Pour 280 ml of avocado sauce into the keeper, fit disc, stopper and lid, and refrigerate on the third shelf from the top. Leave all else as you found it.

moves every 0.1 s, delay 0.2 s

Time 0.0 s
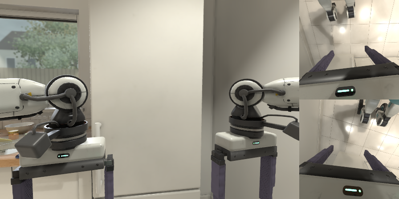C503 R556567333500600500403500475128e608502279 L463567318500600500403500474128e409509266 E486503

hold
E509502
E532508
E565517
E598526
E623532
E635535
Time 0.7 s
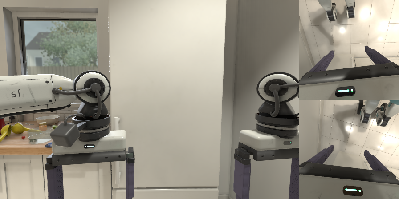C506 R577566318500600500400500497128e615501254 L483566324500600500400500496128e419508286 E498506

E633534
E616530
E588523
hold
hold
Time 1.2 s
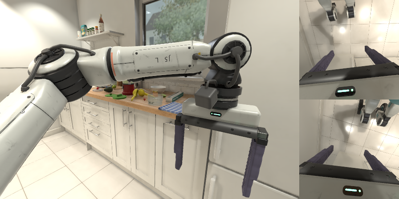C516 R614563254500600500419500559128e604498179 L543563316500600500419500559128e469505325 E536516

hold
hold
hold
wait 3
R500496500e500496500 L500496500e500496500
R500490500e500490500 L500490500e500490500
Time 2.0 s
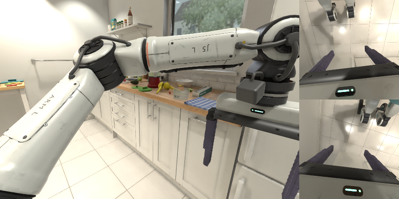C517 R615563244500600500424500565128e599497171 L549563312500600500424500565128e476505328 E541517

R500484500e500484500 L500484500e500484500
R500480500e500480500 L500480500e500480500
R500475500e499478500 L500475500e500478499
R500474500e499478500 L500474500e500478499
R500477500e499479500 L500477500e500479499
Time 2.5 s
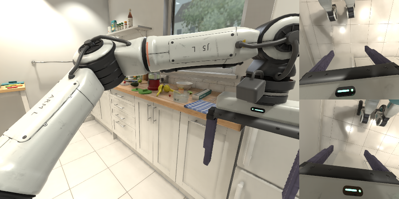C517 R615562244500600500424500565128e599497171 L549562312500600500424500565128e476505328 E541517

R500481500e500480500 L500481500e500480500
R500482500e500480500 L500481500e500480500
R500481500e500480500 L500480500e500480500
R500479500e500480500 L500479500e500480500
R500480500e501480500 L500481500e500480500
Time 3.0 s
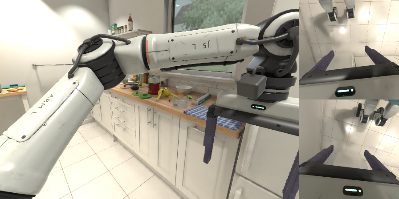C517 R615561244500600500424500565128e598497171 L549561312500600500424500565128e476504327 E541517

R500480500e500480500 L500480500e500480500
R500480500e500480500 L500480500e500480500
R500481500e500480500 L500481500e500480500
R500480500e500480500 L500480500e500480500
R500481500e500480500 L500480500e500480500
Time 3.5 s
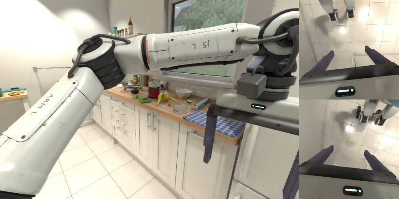C517 R615561244500600500424500565128e599497171 L549561312500600500424500565128e476504327 E541517

R500481500e500480500 L500480500e500480500
R500483500e501481499 L500484500e500481501
R500488500e502484499 L500489500e500484502
hold
hold
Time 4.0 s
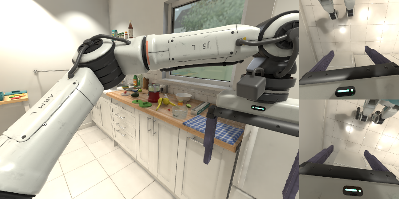C517 R615563244500600500424500565128e599497171 L549563312500600500424500565128e476505328 E541517

L500500500
hold
hold
hold
B500500506
B500500518
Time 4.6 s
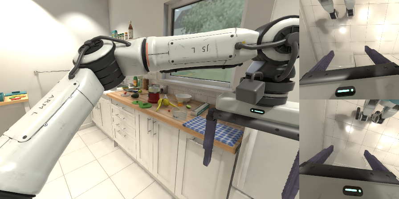C517 R615563244500600500424500565128e599497171 L549563312500600500424500565128e476505328 E541517

B500500532
B500500544
L499500501 B500500555
R500500501 B500500564
L499500501 B500500570
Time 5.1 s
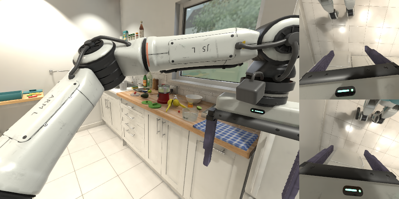C517 R615563244500600500424500565128e600497173 L549563312500600500424500565128e474505328 E541517

R499499501 B500500573
B500500574
R500500500 B500500573
B500500568
B500500561
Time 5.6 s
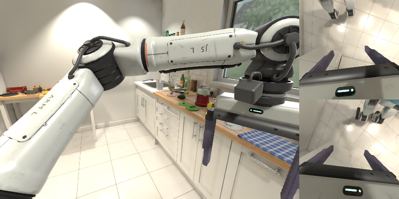C517 R615563245500600500424500565128e600497174 L549563313500600500424500565128e473505328 E541517

B500500551
B500500540
R500500499 L501499499 B500500528
B500500514
R501500498 L501500499 B502500507
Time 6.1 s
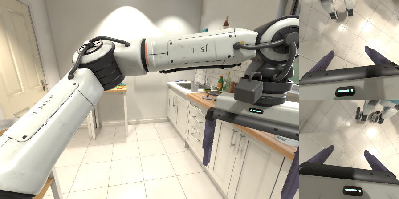C517 R615563245500600500424500565128e599497172 L549563313500600500424500565128e475505328 E541517

B509500510
B518500521
B528501533
R500500503 B536502543
R500500503 B544502552
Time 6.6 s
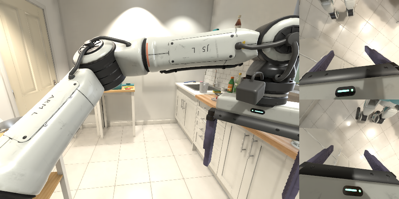C517 R615563244500600501424500565128e601497174 L549563312500600500424500565128e476505329 E541517

L499500501 B550502560
B555503567
B559504572
B562505575
R499500501 B564505578
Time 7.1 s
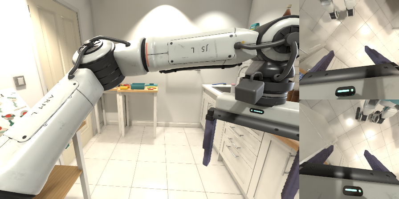C517 R615563245500600500424500565128e602497177 L549563313500600500424500565128e475505330 E541517

L500500501 B565505579
B565504578
B562504575
L499500500 B559504571
B554504565
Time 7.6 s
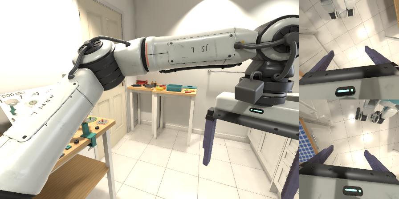C517 R615563245500600500424500565128e602497177 L549563313500600500424500565128e475505330 E541517

B548503558
B541502551
B534501542
R500499498 L500499498 B526501532
B518500521
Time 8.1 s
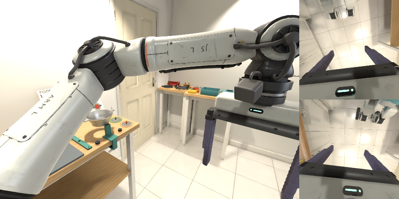C517 R615563245500600500424500565128e601497174 L549563313500600500424500565128e475505329 E541517

B509500510
R499500498 L500499498 B504500499
B506500490
R500500499 L500500500 B514500482
B522499475
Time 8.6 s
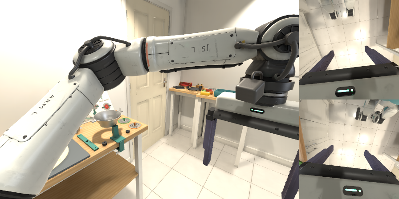C517 R615563244500600500424500565128e599497171 L549563312500600500424500565128e478505328 E541517

R502501501 L502502502 B529499467
L502501500 B535499459
B541498452
R501500500 L501500500 B546498446
B551497440
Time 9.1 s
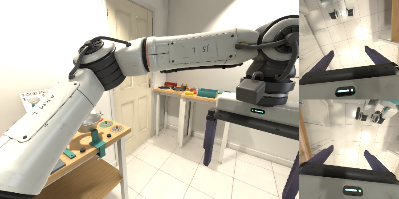C517 R615563244500600500424500565128e600497170 L550563312500600500424500565128e481505330 E541517

B555497434
B559496429
B562496426
B565495423
R500501499 B567495420
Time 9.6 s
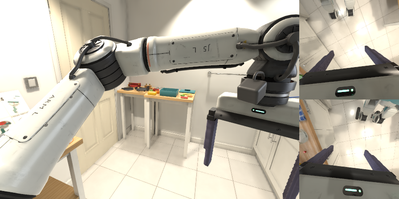C517 R615563244500600500424500565128e600498170 L550563312500600500424500565128e482505331 E541517

L501500499 B569495418
R501500499 B569495417
B569494417
B568494418
B567495420
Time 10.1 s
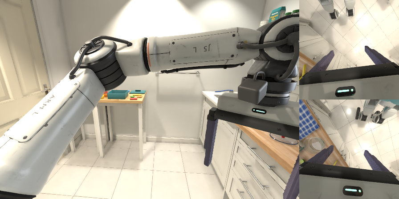C517 R615563244500600500424500565128e600498169 L550563312500600500424500565128e483505330 E541517

B565496423
B562496427
B558496430
B554496435
B550497440
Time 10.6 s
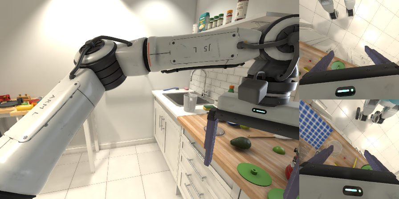C517 R615563244500600500424500565128e600498169 L550563312500600500424500565128e482505330 E541517

R499500500 L499500500 B545498446
B540499453
B534499461
B527499468
R500499500 B520499475
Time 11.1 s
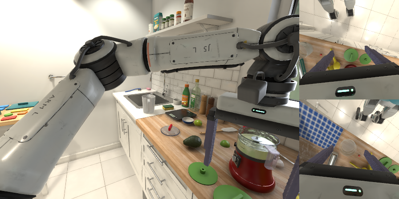C517 R615563244500600500424500565128e599498170 L550563312500600500424500565128e479505329 E541517

R499499500 B513500483
L498499500 B507500492
hold
hold
R500500500
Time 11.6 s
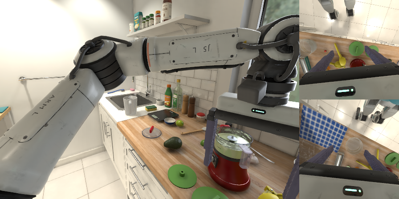C517 R615563244500600500424500565128e599497170 L549563312500600500424500565128e476505328 E541517

hold
hold
hold
hold
E491505
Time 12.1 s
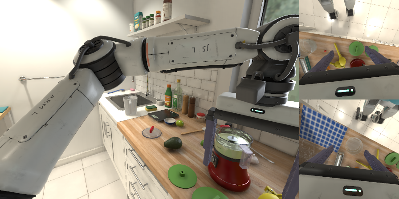C517 R615563244500600500424500565128e599497171 L549563312500600500424500565128e476505328 E541517

E467518
E433536
E401553
E379565
E372569
E382563
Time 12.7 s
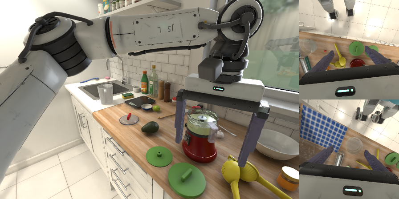C526 R607560277500600500409500541128e613495202 L524560323500600500409500540128e450502317 E524526

E408550
E443530
hold
hold
hold
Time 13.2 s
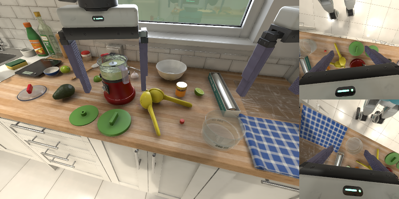C542 R571555324500600500401500490128e613490262 L476555323500600500401500489128e415498281 E494542

hold
hold
hold
L491504498497494493463
L482508496494488486460
L473510496492482480460
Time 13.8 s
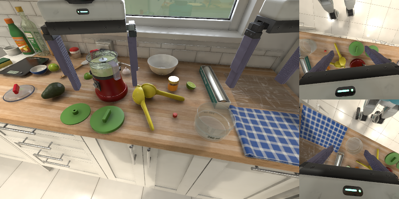C543 R569555326500600500401500488128e612490265 L473556323504600499401503484128e411499279 E493543

L469511495490478478500
L469511495489475478460
L470510496488473480460e457527469
L470509498488471483475
L470509498487471485500
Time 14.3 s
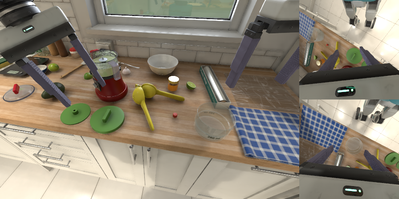C543 R569555326500600500401500488128e613490265 L457562320544589492425532442066e384514266 E493543

L470509499487470487500
L470509500487469488500
L470509500487469489500
L469510500486469491500
L468510500486469493500
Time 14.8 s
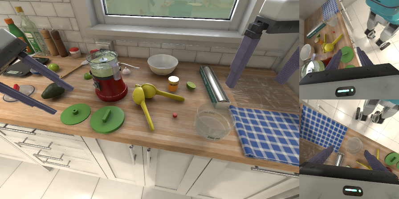C543 R569555326500600500401500488128e613490265 L441567320567574505478526406062e370527246 E493543

L468510501486468494500
L467510501487467496500
L466512501487467497500
L464513501487467498500
L462513500487467500500
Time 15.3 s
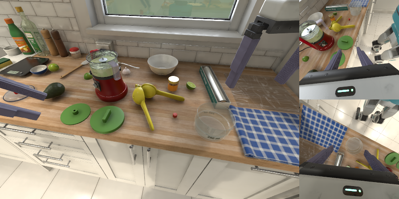C543 R569555326500600500401500488128e613490265 L423572320564571528539501408062e365535228 E493543

L461513500488467501500
L459514500489466503500
L456515499490466505500
L453515498492466506500
L449517498494466508500
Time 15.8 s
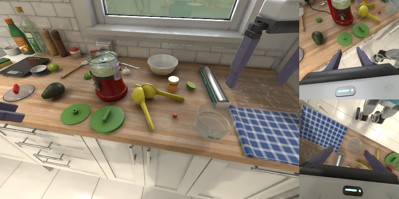C543 R569555326500600500401500488128e613490265 L401580320538581545586487451062e365541216 E493543

L447517497495468509500
L454514497497474508500e502506494
L466510497499482507500e502506496
L482505499500490505500
L494501500
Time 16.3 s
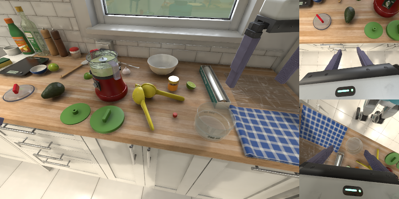C543 R569555326500600500401500488128e613490265 L376587318501587550600498501062e365543211 E493543

hold
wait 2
R501500500500501500500
R503499500501503501500
R505498500501505501500
R507498500502507502500e506500493
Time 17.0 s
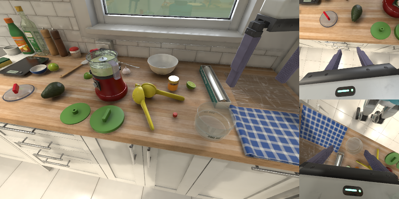C543 R569555326500600500401500489128e613490264 L375587318498587550600500504062e365543211 E493543

R508498501502509503500e507500490
R510498500503512503500e508502488
R511498500503514504500e510505486
R512497500503515505500e511506484
R513498500503516506500e512507483
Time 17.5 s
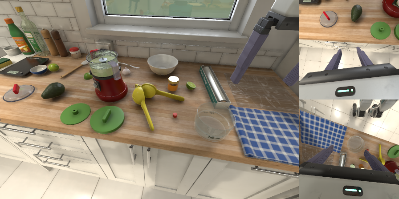C543 R574554326495600505400495506128e618492259 L375588318498587550600500504062e365543211 E493543

R513498499503517507500e513509482
R513499499503519508500e514512482
R512500500503520509500e514514482
R510501500502521511500e515516482
R508502501502522512500e515519482
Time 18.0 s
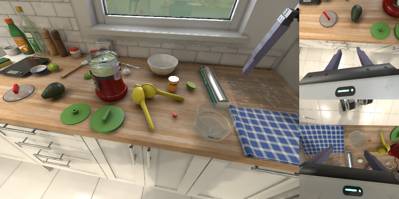C543 R580553326485598514409480537128e625497249 L375588318498587550600500504062e365543211 E493543

R507504501501522513500e515522484
R504505503500522515500e514524486
R501505505500522517500e514528488
R498507507499522517500e513530492
R494507510498521518500e511530497
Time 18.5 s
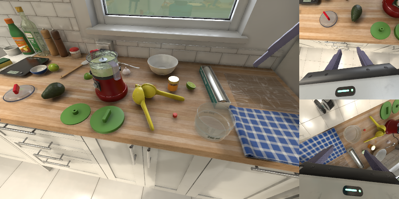C543 R584555327468591526440459569128e633511240 L375588318498587550600500504062e365543211 E493543

R490508514497521519500e510533501
R486508516495520520500e509535506
R481507518494518520500e507534511
R474505520494517520500e504532517
R467504520493515520500e503531521
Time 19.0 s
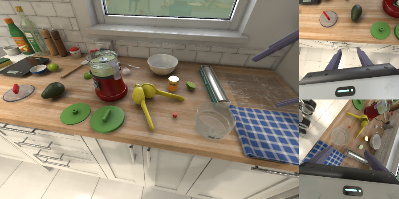C543 R579559334450578537488451587128e638529242 L375588318498587550600500504062e365543211 E493543

R461501519492513519500e499528525
R456497519491511518500e496523529
R452495517491509517500e494518532 Le499504500
R448492515491508516500e491511534
R443489513490507514500e488505537 Le499502500
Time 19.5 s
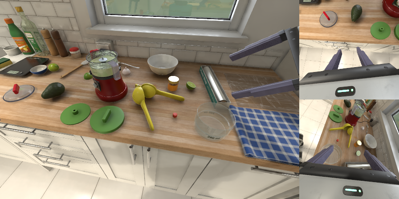C543 R558560344434563540525468591128e637543257 L375589318498587550600500504062e365544211 E493543

R443489510490506512500e486498538
R444489507491505510500e484494536
R444488504492505508500e482489534 Le500501500
R446488501493504506500e480483532
R448490499493504504500e480479529
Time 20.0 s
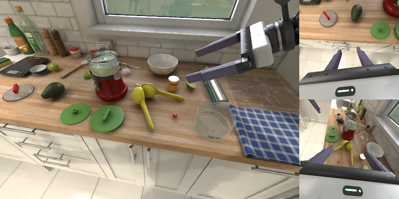C543 R528554350425555538540492591128e628541277 L375588318498587550600500504062e365544212 E493543

R452492497494504503500e477472526
R456493496495505502500e478470521
R461493495496505501500e477467517
R465496495497505500500e477468514
R471498496497505499500e477466509
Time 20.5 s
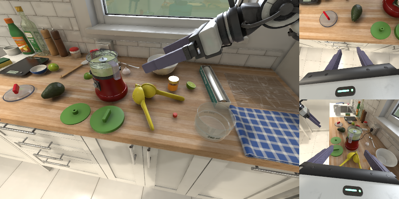C543 R501549348425555537548505588128e616526291 L375588318498587550600500504062e365544212 E493543

R476499497498506498500e478465505
R481499498499506498500e479466501
R485500499500506498500e480467498
R489500502501506498500e481468495
R492500503501506498500e482471494
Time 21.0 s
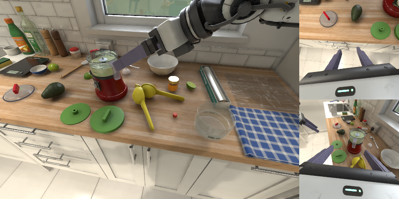C543 R487548347431558543557507582128e604508293 L375588318498587550600500504062e365544212 E493543

R496500504501506499500e483474492
R498499505501506499500e485475490
R500498505501506499500e486478490
R501498505502505499500e488481491
R502498505502504499500e489484491
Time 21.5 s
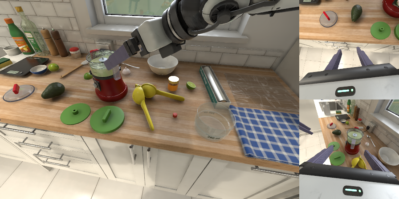C543 R484548349438559551566504575128e595494288 L375588318498587550600500504062e365544212 E493543

R503498505501504499500e491487492
R503498504501504499500e493490493
R502498503501503499500e494492495
R502499502e496495496
hold
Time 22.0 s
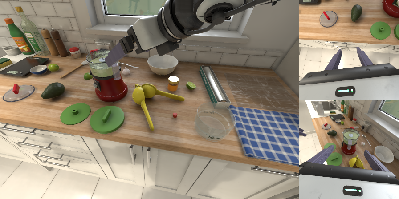C543 R485547351443559558572500570128e590487285 L375588318498587550600500504062e365544212 E493543

hold
R496510504500500500481e497507510
R491521509501500500460e493515521
R487531515501501500460e487519526
R485535517500501500460e483520526
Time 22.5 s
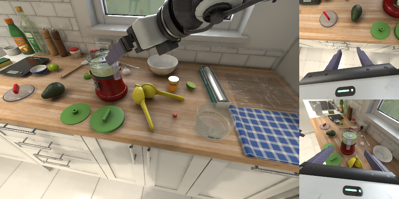C543 R484550353444559558572500569128e589489288 L375588318498587550600500504062e365544212 E493543

R487531514500500500460e485519521
R491522510501500500474e490515515
R495511505e495508508
Re499502502
hold
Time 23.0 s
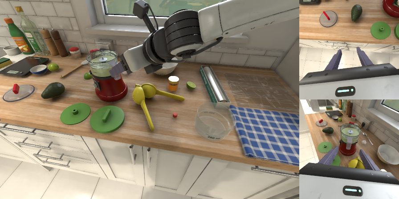C543 R478565360445559559573499569086e582498298 L375588318498587550600500504062e365544211 E493543

hold
hold
hold
R495506505499500500494
R488512512499500501486
R483518517
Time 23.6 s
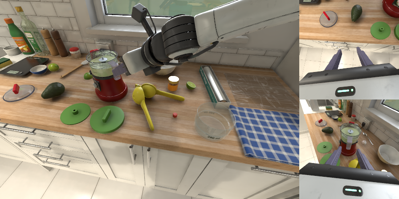C543 R477566361445559559573500569062e581498299 L375588318498587550600500504062e365544212 E493543

R481519518500499500483
R483517516e479511511
R486514514
R488512512
R490511510
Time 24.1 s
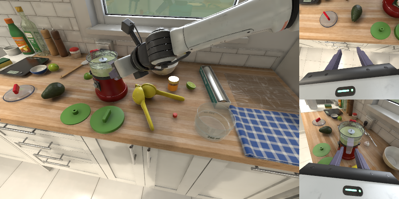C543 R468575369444559558572500569045e570505305 L375588318498587550600500504062e365544212 E493543

R494505506
R498501502
hold
R501500500500500500460
R501500500500500500460
R500500500500500500460
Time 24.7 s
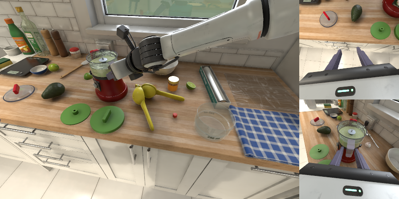C543 R465578372444559558572500569045e567508307 L375588318498587550600500504062e365544212 E493543

hold
R500500500500500500460
R500500499500500500475
hold
hold
hold
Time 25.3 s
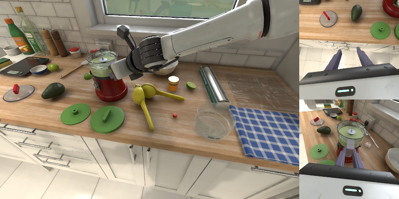C543 R465578372444559558572500569025e567508307 L375588318498587550600500504062e365544211 E493543

hold
R500505500
R500510500500499500500
R502511502500496500500
R504511504499491500500
R505512505499489500500e505502500
R504512504499491499500e503502500 L500501501
R504513503499492499500e502504501
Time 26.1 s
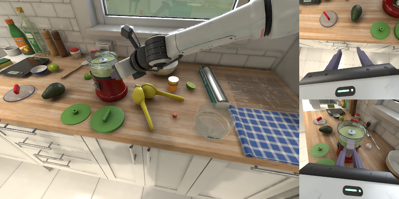C543 R466578374438558552565500576025e568507307 L375588318498587550600500504062e365544212 E493543

R503512505499491500500e507512505
R503511506500489500500e523539513
R504511508500488500500
R505510510500486500500
R505510511500485500500
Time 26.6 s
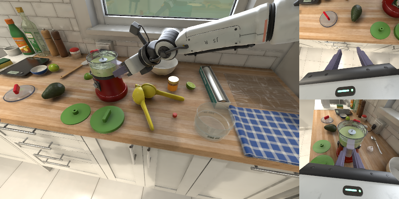C543 R468577376430559541551500586025e577519310 L375588318498587550600500504062e365544212 E493543

R504509511500485499500
R503507511500485499500
R502507510500487499500
R502505508500490499500
R501496504500494499500
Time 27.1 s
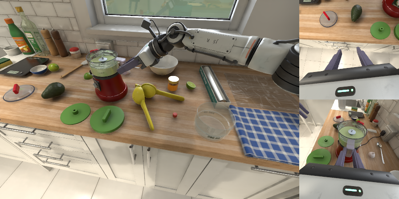C543 R470577381421558520524500597025e575539313 L375588318498587550600500504062e365544212 E493543

R500484502
R500472501
R500465500
R500474500
hold
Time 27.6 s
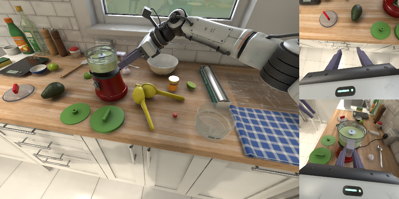C543 R471569382422560515519500598025e571535314 L375588318498587550600500504062e366544212 E493543

hold
hold
R500497499501500503500
hold
R503498498500501503500
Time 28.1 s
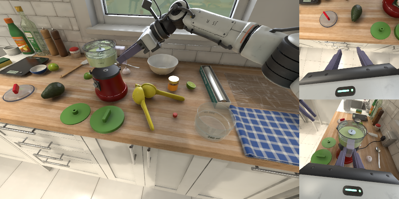C543 R471567382421560515519500598025e571534313 L375588318498587550600500504062e366544211 E493543

R512498490500502503500
R524499481500504503500
R535499473499505502500
R540500468499505502500
R540500466499505502500
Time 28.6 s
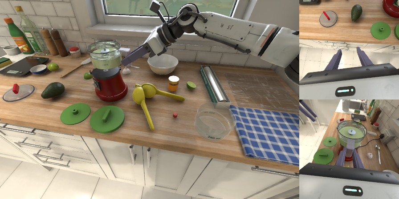C543 R480567375421559520525501597025e588533309 L375588318498587550600500504062e365544211 E493543

R540501466498505502500e549493471
R540500466498506502500e545493468
R541500466499506502500
R541501466499506502500
R541501467499506502500
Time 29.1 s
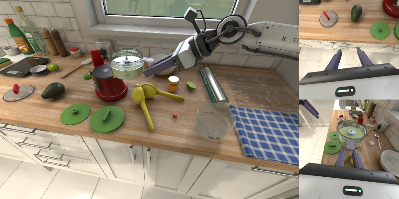C543 R503569357424558528537504593025e614530293 L375588318498587550600500504062e366544211 E493543

R541501467499506502500
R541500467499506502500
R541501467499506502500
R541501468499506502500
R541502467498506502500
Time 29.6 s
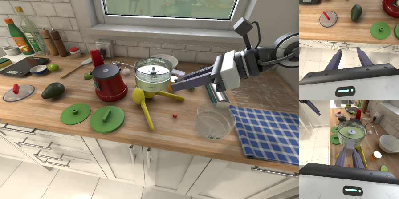C543 R525570339427558535548507587025e633535268 L375588318498587550600500504062e365544211 E493543

R540503468498505503500
R539505469497504504500
R537508471495503504500e502522446
R534510473493502505500e497521455
R532511473492501507500e494519457
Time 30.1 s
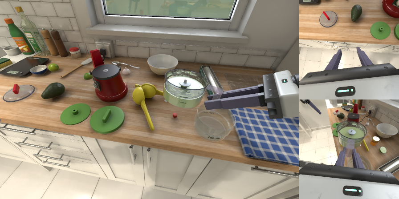C543 R547572322428558538555515582025e639546237 L375588318498587550600500504062e365544211 E493543

R533512474491501508500e492516461
R531512475491500508500e492513466
R526511478492500507500e492510474
R519508483495500505500e493507482
R510503491498500503500
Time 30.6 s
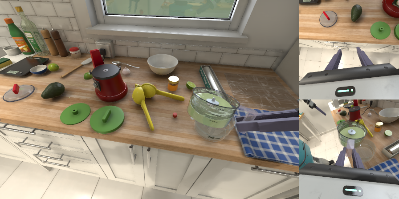C543 R563579309421555529553535577025e636554217 L375588318498587550600500504062e365544211 E493543

R503500497
hold
hold
hold
hold
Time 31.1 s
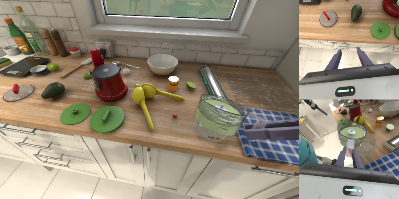C543 R565580306421555528553538576025e635554215 L375588318498587550600500504062e365544211 E493543

hold
hold
hold
R498496498498500505500
R496494497493500508500
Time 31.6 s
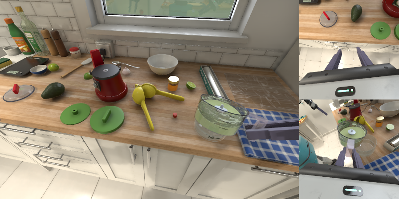C543 R565580306421555527553538576025e635554215 L375588318498587550600500504062e365544211 E493543

R496493497490500509500
R497493498490500509500
R499493499490500509500
R500493499489500509500
R500493500489500510500
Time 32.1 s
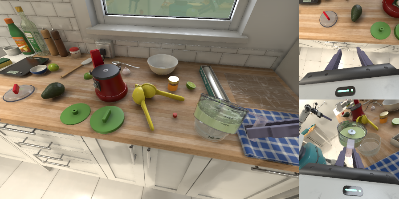C543 R564578305414548518546558567025e637552220 L375588318498587550600500504062e365544211 E493543

R500494500489500510500
R500495501490500509500
R500495501490500509500
R501495501489501509500
R502495501489500509500
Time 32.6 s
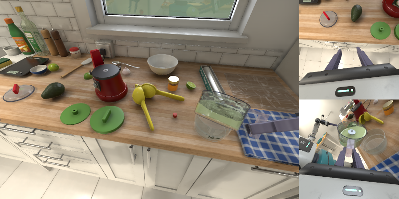C543 R564576305407537508535578552025e638550226 L375588318498587550600500504062e365544211 E493543

R502496502490500510500
R502497503490500510500
R502497503489500509500
R502497504489500509500
R502497504489500509500
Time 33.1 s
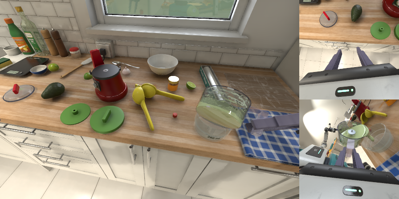C543 R565575307403523501522592532025e639548232 L375588318498587550600500504062e365544211 E493543

R503498504489500509500
R503499504489500509500
R503499505489500509500
R503498505489500509500
R504498506489500509500
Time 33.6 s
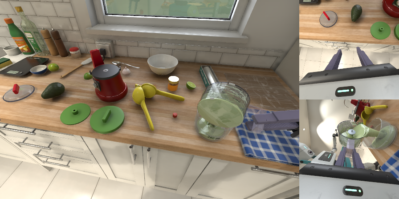C543 R567574309400507498507599511025e639545240 L375588318498587550600500504062e365544211 E493543

R504497505491500508500
R503498504492500506500
hold
R500498500499500502500
hold
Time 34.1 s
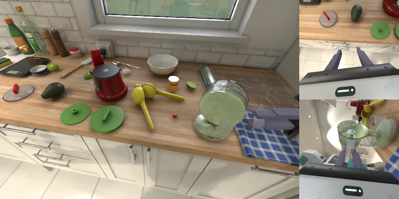C543 R569574312400496498496600494025e639544245 L375588318498587550600500504062e365544211 E493543

R500499500
hold
hold
hold
hold
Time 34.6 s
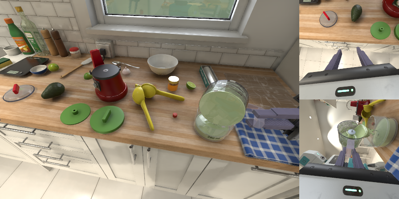C543 R569574312400495498496600494025e639544245 L375588318498587550600500504062e365544211 E493543

hold
hold
hold
hold
hold
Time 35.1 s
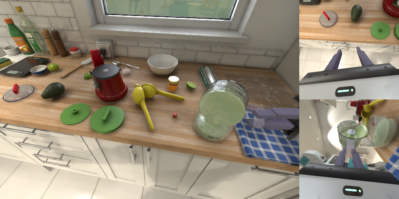C543 R569574312400496498496600494025e639544245 L375588318498587550600500504062e365544211 E493543

hold
R499498499
hold
hold
hold
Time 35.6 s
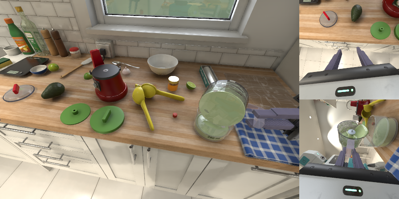C543 R568573312400496498496600494025e639544245 L375588318498587550600500504062e365544211 E493543

hold
hold
hold
hold
hold
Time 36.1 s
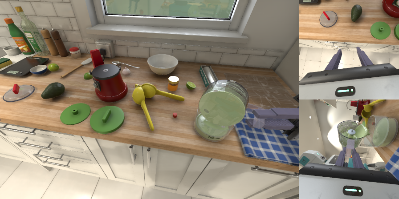C543 R568573312400496498496600494025e639544245 L375588318498587550600500504062e365544211 E493543

hold
hold
hold
hold
hold
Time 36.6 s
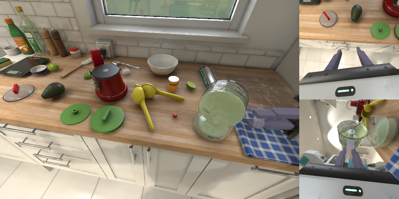C543 R568573312400496498496600494025e639544245 L375588318498587550600500504062e365544211 E493543

hold
hold
hold
hold
hold
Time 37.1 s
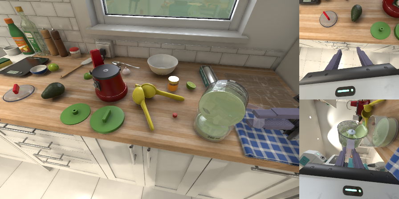C543 R568573312400496498496600494025e639544245 L375588318498587550600500504062e365544211 E493543

hold
hold
hold
hold
hold
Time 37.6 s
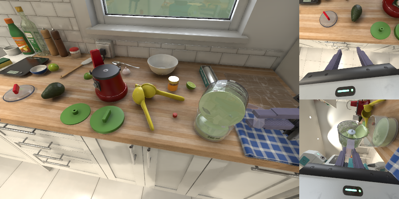C543 R568573312400496498496600494025e639544245 L375588318498587550600500504062e365544211 E493543

hold
R498500497505500498500
R496500494511500494500
R495499492516500491500
R494499491519500489500
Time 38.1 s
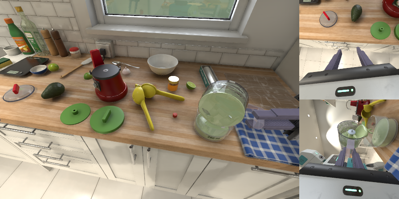C543 R568574311400501498501600501025e639545242 L375588318498587550600500504062e365544211 E493543

R494500492520500488500
R495499492520500488500
R496500493519500489500
R497501495519500489500
R497502496520500488500
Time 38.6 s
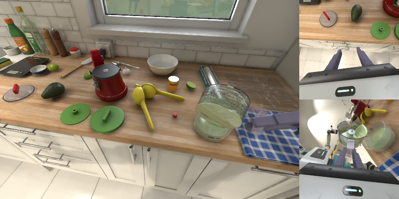C543 R565574306403526502525590535025e639547231 L375588318498587550600500504062e365544211 E493543

R498503497520500488500e496509482
R499503498517499490500
R499503499514499493500
R499504499512500494500
R500503500511500494500
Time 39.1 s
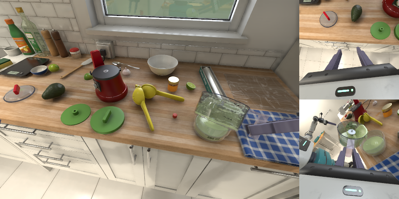C543 R564577305411544513542567561025e638551222 L375589318498587550600500504062e365544211 E493543

R501502500510500494500
R501503501510500495500
R500503501510500495500
R501503501510500495500
R500503502510500494500
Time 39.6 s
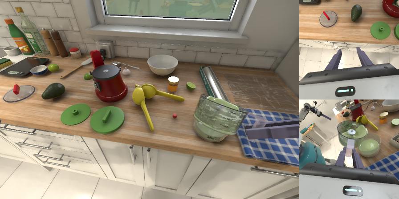C543 R564580305417551523550548572025e636552217 L375589318498587550600500504062e365544211 E493543

R497502505510500494500
R485495514511500494500
R473487523511500494500e507495526
R465483529511499493500e509491542
R461482533511499494500
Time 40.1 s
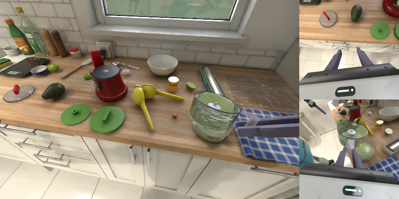C543 R558578311425557533555527579025e637550220 L375588318498587550600500504062e365544212 E493543

R459482534510499496500
R458485534508498497500
R457488535507497498500
R456491535505496500500
R457493535503496501500
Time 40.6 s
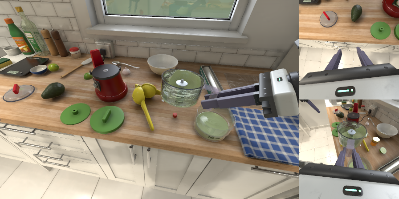C543 R536570329430559540554509584025e638540252 L375588318498587550600500504062e365544211 E493543

R458494535502496500500
R457495535503496500500e471484553
R457495536503496501500
R458494536503496501500
R458494536502496500500
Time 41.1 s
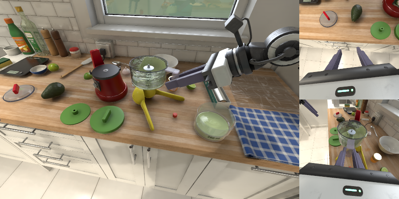C543 R512568348427558535547505588025e624532282 L375588318498587550600500504062e366544211 E493543

R458494536502496500500
R458494536503496501500
R458494536503496501500
R458495535503497500500
R461499532502498500500
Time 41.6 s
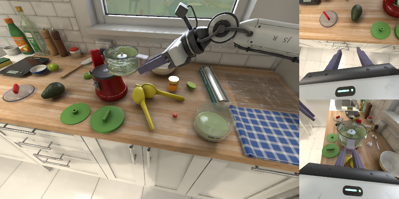C543 R489566366425559530539502592025e601530303 L375588318498587550600500504062e365544211 E493543

R465504527502498501500
R472512519
R479517512
R489519506
R496519503
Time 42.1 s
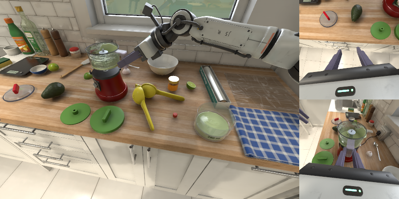C543 R471571378424559529536500593025e581534312 L375588318498587550600500504062e366544211 E493543

R500516501
R500514500
R500508500
hold
hold
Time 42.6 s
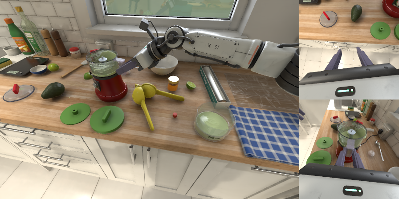C543 R470577379424558529536500593025e580539313 L375588318498587550600500504062e365544212 E493543

hold
hold
hold
hold
hold
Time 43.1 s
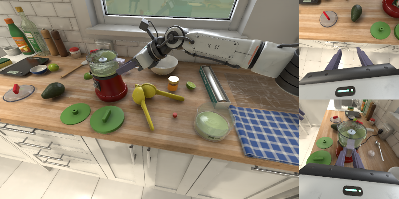C543 R470577379424558529536500593025e580539312 L375588318498587550600500504062e365544212 E493543

hold
hold
hold
hold
hold
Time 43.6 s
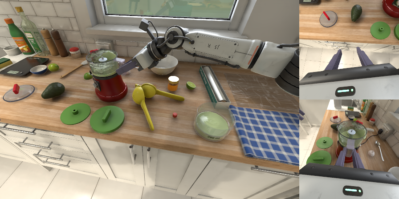C543 R470577379424558529536500593025e580539312 L375588318498587550600500504062e365544212 E493543

R499508497500504500500e501489500
R497509495500509500500e503480498
R496510493500513499500e498473498
R495511492499514499500e492468497
R495511491499514499500e488474498
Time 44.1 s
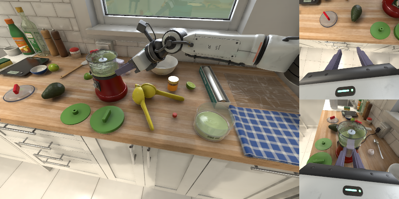C543 R469578377428557539548500588025e580530312 L375588318498586550600500504062e365544212 E493543

R494511490499514499500e489489500
R493511490498514499500e487501503
R493511491498514499500
R493511492498512499500
R494510494498509499500
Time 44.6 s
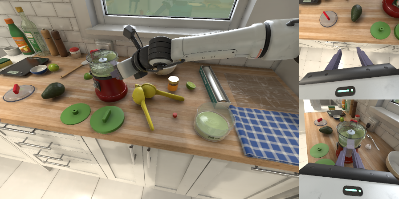C543 R466578373442556559571500570025e575523311 L375588318498587550600500504062e365544212 E493543

R496510496498505499500
hold
hold
R499507499498498499500
R500504500498496499500
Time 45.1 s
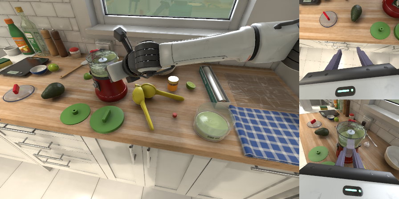C543 R464578372447556563577500564025e572524312 L375588318498587550600500504062e365544212 E493543

R501502501498495499500
R502500501498494498531
R501500501
hold
hold
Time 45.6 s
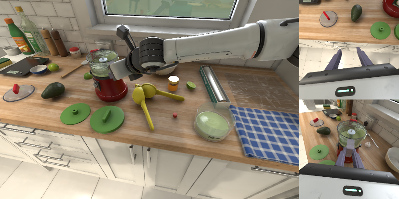C543 R465577372444558559572500569033e574522311 L375588318498587550600500504062e365544211 E493543

hold
hold
R502499499
R507492493
R513483486500500500503
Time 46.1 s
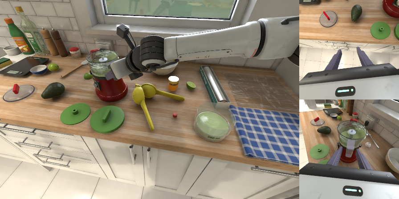C543 R465577372444559558572500569056e574522311 L375588318498587550600500504062e365544211 E493543

R520475479e524482489
R523471476500500500504e527479486
R520475479e523483487
R514482485e517489490
R507491492e509494494
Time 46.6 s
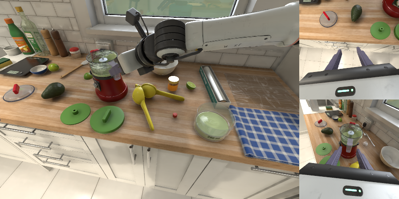C543 R475565362444558558572500569060e586514306 L375588318498587550600500504062e365544212 E493543

hold
R501501500
hold
hold
hold
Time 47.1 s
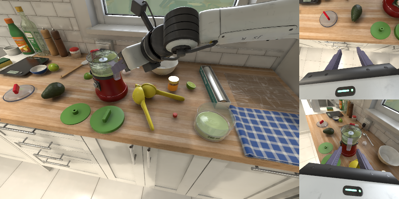C543 R477562360444559558572500569060e588512304 L375588318498587550600500504062e365544211 E493543

hold
hold
hold
hold
hold
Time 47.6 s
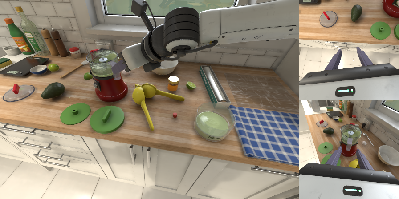C543 R477563360444559558572500569060e588512304 L375588318498587550600500504062e365544212 E493543

R500501501 B498500496
B494500484
R500500500 B488500468
R502499499 L501499500 B482501453
B478501442
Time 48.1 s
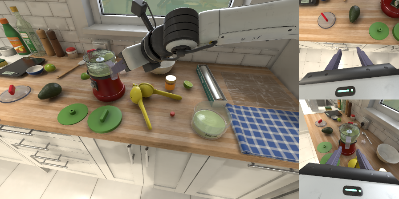C543 R477563360444559558572500569060e588512304 L375588318498587550600500504062e366544211 E493543

L501500500 B475501435
L501500501 B475502433
R501500500 L501500500500501500500 B476502435
R500500500 B479501443
L499500500 B483501456
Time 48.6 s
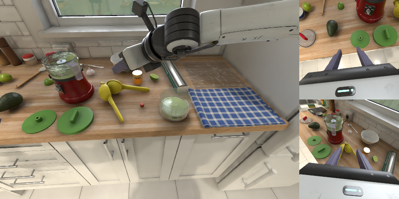C543 R478563360444559558572500569060e588513304 L375588319498587550600500503062e365544212 E493543

R499500500 L499500500 B489500471
B496500487
R497501501 L498501499
hold
hold
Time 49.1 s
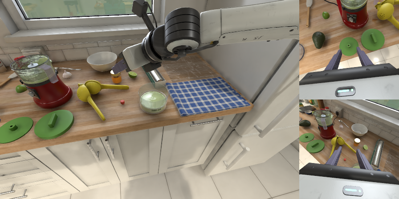C543 R477563360444559558572500570060e588513304 L375588318498587550600500503062e365544212 E493543

L501499500500499500500
hold
L500500500500500500500
hold
L500500500
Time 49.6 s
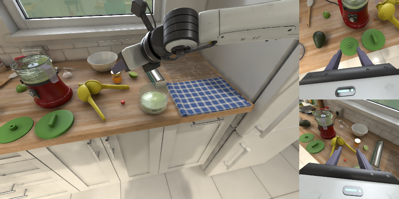C543 R477563360444559558572500569060e588513304 L375588318498587550600500504062e365544212 E493543

hold
R501500500 L500501501500500500494
R511501498499501500500 L500509504
R524501495499502499500 L500518510500500500485
R539502493498503498500 L500526515
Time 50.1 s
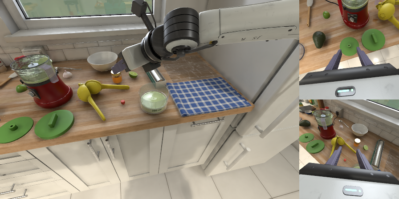C543 R479563359444559558572500569060e590513304 L375589319498587550600500504058e366544212 E493543

R550503491498504498500e539501479 L500530518500500500496
R555504490497504498500e542502473 L500528516
R556504489497504498500e542506470 L500522513501500500497
R557504489497505497500e541510468 L499518511
R557503489497505497500e540513465 L500516509500500500460
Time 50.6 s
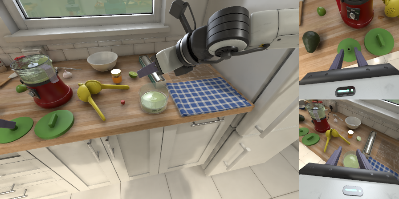C543 R505564355450563559577501564060e610515291 L375603327498587550600500504040e365540219 E493543

R558504490497505497500e536516463 L500510505
R558504490497505497500e533520462
R555504490496504497500e530521461
R552503490496504498500
R543503493497504498500
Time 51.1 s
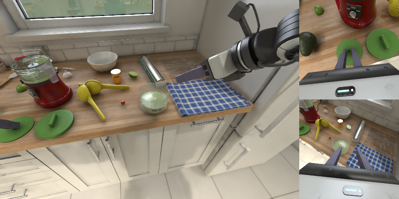C543 R536566349458568560582500557060e629525271 L375607330498586550600500503021e365539222 E493543

R530502495
R515501498499501498500
R505501500499501499500
hold
hold
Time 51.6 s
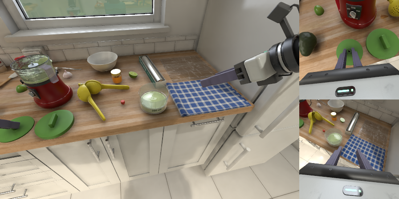C543 R550567346462571560584500554060e635532261 L375607330498586550600500503021e365539222 E493543

hold
hold
hold
R499499501
hold
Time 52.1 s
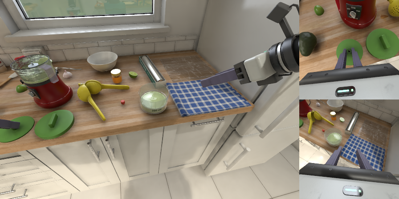C543 R550567347462571560585500553060e635532262 L375607330498586550600500503021e365539222 E493543

R500500501
hold
hold
L500490498
L500474496
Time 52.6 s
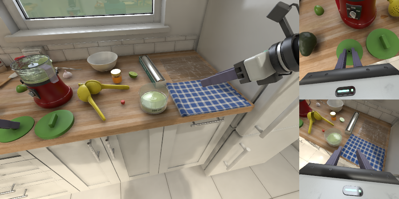C543 R550567347462571560585500553060e635531262 L375607330498586550600500503021e365539222 E493543

L503457496
L510451496500501500500
L527459502500505500500
L543472510500508500500
L554485516500509500500
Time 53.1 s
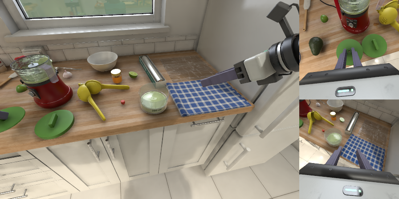C543 R550567347462571560585500553060e635531262 L380587329500587550600500501021e365538222 E493543

L560495518500511500500
L562499518500511500500
L562500518500511500500e511481539
L561499519500511499500e514480539
L560499519500511499500e517482540
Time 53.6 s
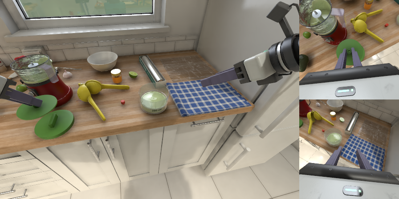C543 R550567347462571560585500553060e635531262 L412584338508587549598501482021e368528240 E493543

L560499518500511499500e520486541
L561499518501511499500e524487541
L561499518501511500500e527489540
L561499518501511500500e531491540
L560499518500511499500e533492537
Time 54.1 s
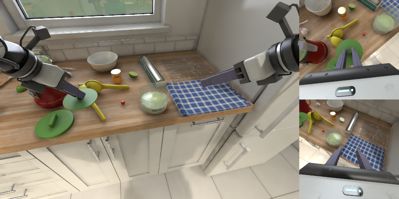C543 R550567347462571560585500553060e635531262 L445583348519587546592500462021e381519263 E493543

L557499517500511499500
L545499513501508500500
L531499509501505500500
L516499505501503499500
hold
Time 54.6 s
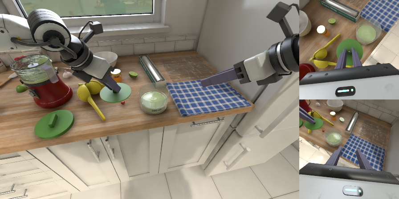C543 R550567347462571560585500553060e635531262 L472583356526587542585500447021e397517280 E493543

hold
hold
hold
hold
L513499502503500498500
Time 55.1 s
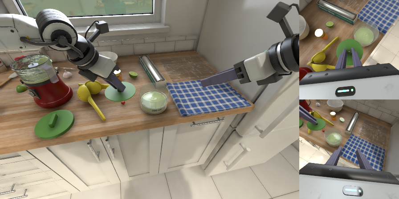C543 R550567347462571560585500553060e635531262 L473583356527587542584500446021e397518280 E493543

L527498505507500496500
L540498507511500494500
L548497508513500492500
L551497508513500491500
L548498508513500491500e520507514
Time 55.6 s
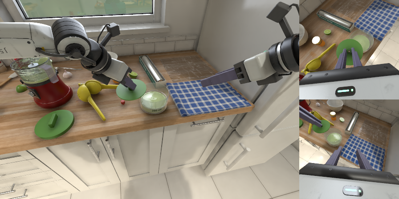C543 R550567347462571560585500553060e635531262 L489582359534577554584501446021e403518284 E493543

L535504505510500493500e515510511
L520511502506500496500
L507514500
L501514499
L498514499
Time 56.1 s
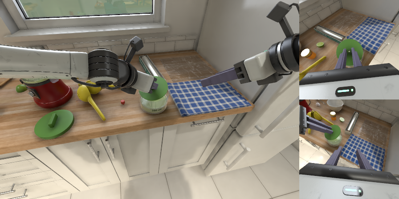C543 R550567347462571560585500553060e635531261 L505585362541565565584500446021e410524290 E493543

L498515498
L498514499497500502500
L498512501493500504500
L500510502489500507500e520484505
L501508503487500509500e525483506
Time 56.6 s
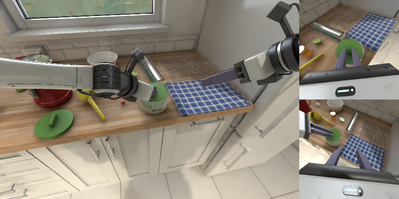C543 R550567347462571560585500553060e635531262 L504593361539569561584500446021e411526291 E493543

L502506503487500509500e526488506
L502506502487500508500
L502506501491500506500
L501507500495500503500
L500505500498500501500
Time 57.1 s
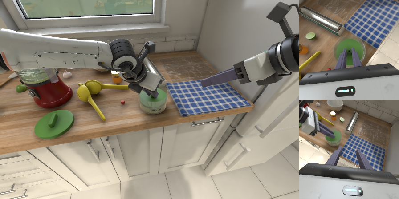C543 R550567347462571560585500553060e635531261 L505597363528586543584500446021e424522295 E493543

hold
hold
hold
hold
hold
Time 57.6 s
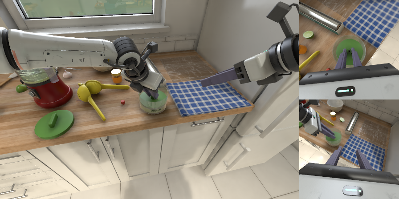C543 R550567347462571560585500553060e635531262 L505598363527587542584500446021e425523295 E493543

hold
hold
L500501500500500500515
hold
hold
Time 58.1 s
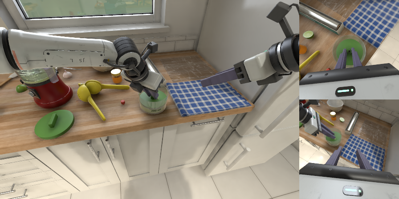C543 R550567347462571560585500553060e635531262 L505598363527587542584500446021e425523295 E493543

hold
hold
hold
hold
hold
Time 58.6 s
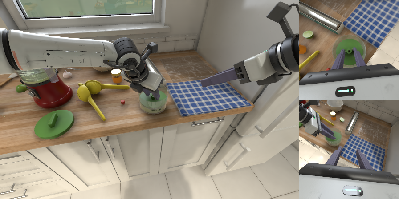C543 R550567347462571560585500553060e635531262 L505598363527587542584500446036e425523295 E493543

hold
hold
hold
L500487500
L499474500499500500500
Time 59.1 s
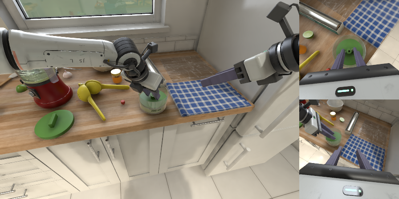C543 R550567347462571560585500553060e635531262 L505598363527587542584500446036e425523295 E493543

L491465500498500501500
L479466501497500502500
L465480501495500504500
L454498501493500505500
L449506501492500505500
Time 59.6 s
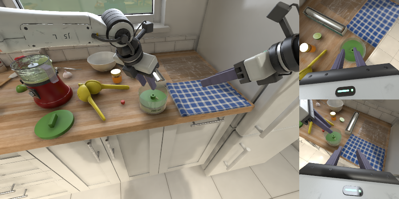C543 R550567347462571560585500553060e635531262 L496584363524589538584500446036e420517292 E493543

L450506501492500505500
L459504501493500504500
L471503500495500503500
L485502500
hold
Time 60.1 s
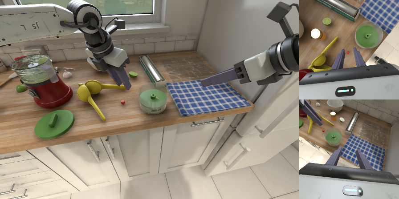C543 R550567347462571560585500553060e635531261 L473586363518595526584499446036e411520289 E493543

L500500500500500501500
hold
L500502500
L499511500
L499521499
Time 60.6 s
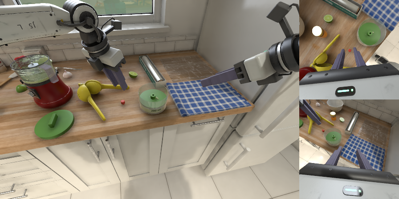C543 R550567347462571560585500553060e635531262 L472586363517595526584500446036e411520289 E493543

L500528499e498508501
L500531499
L500529499
L500525500
L500521500
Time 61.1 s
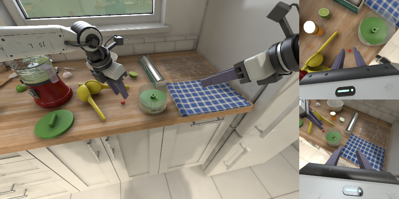C543 R550567347462571560585500553060e635531262 L472601363516595526584500446036e410525291 E493543

L500517500
L500509500
hold
hold
L500500500500500500465
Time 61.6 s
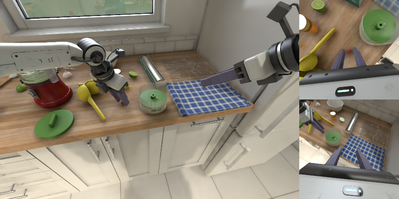C543 R550567347462571560585500553060e635531262 L472608363516595526584500446036e411528291 E493543

hold
hold
hold
hold
hold
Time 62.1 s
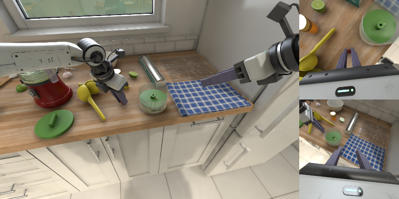C543 R550567347462571560585500553060e635531262 L472608363516595526584500446016e411528291 E493543

L500488500
L500474499
L500461499
L502455499
L510455500
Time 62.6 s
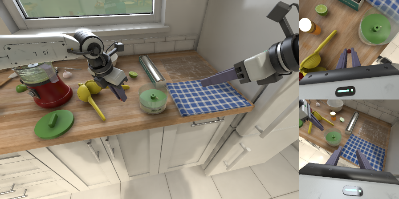C543 R550567347462571560585500553060e635531262 L472598362517595526584500446016e410524290 E493543

L520462499
L533478500
L544493500
L550500500501500500500
L549502500e539497508
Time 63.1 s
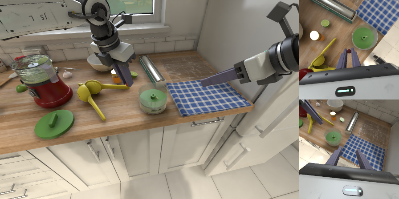C543 R550567347462571560585500553060e635531262 L485582362516595525584500446016e421517292 E493543

L542507500
L533512500
L518519500
L506521501
L500513501
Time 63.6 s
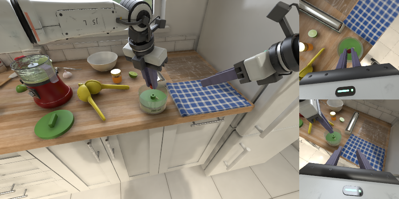C543 R550567347462571560585500553060e635531262 L505587362516595526584501446016e437519296 E493543

hold
R500500500 L500500499
hold
L499501500
L499504501
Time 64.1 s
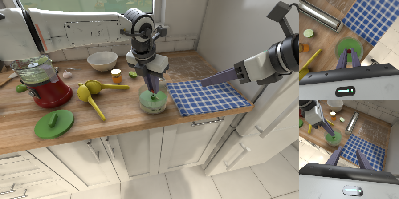C543 R550567347462571560585500553060e635531262 L505591362517595526584500446016e437521296 E493543

L500508501
L500510501
L500510500
L500506500
hold
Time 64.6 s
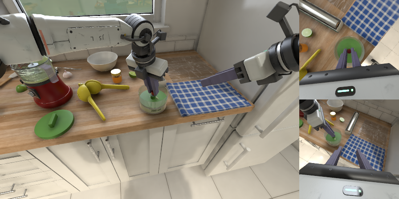C543 R550567347462571560585500553060e635531262 L505594362517595526584500446016e437522297 E493543

hold
hold
L500506500
L500511500
L500515499
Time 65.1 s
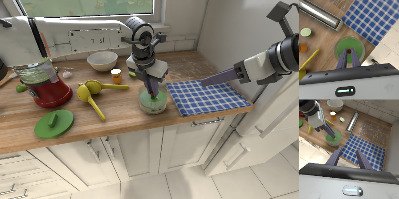C543 R550567347462571560585500553060e635531262 L505596363517595527584500446016e437523297 E493543

L499519499
R500502502500500500500 L499520499
hold
hold
hold
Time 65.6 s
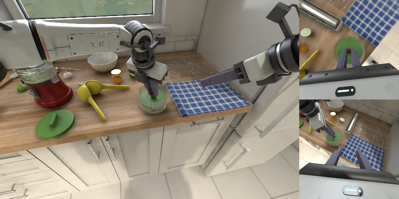C543 R550567347462570560585500553060e635532262 L505596363518594528584501446016e436524298 E493543

L499514499
L499509499
L500504499
L500500499498500501518
hold
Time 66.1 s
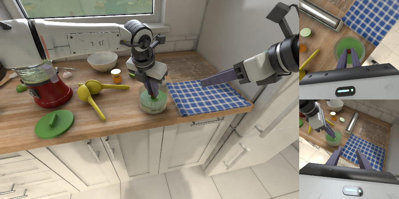C543 R550567347462571560585500553060e635531262 L505596363517595527584500446016e436523297 E493543

hold
hold
hold
R500500500
hold
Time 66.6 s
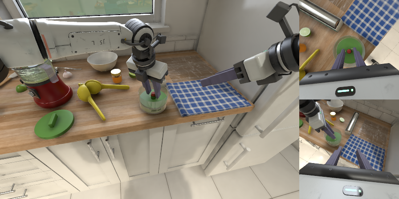C543 R550567347462571560585500553060e635531262 L505596362517595526584500446034e437523297 E493543

hold
L500485500
L500471499500501499523
L502467494499506491500
L505471490498511482540
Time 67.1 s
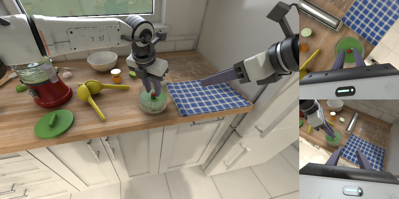C543 R550567347462571560585500553060e635531262 L505590362517595526584500446034e436521296 E493543

L506477487497513475540
L506481484498514471540
L503480484500513469527
L499476486503510468500
L494473489505505467500
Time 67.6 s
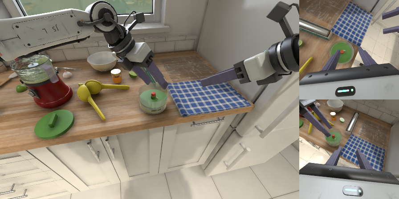C543 R550567347462571560585500553060e635531262 L508577355562577515561465429084e412531293 E493543

L489472491506501467500
L482471495508495467500
L475472498509490469500
L467474501510485472500
L460478504510480475500
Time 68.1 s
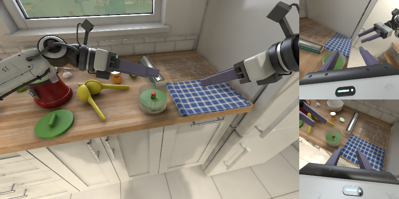C543 R550567347462571560585500553060e635531262 L500561351593526526536447423084e390557277 E493543

L452485505509476479500
L446492505508472484500
L441500504506469490500
L439506501504467495500
L437513498501467501500e478475464
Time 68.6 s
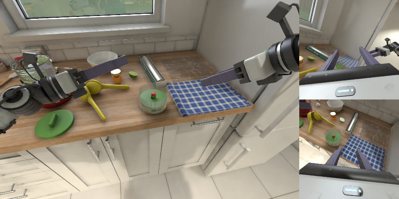C543 R550567347462571560585500553060e635531262 L473555353573489568553446434084e376571250 E493543

L436521495498468506500
L436528491494469511500
L438532486491471514500
L442536482488474518500
L446539479485477521500
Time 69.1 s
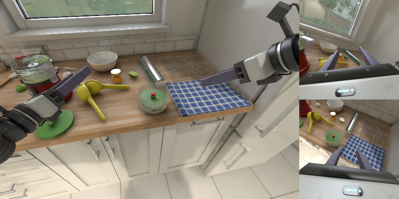C543 R550567347462571560585500553060e635531262 L438566348524500597587455479084e367557233 E493543

L451540476483481522500
L456538475482484522500
L465532479485488519500
L476524484488492514500
L487513491493495508500
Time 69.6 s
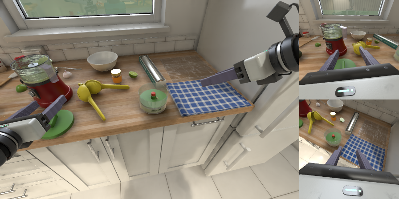C543 R550567347462571560585500553060e635531262 L413586336485529594598492518084e366552226 E493543

hold
hold
hold
hold
hold
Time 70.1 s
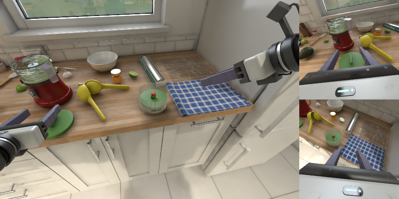C543 R550567347462571560585500553060e635531262 L410589333479534592597500523084e366552227 E493543

L500508506500501500484
L499516511500502500467
L498520513
L498520512500501500460
L499519508
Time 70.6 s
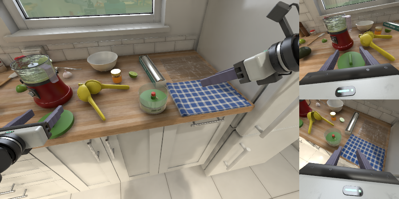C543 R550567347462571560585500553060e635531262 L410594337480534592598500521083e366555229 E493543

L499517504500500499477
L500515501
L500514500
L499509500
hold
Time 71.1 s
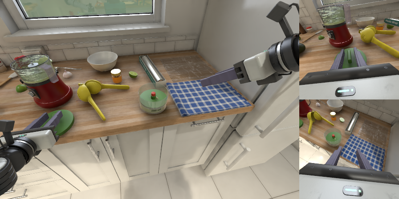C543 R550567347462571560585500553060e635531262 L409603340481534592598499521038e367559231 E493543

hold
L501499500500500500462
hold
hold
hold
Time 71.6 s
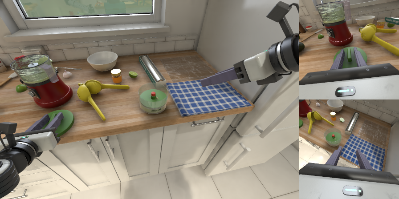C543 R550567347462571560585500553060e635531262 L409604339481534592598499521024e367559231 E493543

hold
hold
hold
hold
L503486500
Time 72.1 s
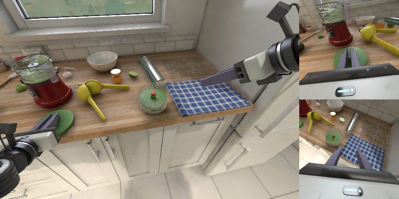C543 R550567347462571560585500553060e635531262 L409604339481534592598499521013e367559231 E493543

L508471501
L515460503499502501500
L522456506500504501500e501490514
L535464511500508500500e503497521
L546476515500512500500e506504526
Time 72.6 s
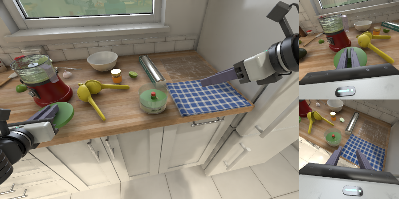C543 R550567347462571560585500553060e635531262 L415589341483534592598500518013e367556234 E493543

L553486518500516500500
L556492519501518500500
L556496518501518500500
L556497518500518500500
L556496518500518500500
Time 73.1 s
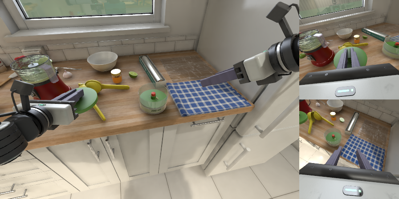C543 R550567347462571560585500553060e635531262 L443581350509534594599501490013e372560249 E493543

L554496516500517500500
L545497513500514500500
L533497509500511500500
L517499505
hold
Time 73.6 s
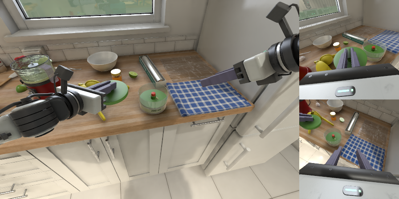C543 R550567347462571560585500553060e635531262 L469579358535534587593501463013e380561263 E493543

hold
hold
hold
hold
L513500503498501500500
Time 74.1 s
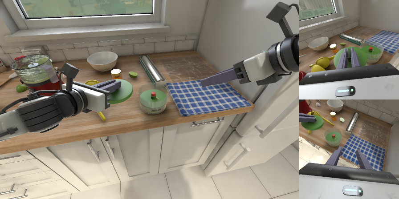C543 R550567347462571560585500553060e635531262 L470579359536534587592501461013e380561264 E493543

L528501507496501501500
L541501512495500502500
L548501514494499503500
L551501514494500503500
L551502513494500503500
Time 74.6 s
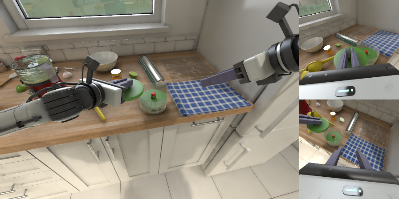C543 R550567347462571560585500553060e635531262 L487580363535542584592500461013e394561279 E493543

L545502511495500502500
L537504509496500502500
L522510506497500501500
L508514501
R500500500 L499510497
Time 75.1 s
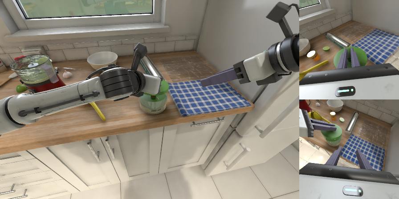C543 R550567347462571560585500553060e635531262 L508582369533551580592501461013e415558292 E493543

L497503495
L497500493
L497500493
L498502495503500499500
L498503496506500497500
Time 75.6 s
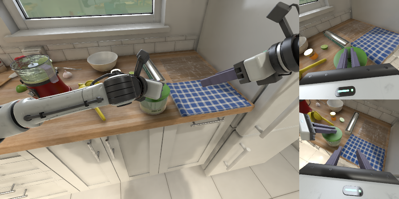C543 R550567347462571560585500553060e635531261 L507585366533550580592500461013e413560291 E493543

L498505497508500496500
L499505497508500497500
L499505497507500497500
L499506498505500498500
L500511498
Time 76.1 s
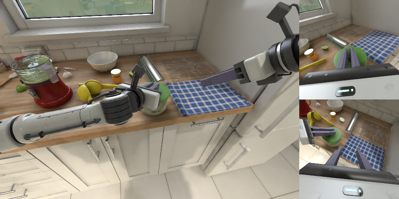C543 R550567347462571560585500553060e635531261 L506587365536537586592500461013e410568287 E493543

L500515499500500500500
L500521499
L500527499
L500528499
hold
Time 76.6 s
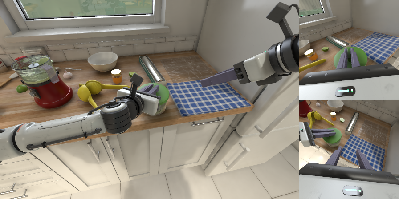C543 R550567347462571560585500553060e635532262 L506588366537532587592501461013e410571286 E493543

hold
L500518499497500501500
L500508499497500500500
L500497499
L500485499498500499500
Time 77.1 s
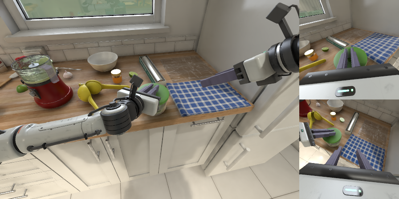C543 R550567347462571560585500553060e635532262 L506588365537531588592501461013e409571285 E493543

L500466500
L497451501
L485449499501498500500
L471451497501496500500
L459454496501494500500
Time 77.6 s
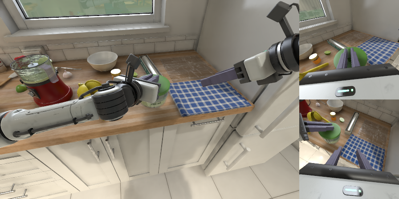C543 R550567347462571560585500553060e635531261 L504571364536533587593499462013e407561288 E493543

R498500499 L452456496501493500500
R487500496500497500500 L450458496501493500500
R472499492500494500500 L450458495501492500500
R457499487500491499500 L449458495501492500500
R446499484499489499497e482474529 L449458495501492500500
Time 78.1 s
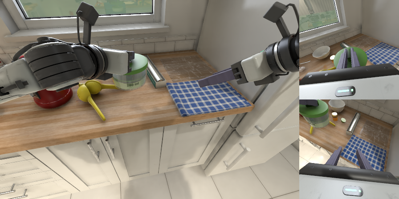C543 R544567345460571558582500557060e634529264 L479548362525533591596500473013e393547281 E493543

R441499483499488499500e476472533 L448459494501492500500
R441499483499487500500e472474533 L449460493501493500500
R441500482499487500500 L449462489501493500500
R441499482500487500500 L448464484501492500500
R441499482500487500500e460482531 L449467478501492500500
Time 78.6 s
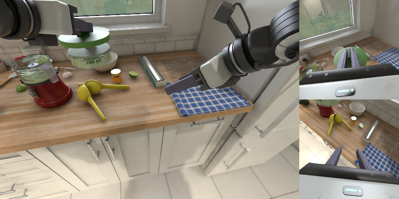C543 R513567336449573547568500574057e619516282 L451527357513533593599500487013e380537268 E493543

R441498482499487500500e458482528 L449470474501493500500
R441498482499487500500e456485526 L450475470501493500500
R442499482500487500500 L451479465501493500500
R443499482500488500497 L453482461500493500500
R446499483499488500500 L455485458500494500500
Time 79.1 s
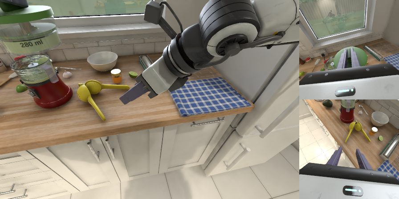C543 R481566326441574532548500588057e596507298 L424512342500533595600500500013e370533248 E493543

R457499487500490500500 L456488456500494500500
R471499491500494500500e475498507 L457490455500494500500
R486499495500497501500e487497502 L459490455501494500500
Re497499500 L461491458501495500500
L469493467500496500500
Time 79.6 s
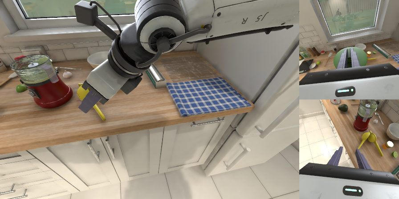C543 R461566320437575522534500594054e578506304 L400506318490533594599500511013e365536220 E493543

R501500501500500500500 L478494478500497500500
L489497490
L497499497
hold
hold
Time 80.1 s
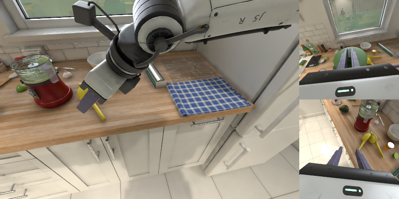C543 R461566320437574522534501594054e578506304 L390504307486533593599500515013e366538208 E493543

hold
hold
hold
R501499499
hold
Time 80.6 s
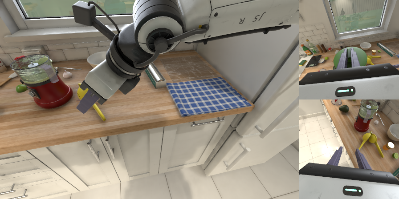C543 R461566320437574522534501594054e578506304 L390504308486533593599500515013e366538208 E493543

hold
hold
B499500498
B495500492
B489500484
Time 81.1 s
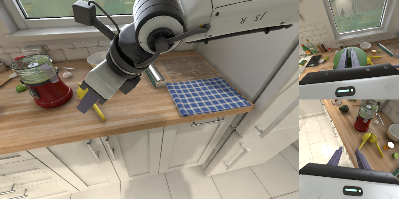C543 R461566320437574522534501594054e579506304 L390504308486533593599500515013e366538208 E493543

B484500475
R502500499 L501498499 B478501467
B473501459
B468501451
L501498498 B464502445
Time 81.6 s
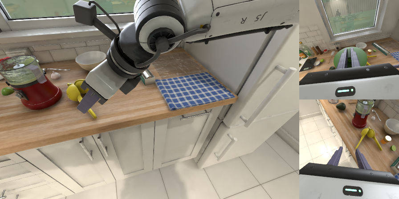C543 R462566320437574522534501594054e579506303 L390504308486533593599500515013e366538208 E493543

R501499500 L502498499 B460503439
B457503433
B454503428
L501499499 B452503425
B450503422
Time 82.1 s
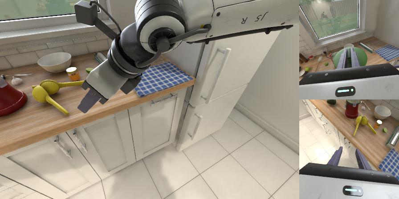C543 R462566320437574522534501594054e579506304 L390504308486533593599500515013e366538208 E493543

L500499499 B448504420
B447504418
B447504418
B447504419
B448504420
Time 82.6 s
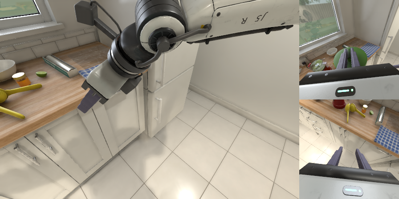C543 R462566320437574522534501594054e579506304 L391504308486533593599500515013e366538209 E493543

B450504423
B453503426
B455503431
B458503436
B462502441
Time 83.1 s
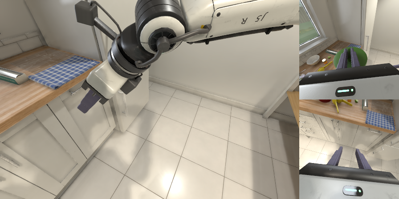C543 R462566320437574522534501594054e579506304 L391504308486533593599500515013e366538208 E493543

B467502447
B471501455
L499500500 B476501462
B481500470
R499500500 L499499499 B486500478
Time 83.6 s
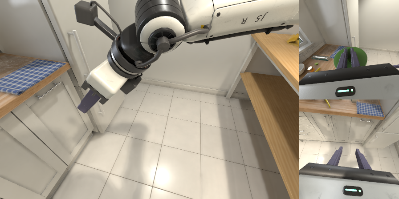C543 R462566320437574522534501594054e579506304 L390504308486533593599500515013e366538208 E493543

B491500487
R499500500 L499499499 B498500493
B507500488
B517500471
L502500504 B525499454
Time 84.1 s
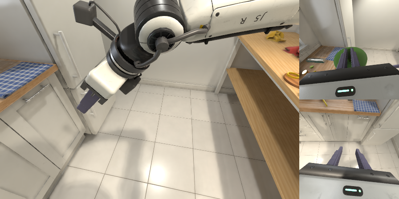C543 R461566320437574523534500594054e579506304 L390504307486532594599499515013e366538208 E493543

R502501502 B530498445
L502499502 B529498446
B524499456
L500498497 B514500474
L499498496 B506500487
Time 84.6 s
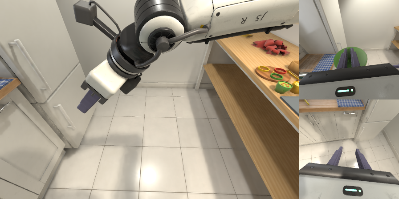C543 R461566320437574522534501594054e579506303 L390504308486533593599500515013e366538208 E493543

B508500483
B518499467
B527499451
L502501506 B531498444
B529499448
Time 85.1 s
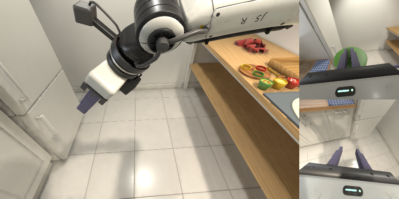C543 R462566320437574523534500594054e579506304 L390504308486533593599499515013e366538208 E493543

B521499461
B511500480
L499498496 B506500488
B511500479
B521499461
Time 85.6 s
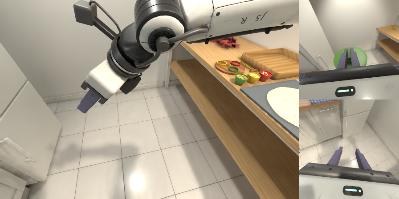C543 R461566320437574522534501594054e579506304 L390504308486533593599500515013e366538208 E493543

L502500505 B529498448
B531498444
R501500500 B527499451
B518500466
B508500486
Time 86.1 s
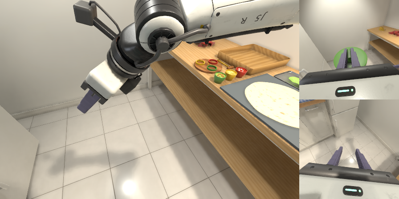C543 R462566320437574522534501594054e579506303 L390504308486533593599500515013e366538208 E493543

R499499497 L499498495 B506500504
B514500519
B526501531
R499502503 B538501541
B547502551
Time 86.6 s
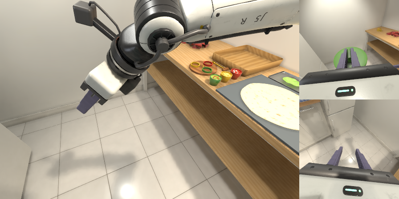C543 R461566320437574523534500594054e578506304 L390504307486532594599500515013e366538208 E493543

R499500500 L499500500 B555503559
L499500499500499500500 B560504566
L499500500 B564504570
B566504572
B565504572
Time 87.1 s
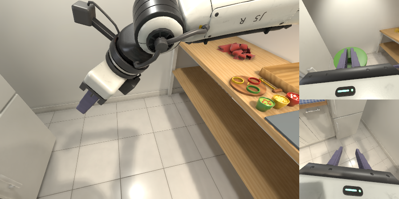C543 R461566319437574522534501594054e578506304 L390504307485533593599500516013e366538208 E493543

R499500500 B563504571
B560504567
B554504560
B546503551
R501499498 B537502541
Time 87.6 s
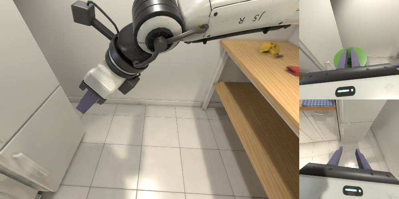C543 R461566319437574522534501594054e578506303 L390504307485533593599500516013e366538207 E493543

L501498498 B528501531
R502499499 B517500519
L501498499 B507500508
L502498499 B506500507
R501499499 B515500517
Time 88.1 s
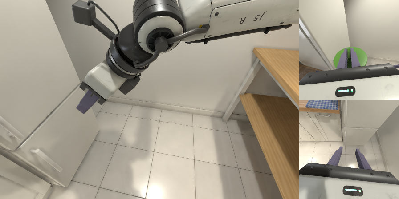C543 R461566319437575522534501594054e579506303 L390504307485533593599500516013e366538208 E493543

L500500501 B528500530
R499502503 B539501541
L499500501 B548502551
B555503559
R499500500 B560504565
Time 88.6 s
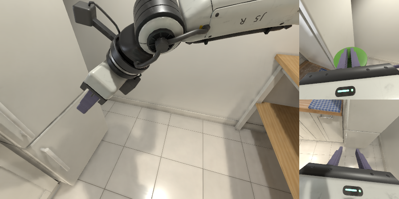C543 R461566320437574522534500594054e578506304 L390504307485533593599500516013e366538208 E493543

B564504569
R499500500 L499499500 B566504572
B566504572
B564504570
B560504565
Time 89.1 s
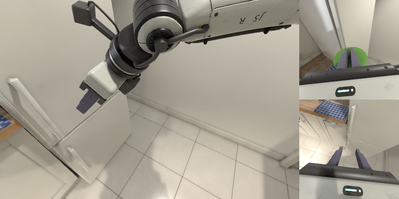C543 R461566320437574522534501594054e578506304 L390504307485533593599500516013e366538208 E493543

B555504559
B548503552
B539502543
R501499499 B529501532
L502498498 B518500521
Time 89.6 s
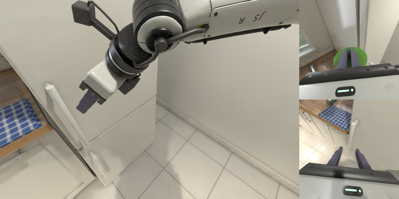C543 R461566319437575522534501594054e578506303 L390504307485533593599500516013e366538207 E493543

B508500509
R502499499 L502498499
hold
hold
hold
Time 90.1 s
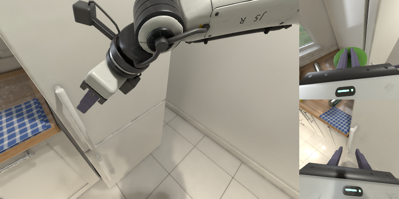C543 R461566320437574522534501594054e579506304 L390504308485533593599500516013e366538209 E493543

R491508504
R480516508500500500497
R470524511
R465527514
R464529514
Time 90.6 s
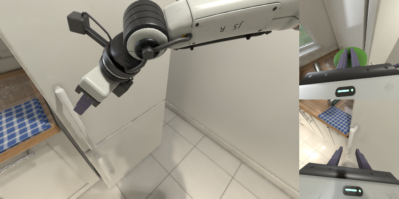C543 R454572323437575522534501594054e570509307 L390504308485533593599500516013e366538209 E493543

R465528514501499500496
R470523512
R476518509501500501497
R481514507
R484512506e482507499
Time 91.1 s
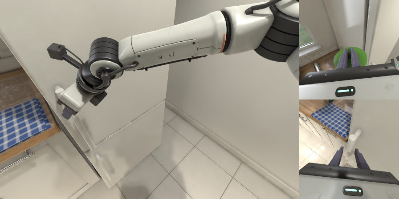C543 R436586329437575522533500594044e552519310 L390504308485533593599500516013e366538209 E493543

R491507504
hold
R500499500
R500499500500500500460
R500500500500500500460
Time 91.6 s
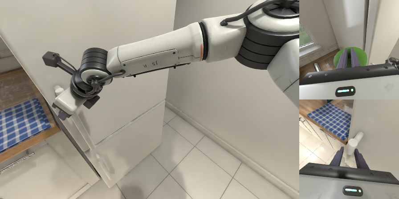C543 R432589331437574522533500594044e547521310 L390504308485533593599500516013e366538209 E493543

R500500499500500500460
R501500499500500500468
hold
hold
hold
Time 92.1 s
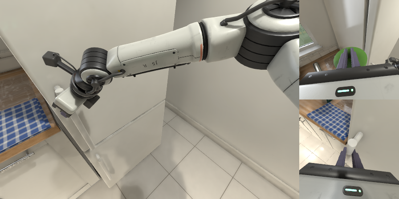C543 R432589331437574522533500594022e548521310 L390504308485533593599500516013e366538209 E493543

hold
R505499494500499500500
R510499489500497500500
R513499485500496500500
R519499481500496500500
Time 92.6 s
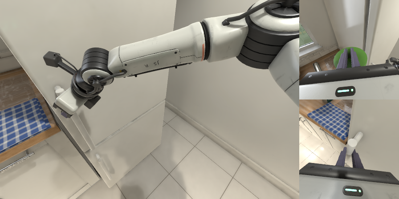C543 R433589330436574521532500595022e550520310 L390504308485533593599499516013e367538208 E493543

R529499474500494500500
R536499470500492500500
R541499470500491500500
R544499470500490499500
R548499470500489499500e548497493
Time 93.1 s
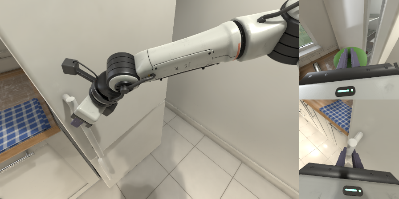C543 R449589318434574512519500598022e566519311 L390504308485533593599500516013e366538209 E493543

R550499472500489499500
R551499474500489499500
R552499477500489499500
R553499479500489499500
R554499481500489499500
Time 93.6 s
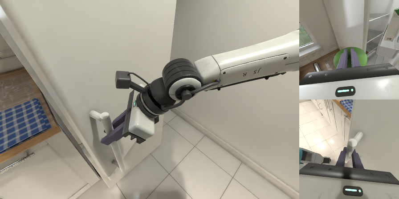C543 R476589305433574498496500600022e595523305 L390504308485533593599500516013e366538208 E493543

R554499484500489499500
R555499487500490499500
R556499489500490499500e541514460
R556499492500490499500e534510460
R556499494500490499500e528509461
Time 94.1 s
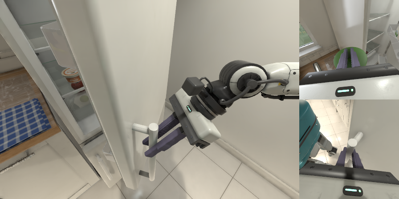C543 R505589297435574483474500597022e621534286 L390504308485533593599500516013e366538208 E493543

R556499497500490499500e525509462
R557499500500490499500e519507466
R555499502500490499500
R545499503500492499500
R533499502500495499500
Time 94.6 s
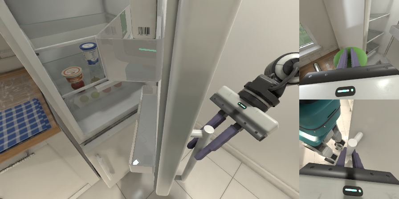C543 R535589296440574469454500589022e633538268 L390504308485533593599500516013e366538208 E493543

R518499501500498499500
hold
hold
hold
E506492
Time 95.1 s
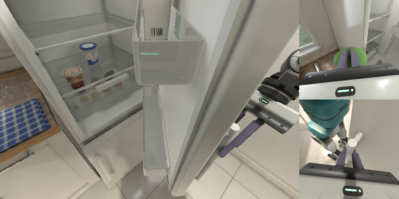C543 R544589297442574465448500586022e634539265 L390504308485533593599500516013e366538208 E493543

E520469
E541436
E559405
E570388
E569389
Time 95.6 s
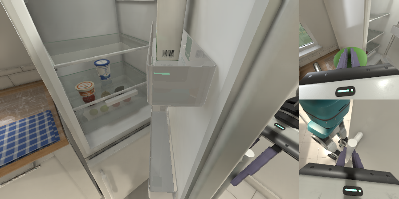C531 R553593289438574473461500592022e637542245 L401508321498533594600500502013e364542226 E501530

E557409
E536443
hold
hold
R500499499500501499500
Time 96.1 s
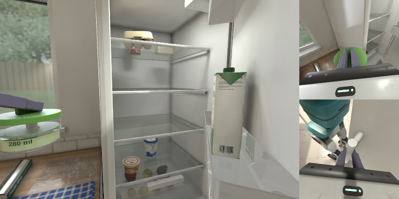C505 R566600274433574491487500599022e636550208 L429515345523533592597500475013e367549263 E517505

hold
hold
hold
L514499500500502500500
L530499501500504500500
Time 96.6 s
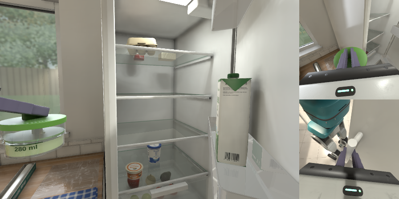C505 R566600273433574492488500599022e635550208 L430516345524533591597500475013e367550264 E517505

L545499503501505500500
L552498504501506500500
L555498503501507500500
L556499503500508500500
L555499503500508499500e531488539
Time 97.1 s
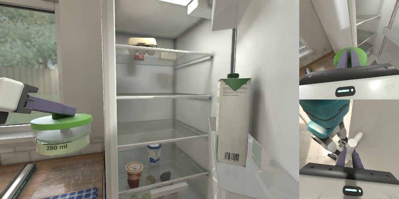C505 R566600273433574492488500599022e635550208 L453516347533533589594500465013e376545285 E517505

L555499505501507499500e531488534
L553500508501505500500
L552503513501503500500
L548506520
L544508526500498500500
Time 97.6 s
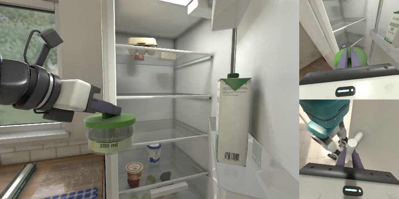C505 R566600273433574492488500599022e635550208 L483516352542532585590500456013e394539305 E517505

L537511532500494500500
L531514537500492500500
L524516542500490500500
L519516546500487499500
L516517547500486499500
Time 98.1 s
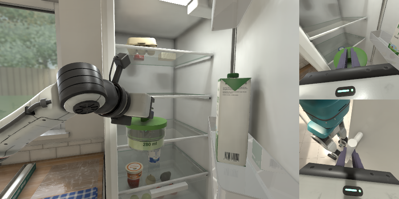C505 R566600273433574492488500599022e635550208 L502523371532532589594500466013e415538317 E517505

L513517547500486500500
L509515549501487500500
L506513550501488500500
L500510549500490500500
L495506548500492500500
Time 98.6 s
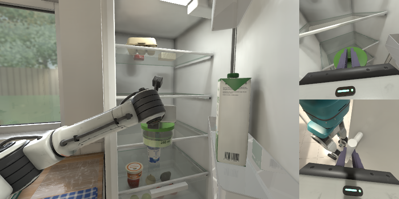C505 R566600273433574492488500599022e635550207 L510533398509532594600500491013e435540322 E517505

L490503548500494500500
L488501547500495500500
L487501543500496500500
L488501539501496499500
L488503534501497499500
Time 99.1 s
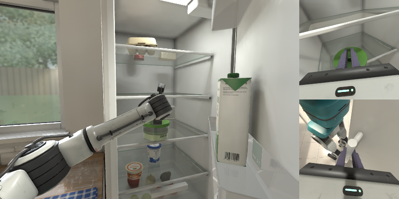C505 R566600273433574492488500599022e635550207 L506536423498532595600500502013e448540322 E517505

L489505529500498500500
L490506524
L492505520500499500500
L494503512
hold
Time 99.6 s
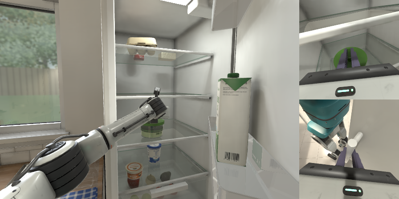C505 R566600273433574492488500599022e635550207 L502539439494532595600500506013e458539320 E517505

hold
hold
hold
hold
L499497499
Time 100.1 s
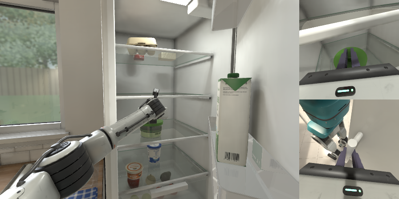C505 R566600273433574492488500599022e635550207 L501540440494532594600500506013e459539320 E517505

L498497498
L499497498
hold
L500498499
hold
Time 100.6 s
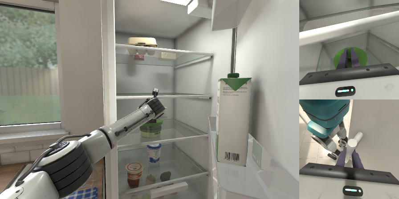C505 R566600273433574492488500599022e635550207 L501539439494532594600500506013e459539320 E517505

L499499499
L500501499
L500503499
L500504499
L499504499
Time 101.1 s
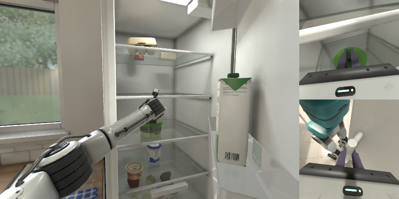C505 R566600273433574492488500599022e635550207 L501540439494532594600500506013e458540320 E517505

L500504499
L500506500500500500500
R500500500500500500500 L500499499500500500500
hold
hold
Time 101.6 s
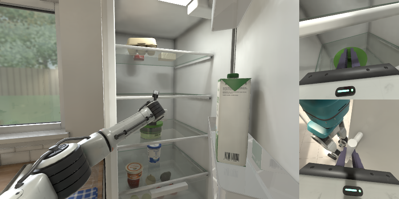C505 R566600274433574492488500599022e635550208 L501541439494531595600500506013e458541321 E517505

hold
hold
hold
L499500500500500500523
hold
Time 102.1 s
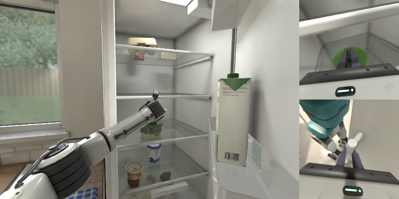C505 R566600274433574492488500599022e635550208 L501541439494531595600500506013e458541321 E517505

hold
hold
hold
hold
L501499498
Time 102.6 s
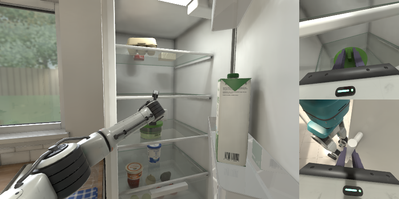C505 R566600274433574492488500599022e636550208 L501541439494531595600500506036e457541321 E517505

L501496487
L502492474
L503491465
L506490459499501500500
L510492454499503500500
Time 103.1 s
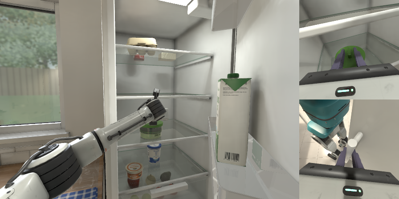C505 R566600274433574492488500599022e636550208 L502538430494531595600500506036e449541322 E517505

L514493450499505500500
L514494448499507500500
L511492447499509500500
L504489448499510500500
L497486449499512500500
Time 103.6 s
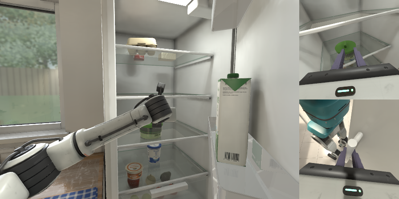C505 R566600274433574492488500599022e635550208 L508534403505532595600500495036e438542322 E517505

L489484451498513500500
L484482452498514500500
L482481453499514500500
L481481453499514501500e463494487
L477482455499512501500e463492484
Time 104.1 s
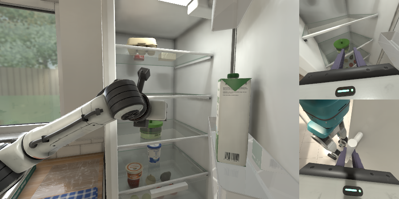C505 R566600274433574492488500599022e636550208 L503525376528532590596500471036e419541319 E517505

L471484458498510500500e463495482
L465486462498507500500
L459489467499504500500
L454492473499500500500
L450494479499498501500
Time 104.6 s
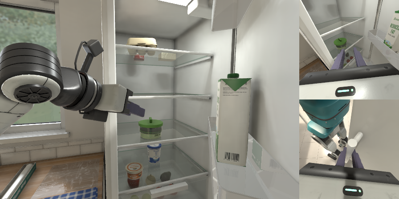C505 R566600274433574492488500599022e635550208 L486517354541534585590500456036e399539308 E517505

L447497485499495501500
L445499489500493500500
L445500490500492500500
L447500491499492500500
L456500493499493500500
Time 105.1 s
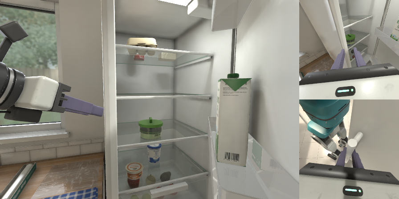C505 R566600274433574492488500599022e636550208 L457515346533534588594500465036e380544290 E517505

L468500495500495500500
L483500497
hold
hold
hold
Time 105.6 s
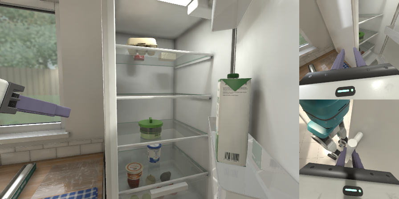C505 R566600274433574492488500599022e636550208 L443515343527534590596500472036e372546279 E517505

hold
hold
L500500501
L501501502
hold
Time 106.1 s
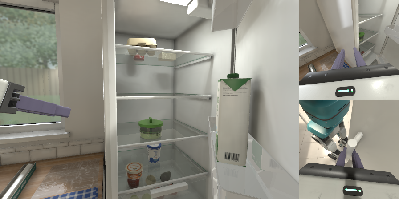C505 R566600274433574492488500599022e635550208 L443515343527534590596500472036e372546279 E517505

hold
hold
R487500504500503500500
R472500509500506500500
R459500515500509500500
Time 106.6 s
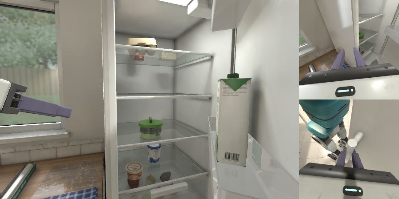C505 R564600274433574493489500599022e635550209 L443516344527534590596500472036e372546279 E517505

R453500518500510500500
R451500521500511500500
R452500523500511501500e495491538
R453500524500511501500e491488543
R454500526500511501500e488486545
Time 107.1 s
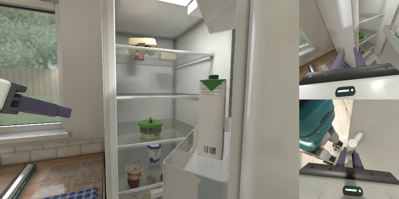C505 R540601284434575506509500600022e634547224 L443516344527534590596500472036e373546279 E517505

R455500528500511501500
R456500530500510501500
R457499532500510501500
R458499533500511501500
R459499535500511501500
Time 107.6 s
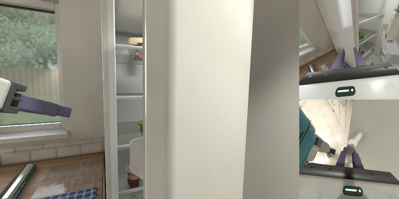C505 R516600300437575519529500596022e623538251 L443515344527534590596500472036e373546279 E517505

R461499536500511501500 L499500500500500500500
R462499538501510501500e461487535
R463499539501510501500e458490532
R465499541501511501500e459494528
R467499541501511501500e459498525
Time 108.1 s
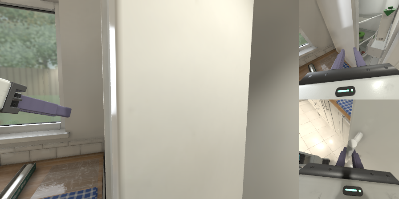C505 R495600321442575532549500587022e602531271 L443516344526534590596500472036e373546279 E517505

R470499540501510501500e461501521
R474499536501509501500e465503517
R480499527501506501500e472503512
R485499519501504501500
R488499514501503501500
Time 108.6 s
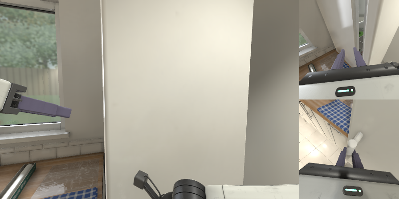C505 R482600341449575542563500577022e582531281 L443516344526534590596500472036e372546279 E517505

R488499514501503501500
R488499514501503501500
R489499511501503501500
R493499502
hold
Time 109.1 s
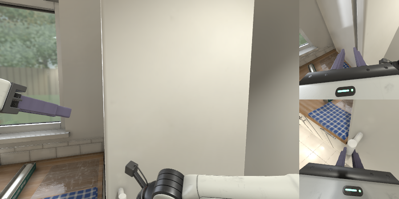C505 R477600350451575545569500573022e575533284 L443516344526534590596500472036e373546279 E517505

hold
hold
R499500499500500500500
hold
hold
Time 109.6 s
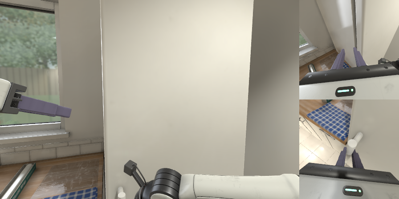C505 R477600350451574546569500573022e574533284 L443516344526534590596500472036e372546279 E517505

hold
R500500500
hold
hold
hold
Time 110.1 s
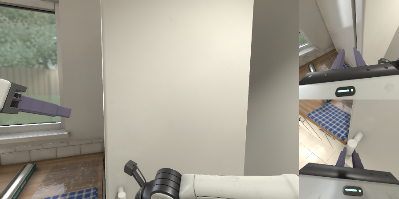C505 R477600350451575546569500573022e574533284 L443516344526534590596500472036e373546279 E517505

hold
hold
hold
hold
hold
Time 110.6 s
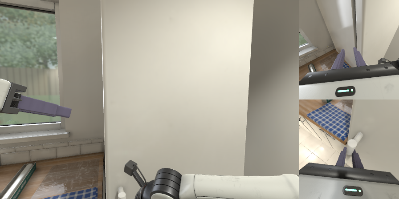C505 R477600350451574546569500573022e574533284 L443516344526534590596500472036e373546279 E517505

R500500500500500500528
hold
hold
hold
hold
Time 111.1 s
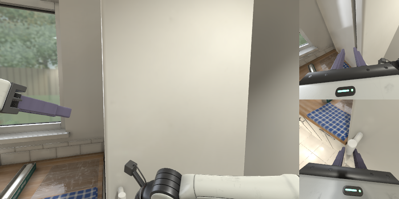C505 R477600350451574546569500573050e574533284 L443516344526534590596500472036e373546279 E517505

hold
R503496496
R508489488
R516481479500500500505
R524475473
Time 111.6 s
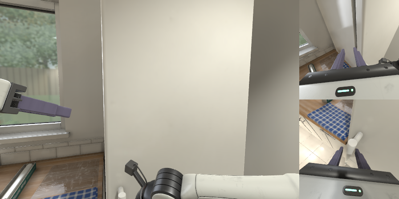C505 R479598348451574546569500573050e577531283 L443516344527534590596500472036e373546279 E517505

R529471471500499500509
R531471470
R528474472500500500509
R522480478e524487479
R514487486e515492486 L500500500
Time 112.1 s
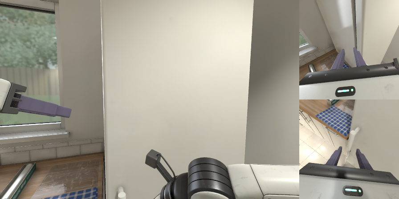C505 R494584333451574547569499573060e594522272 L443516344527534590596500472036e372546279 E517505

R506494494499499500500e506497494
hold
hold
hold
hold
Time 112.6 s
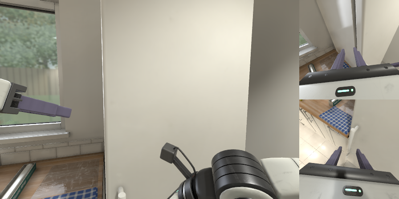C505 R497580330451574546568500573060e599519268 L443516344527534590596500472036e373546279 E517505

hold
hold
hold
hold
hold
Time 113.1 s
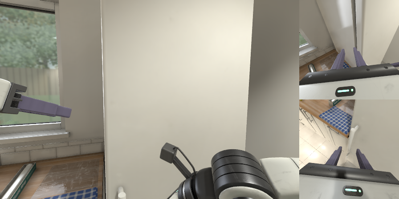C505 R497580330451574546568500573060e598520268 L443516344526534590596500472036e373546279 E517505

hold
hold
hold
hold
hold
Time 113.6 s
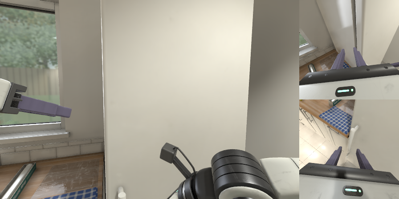C505 R497580330451574546568500573060e598520268 L443516344527534590596500472036e373546279 E517505

hold
hold
hold
hold
hold
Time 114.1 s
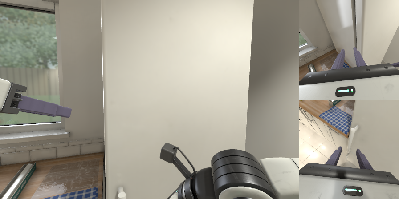C505 R497580330451574546568500573060e598520268 L443516344527534590596500472036e373546279 E517505

done
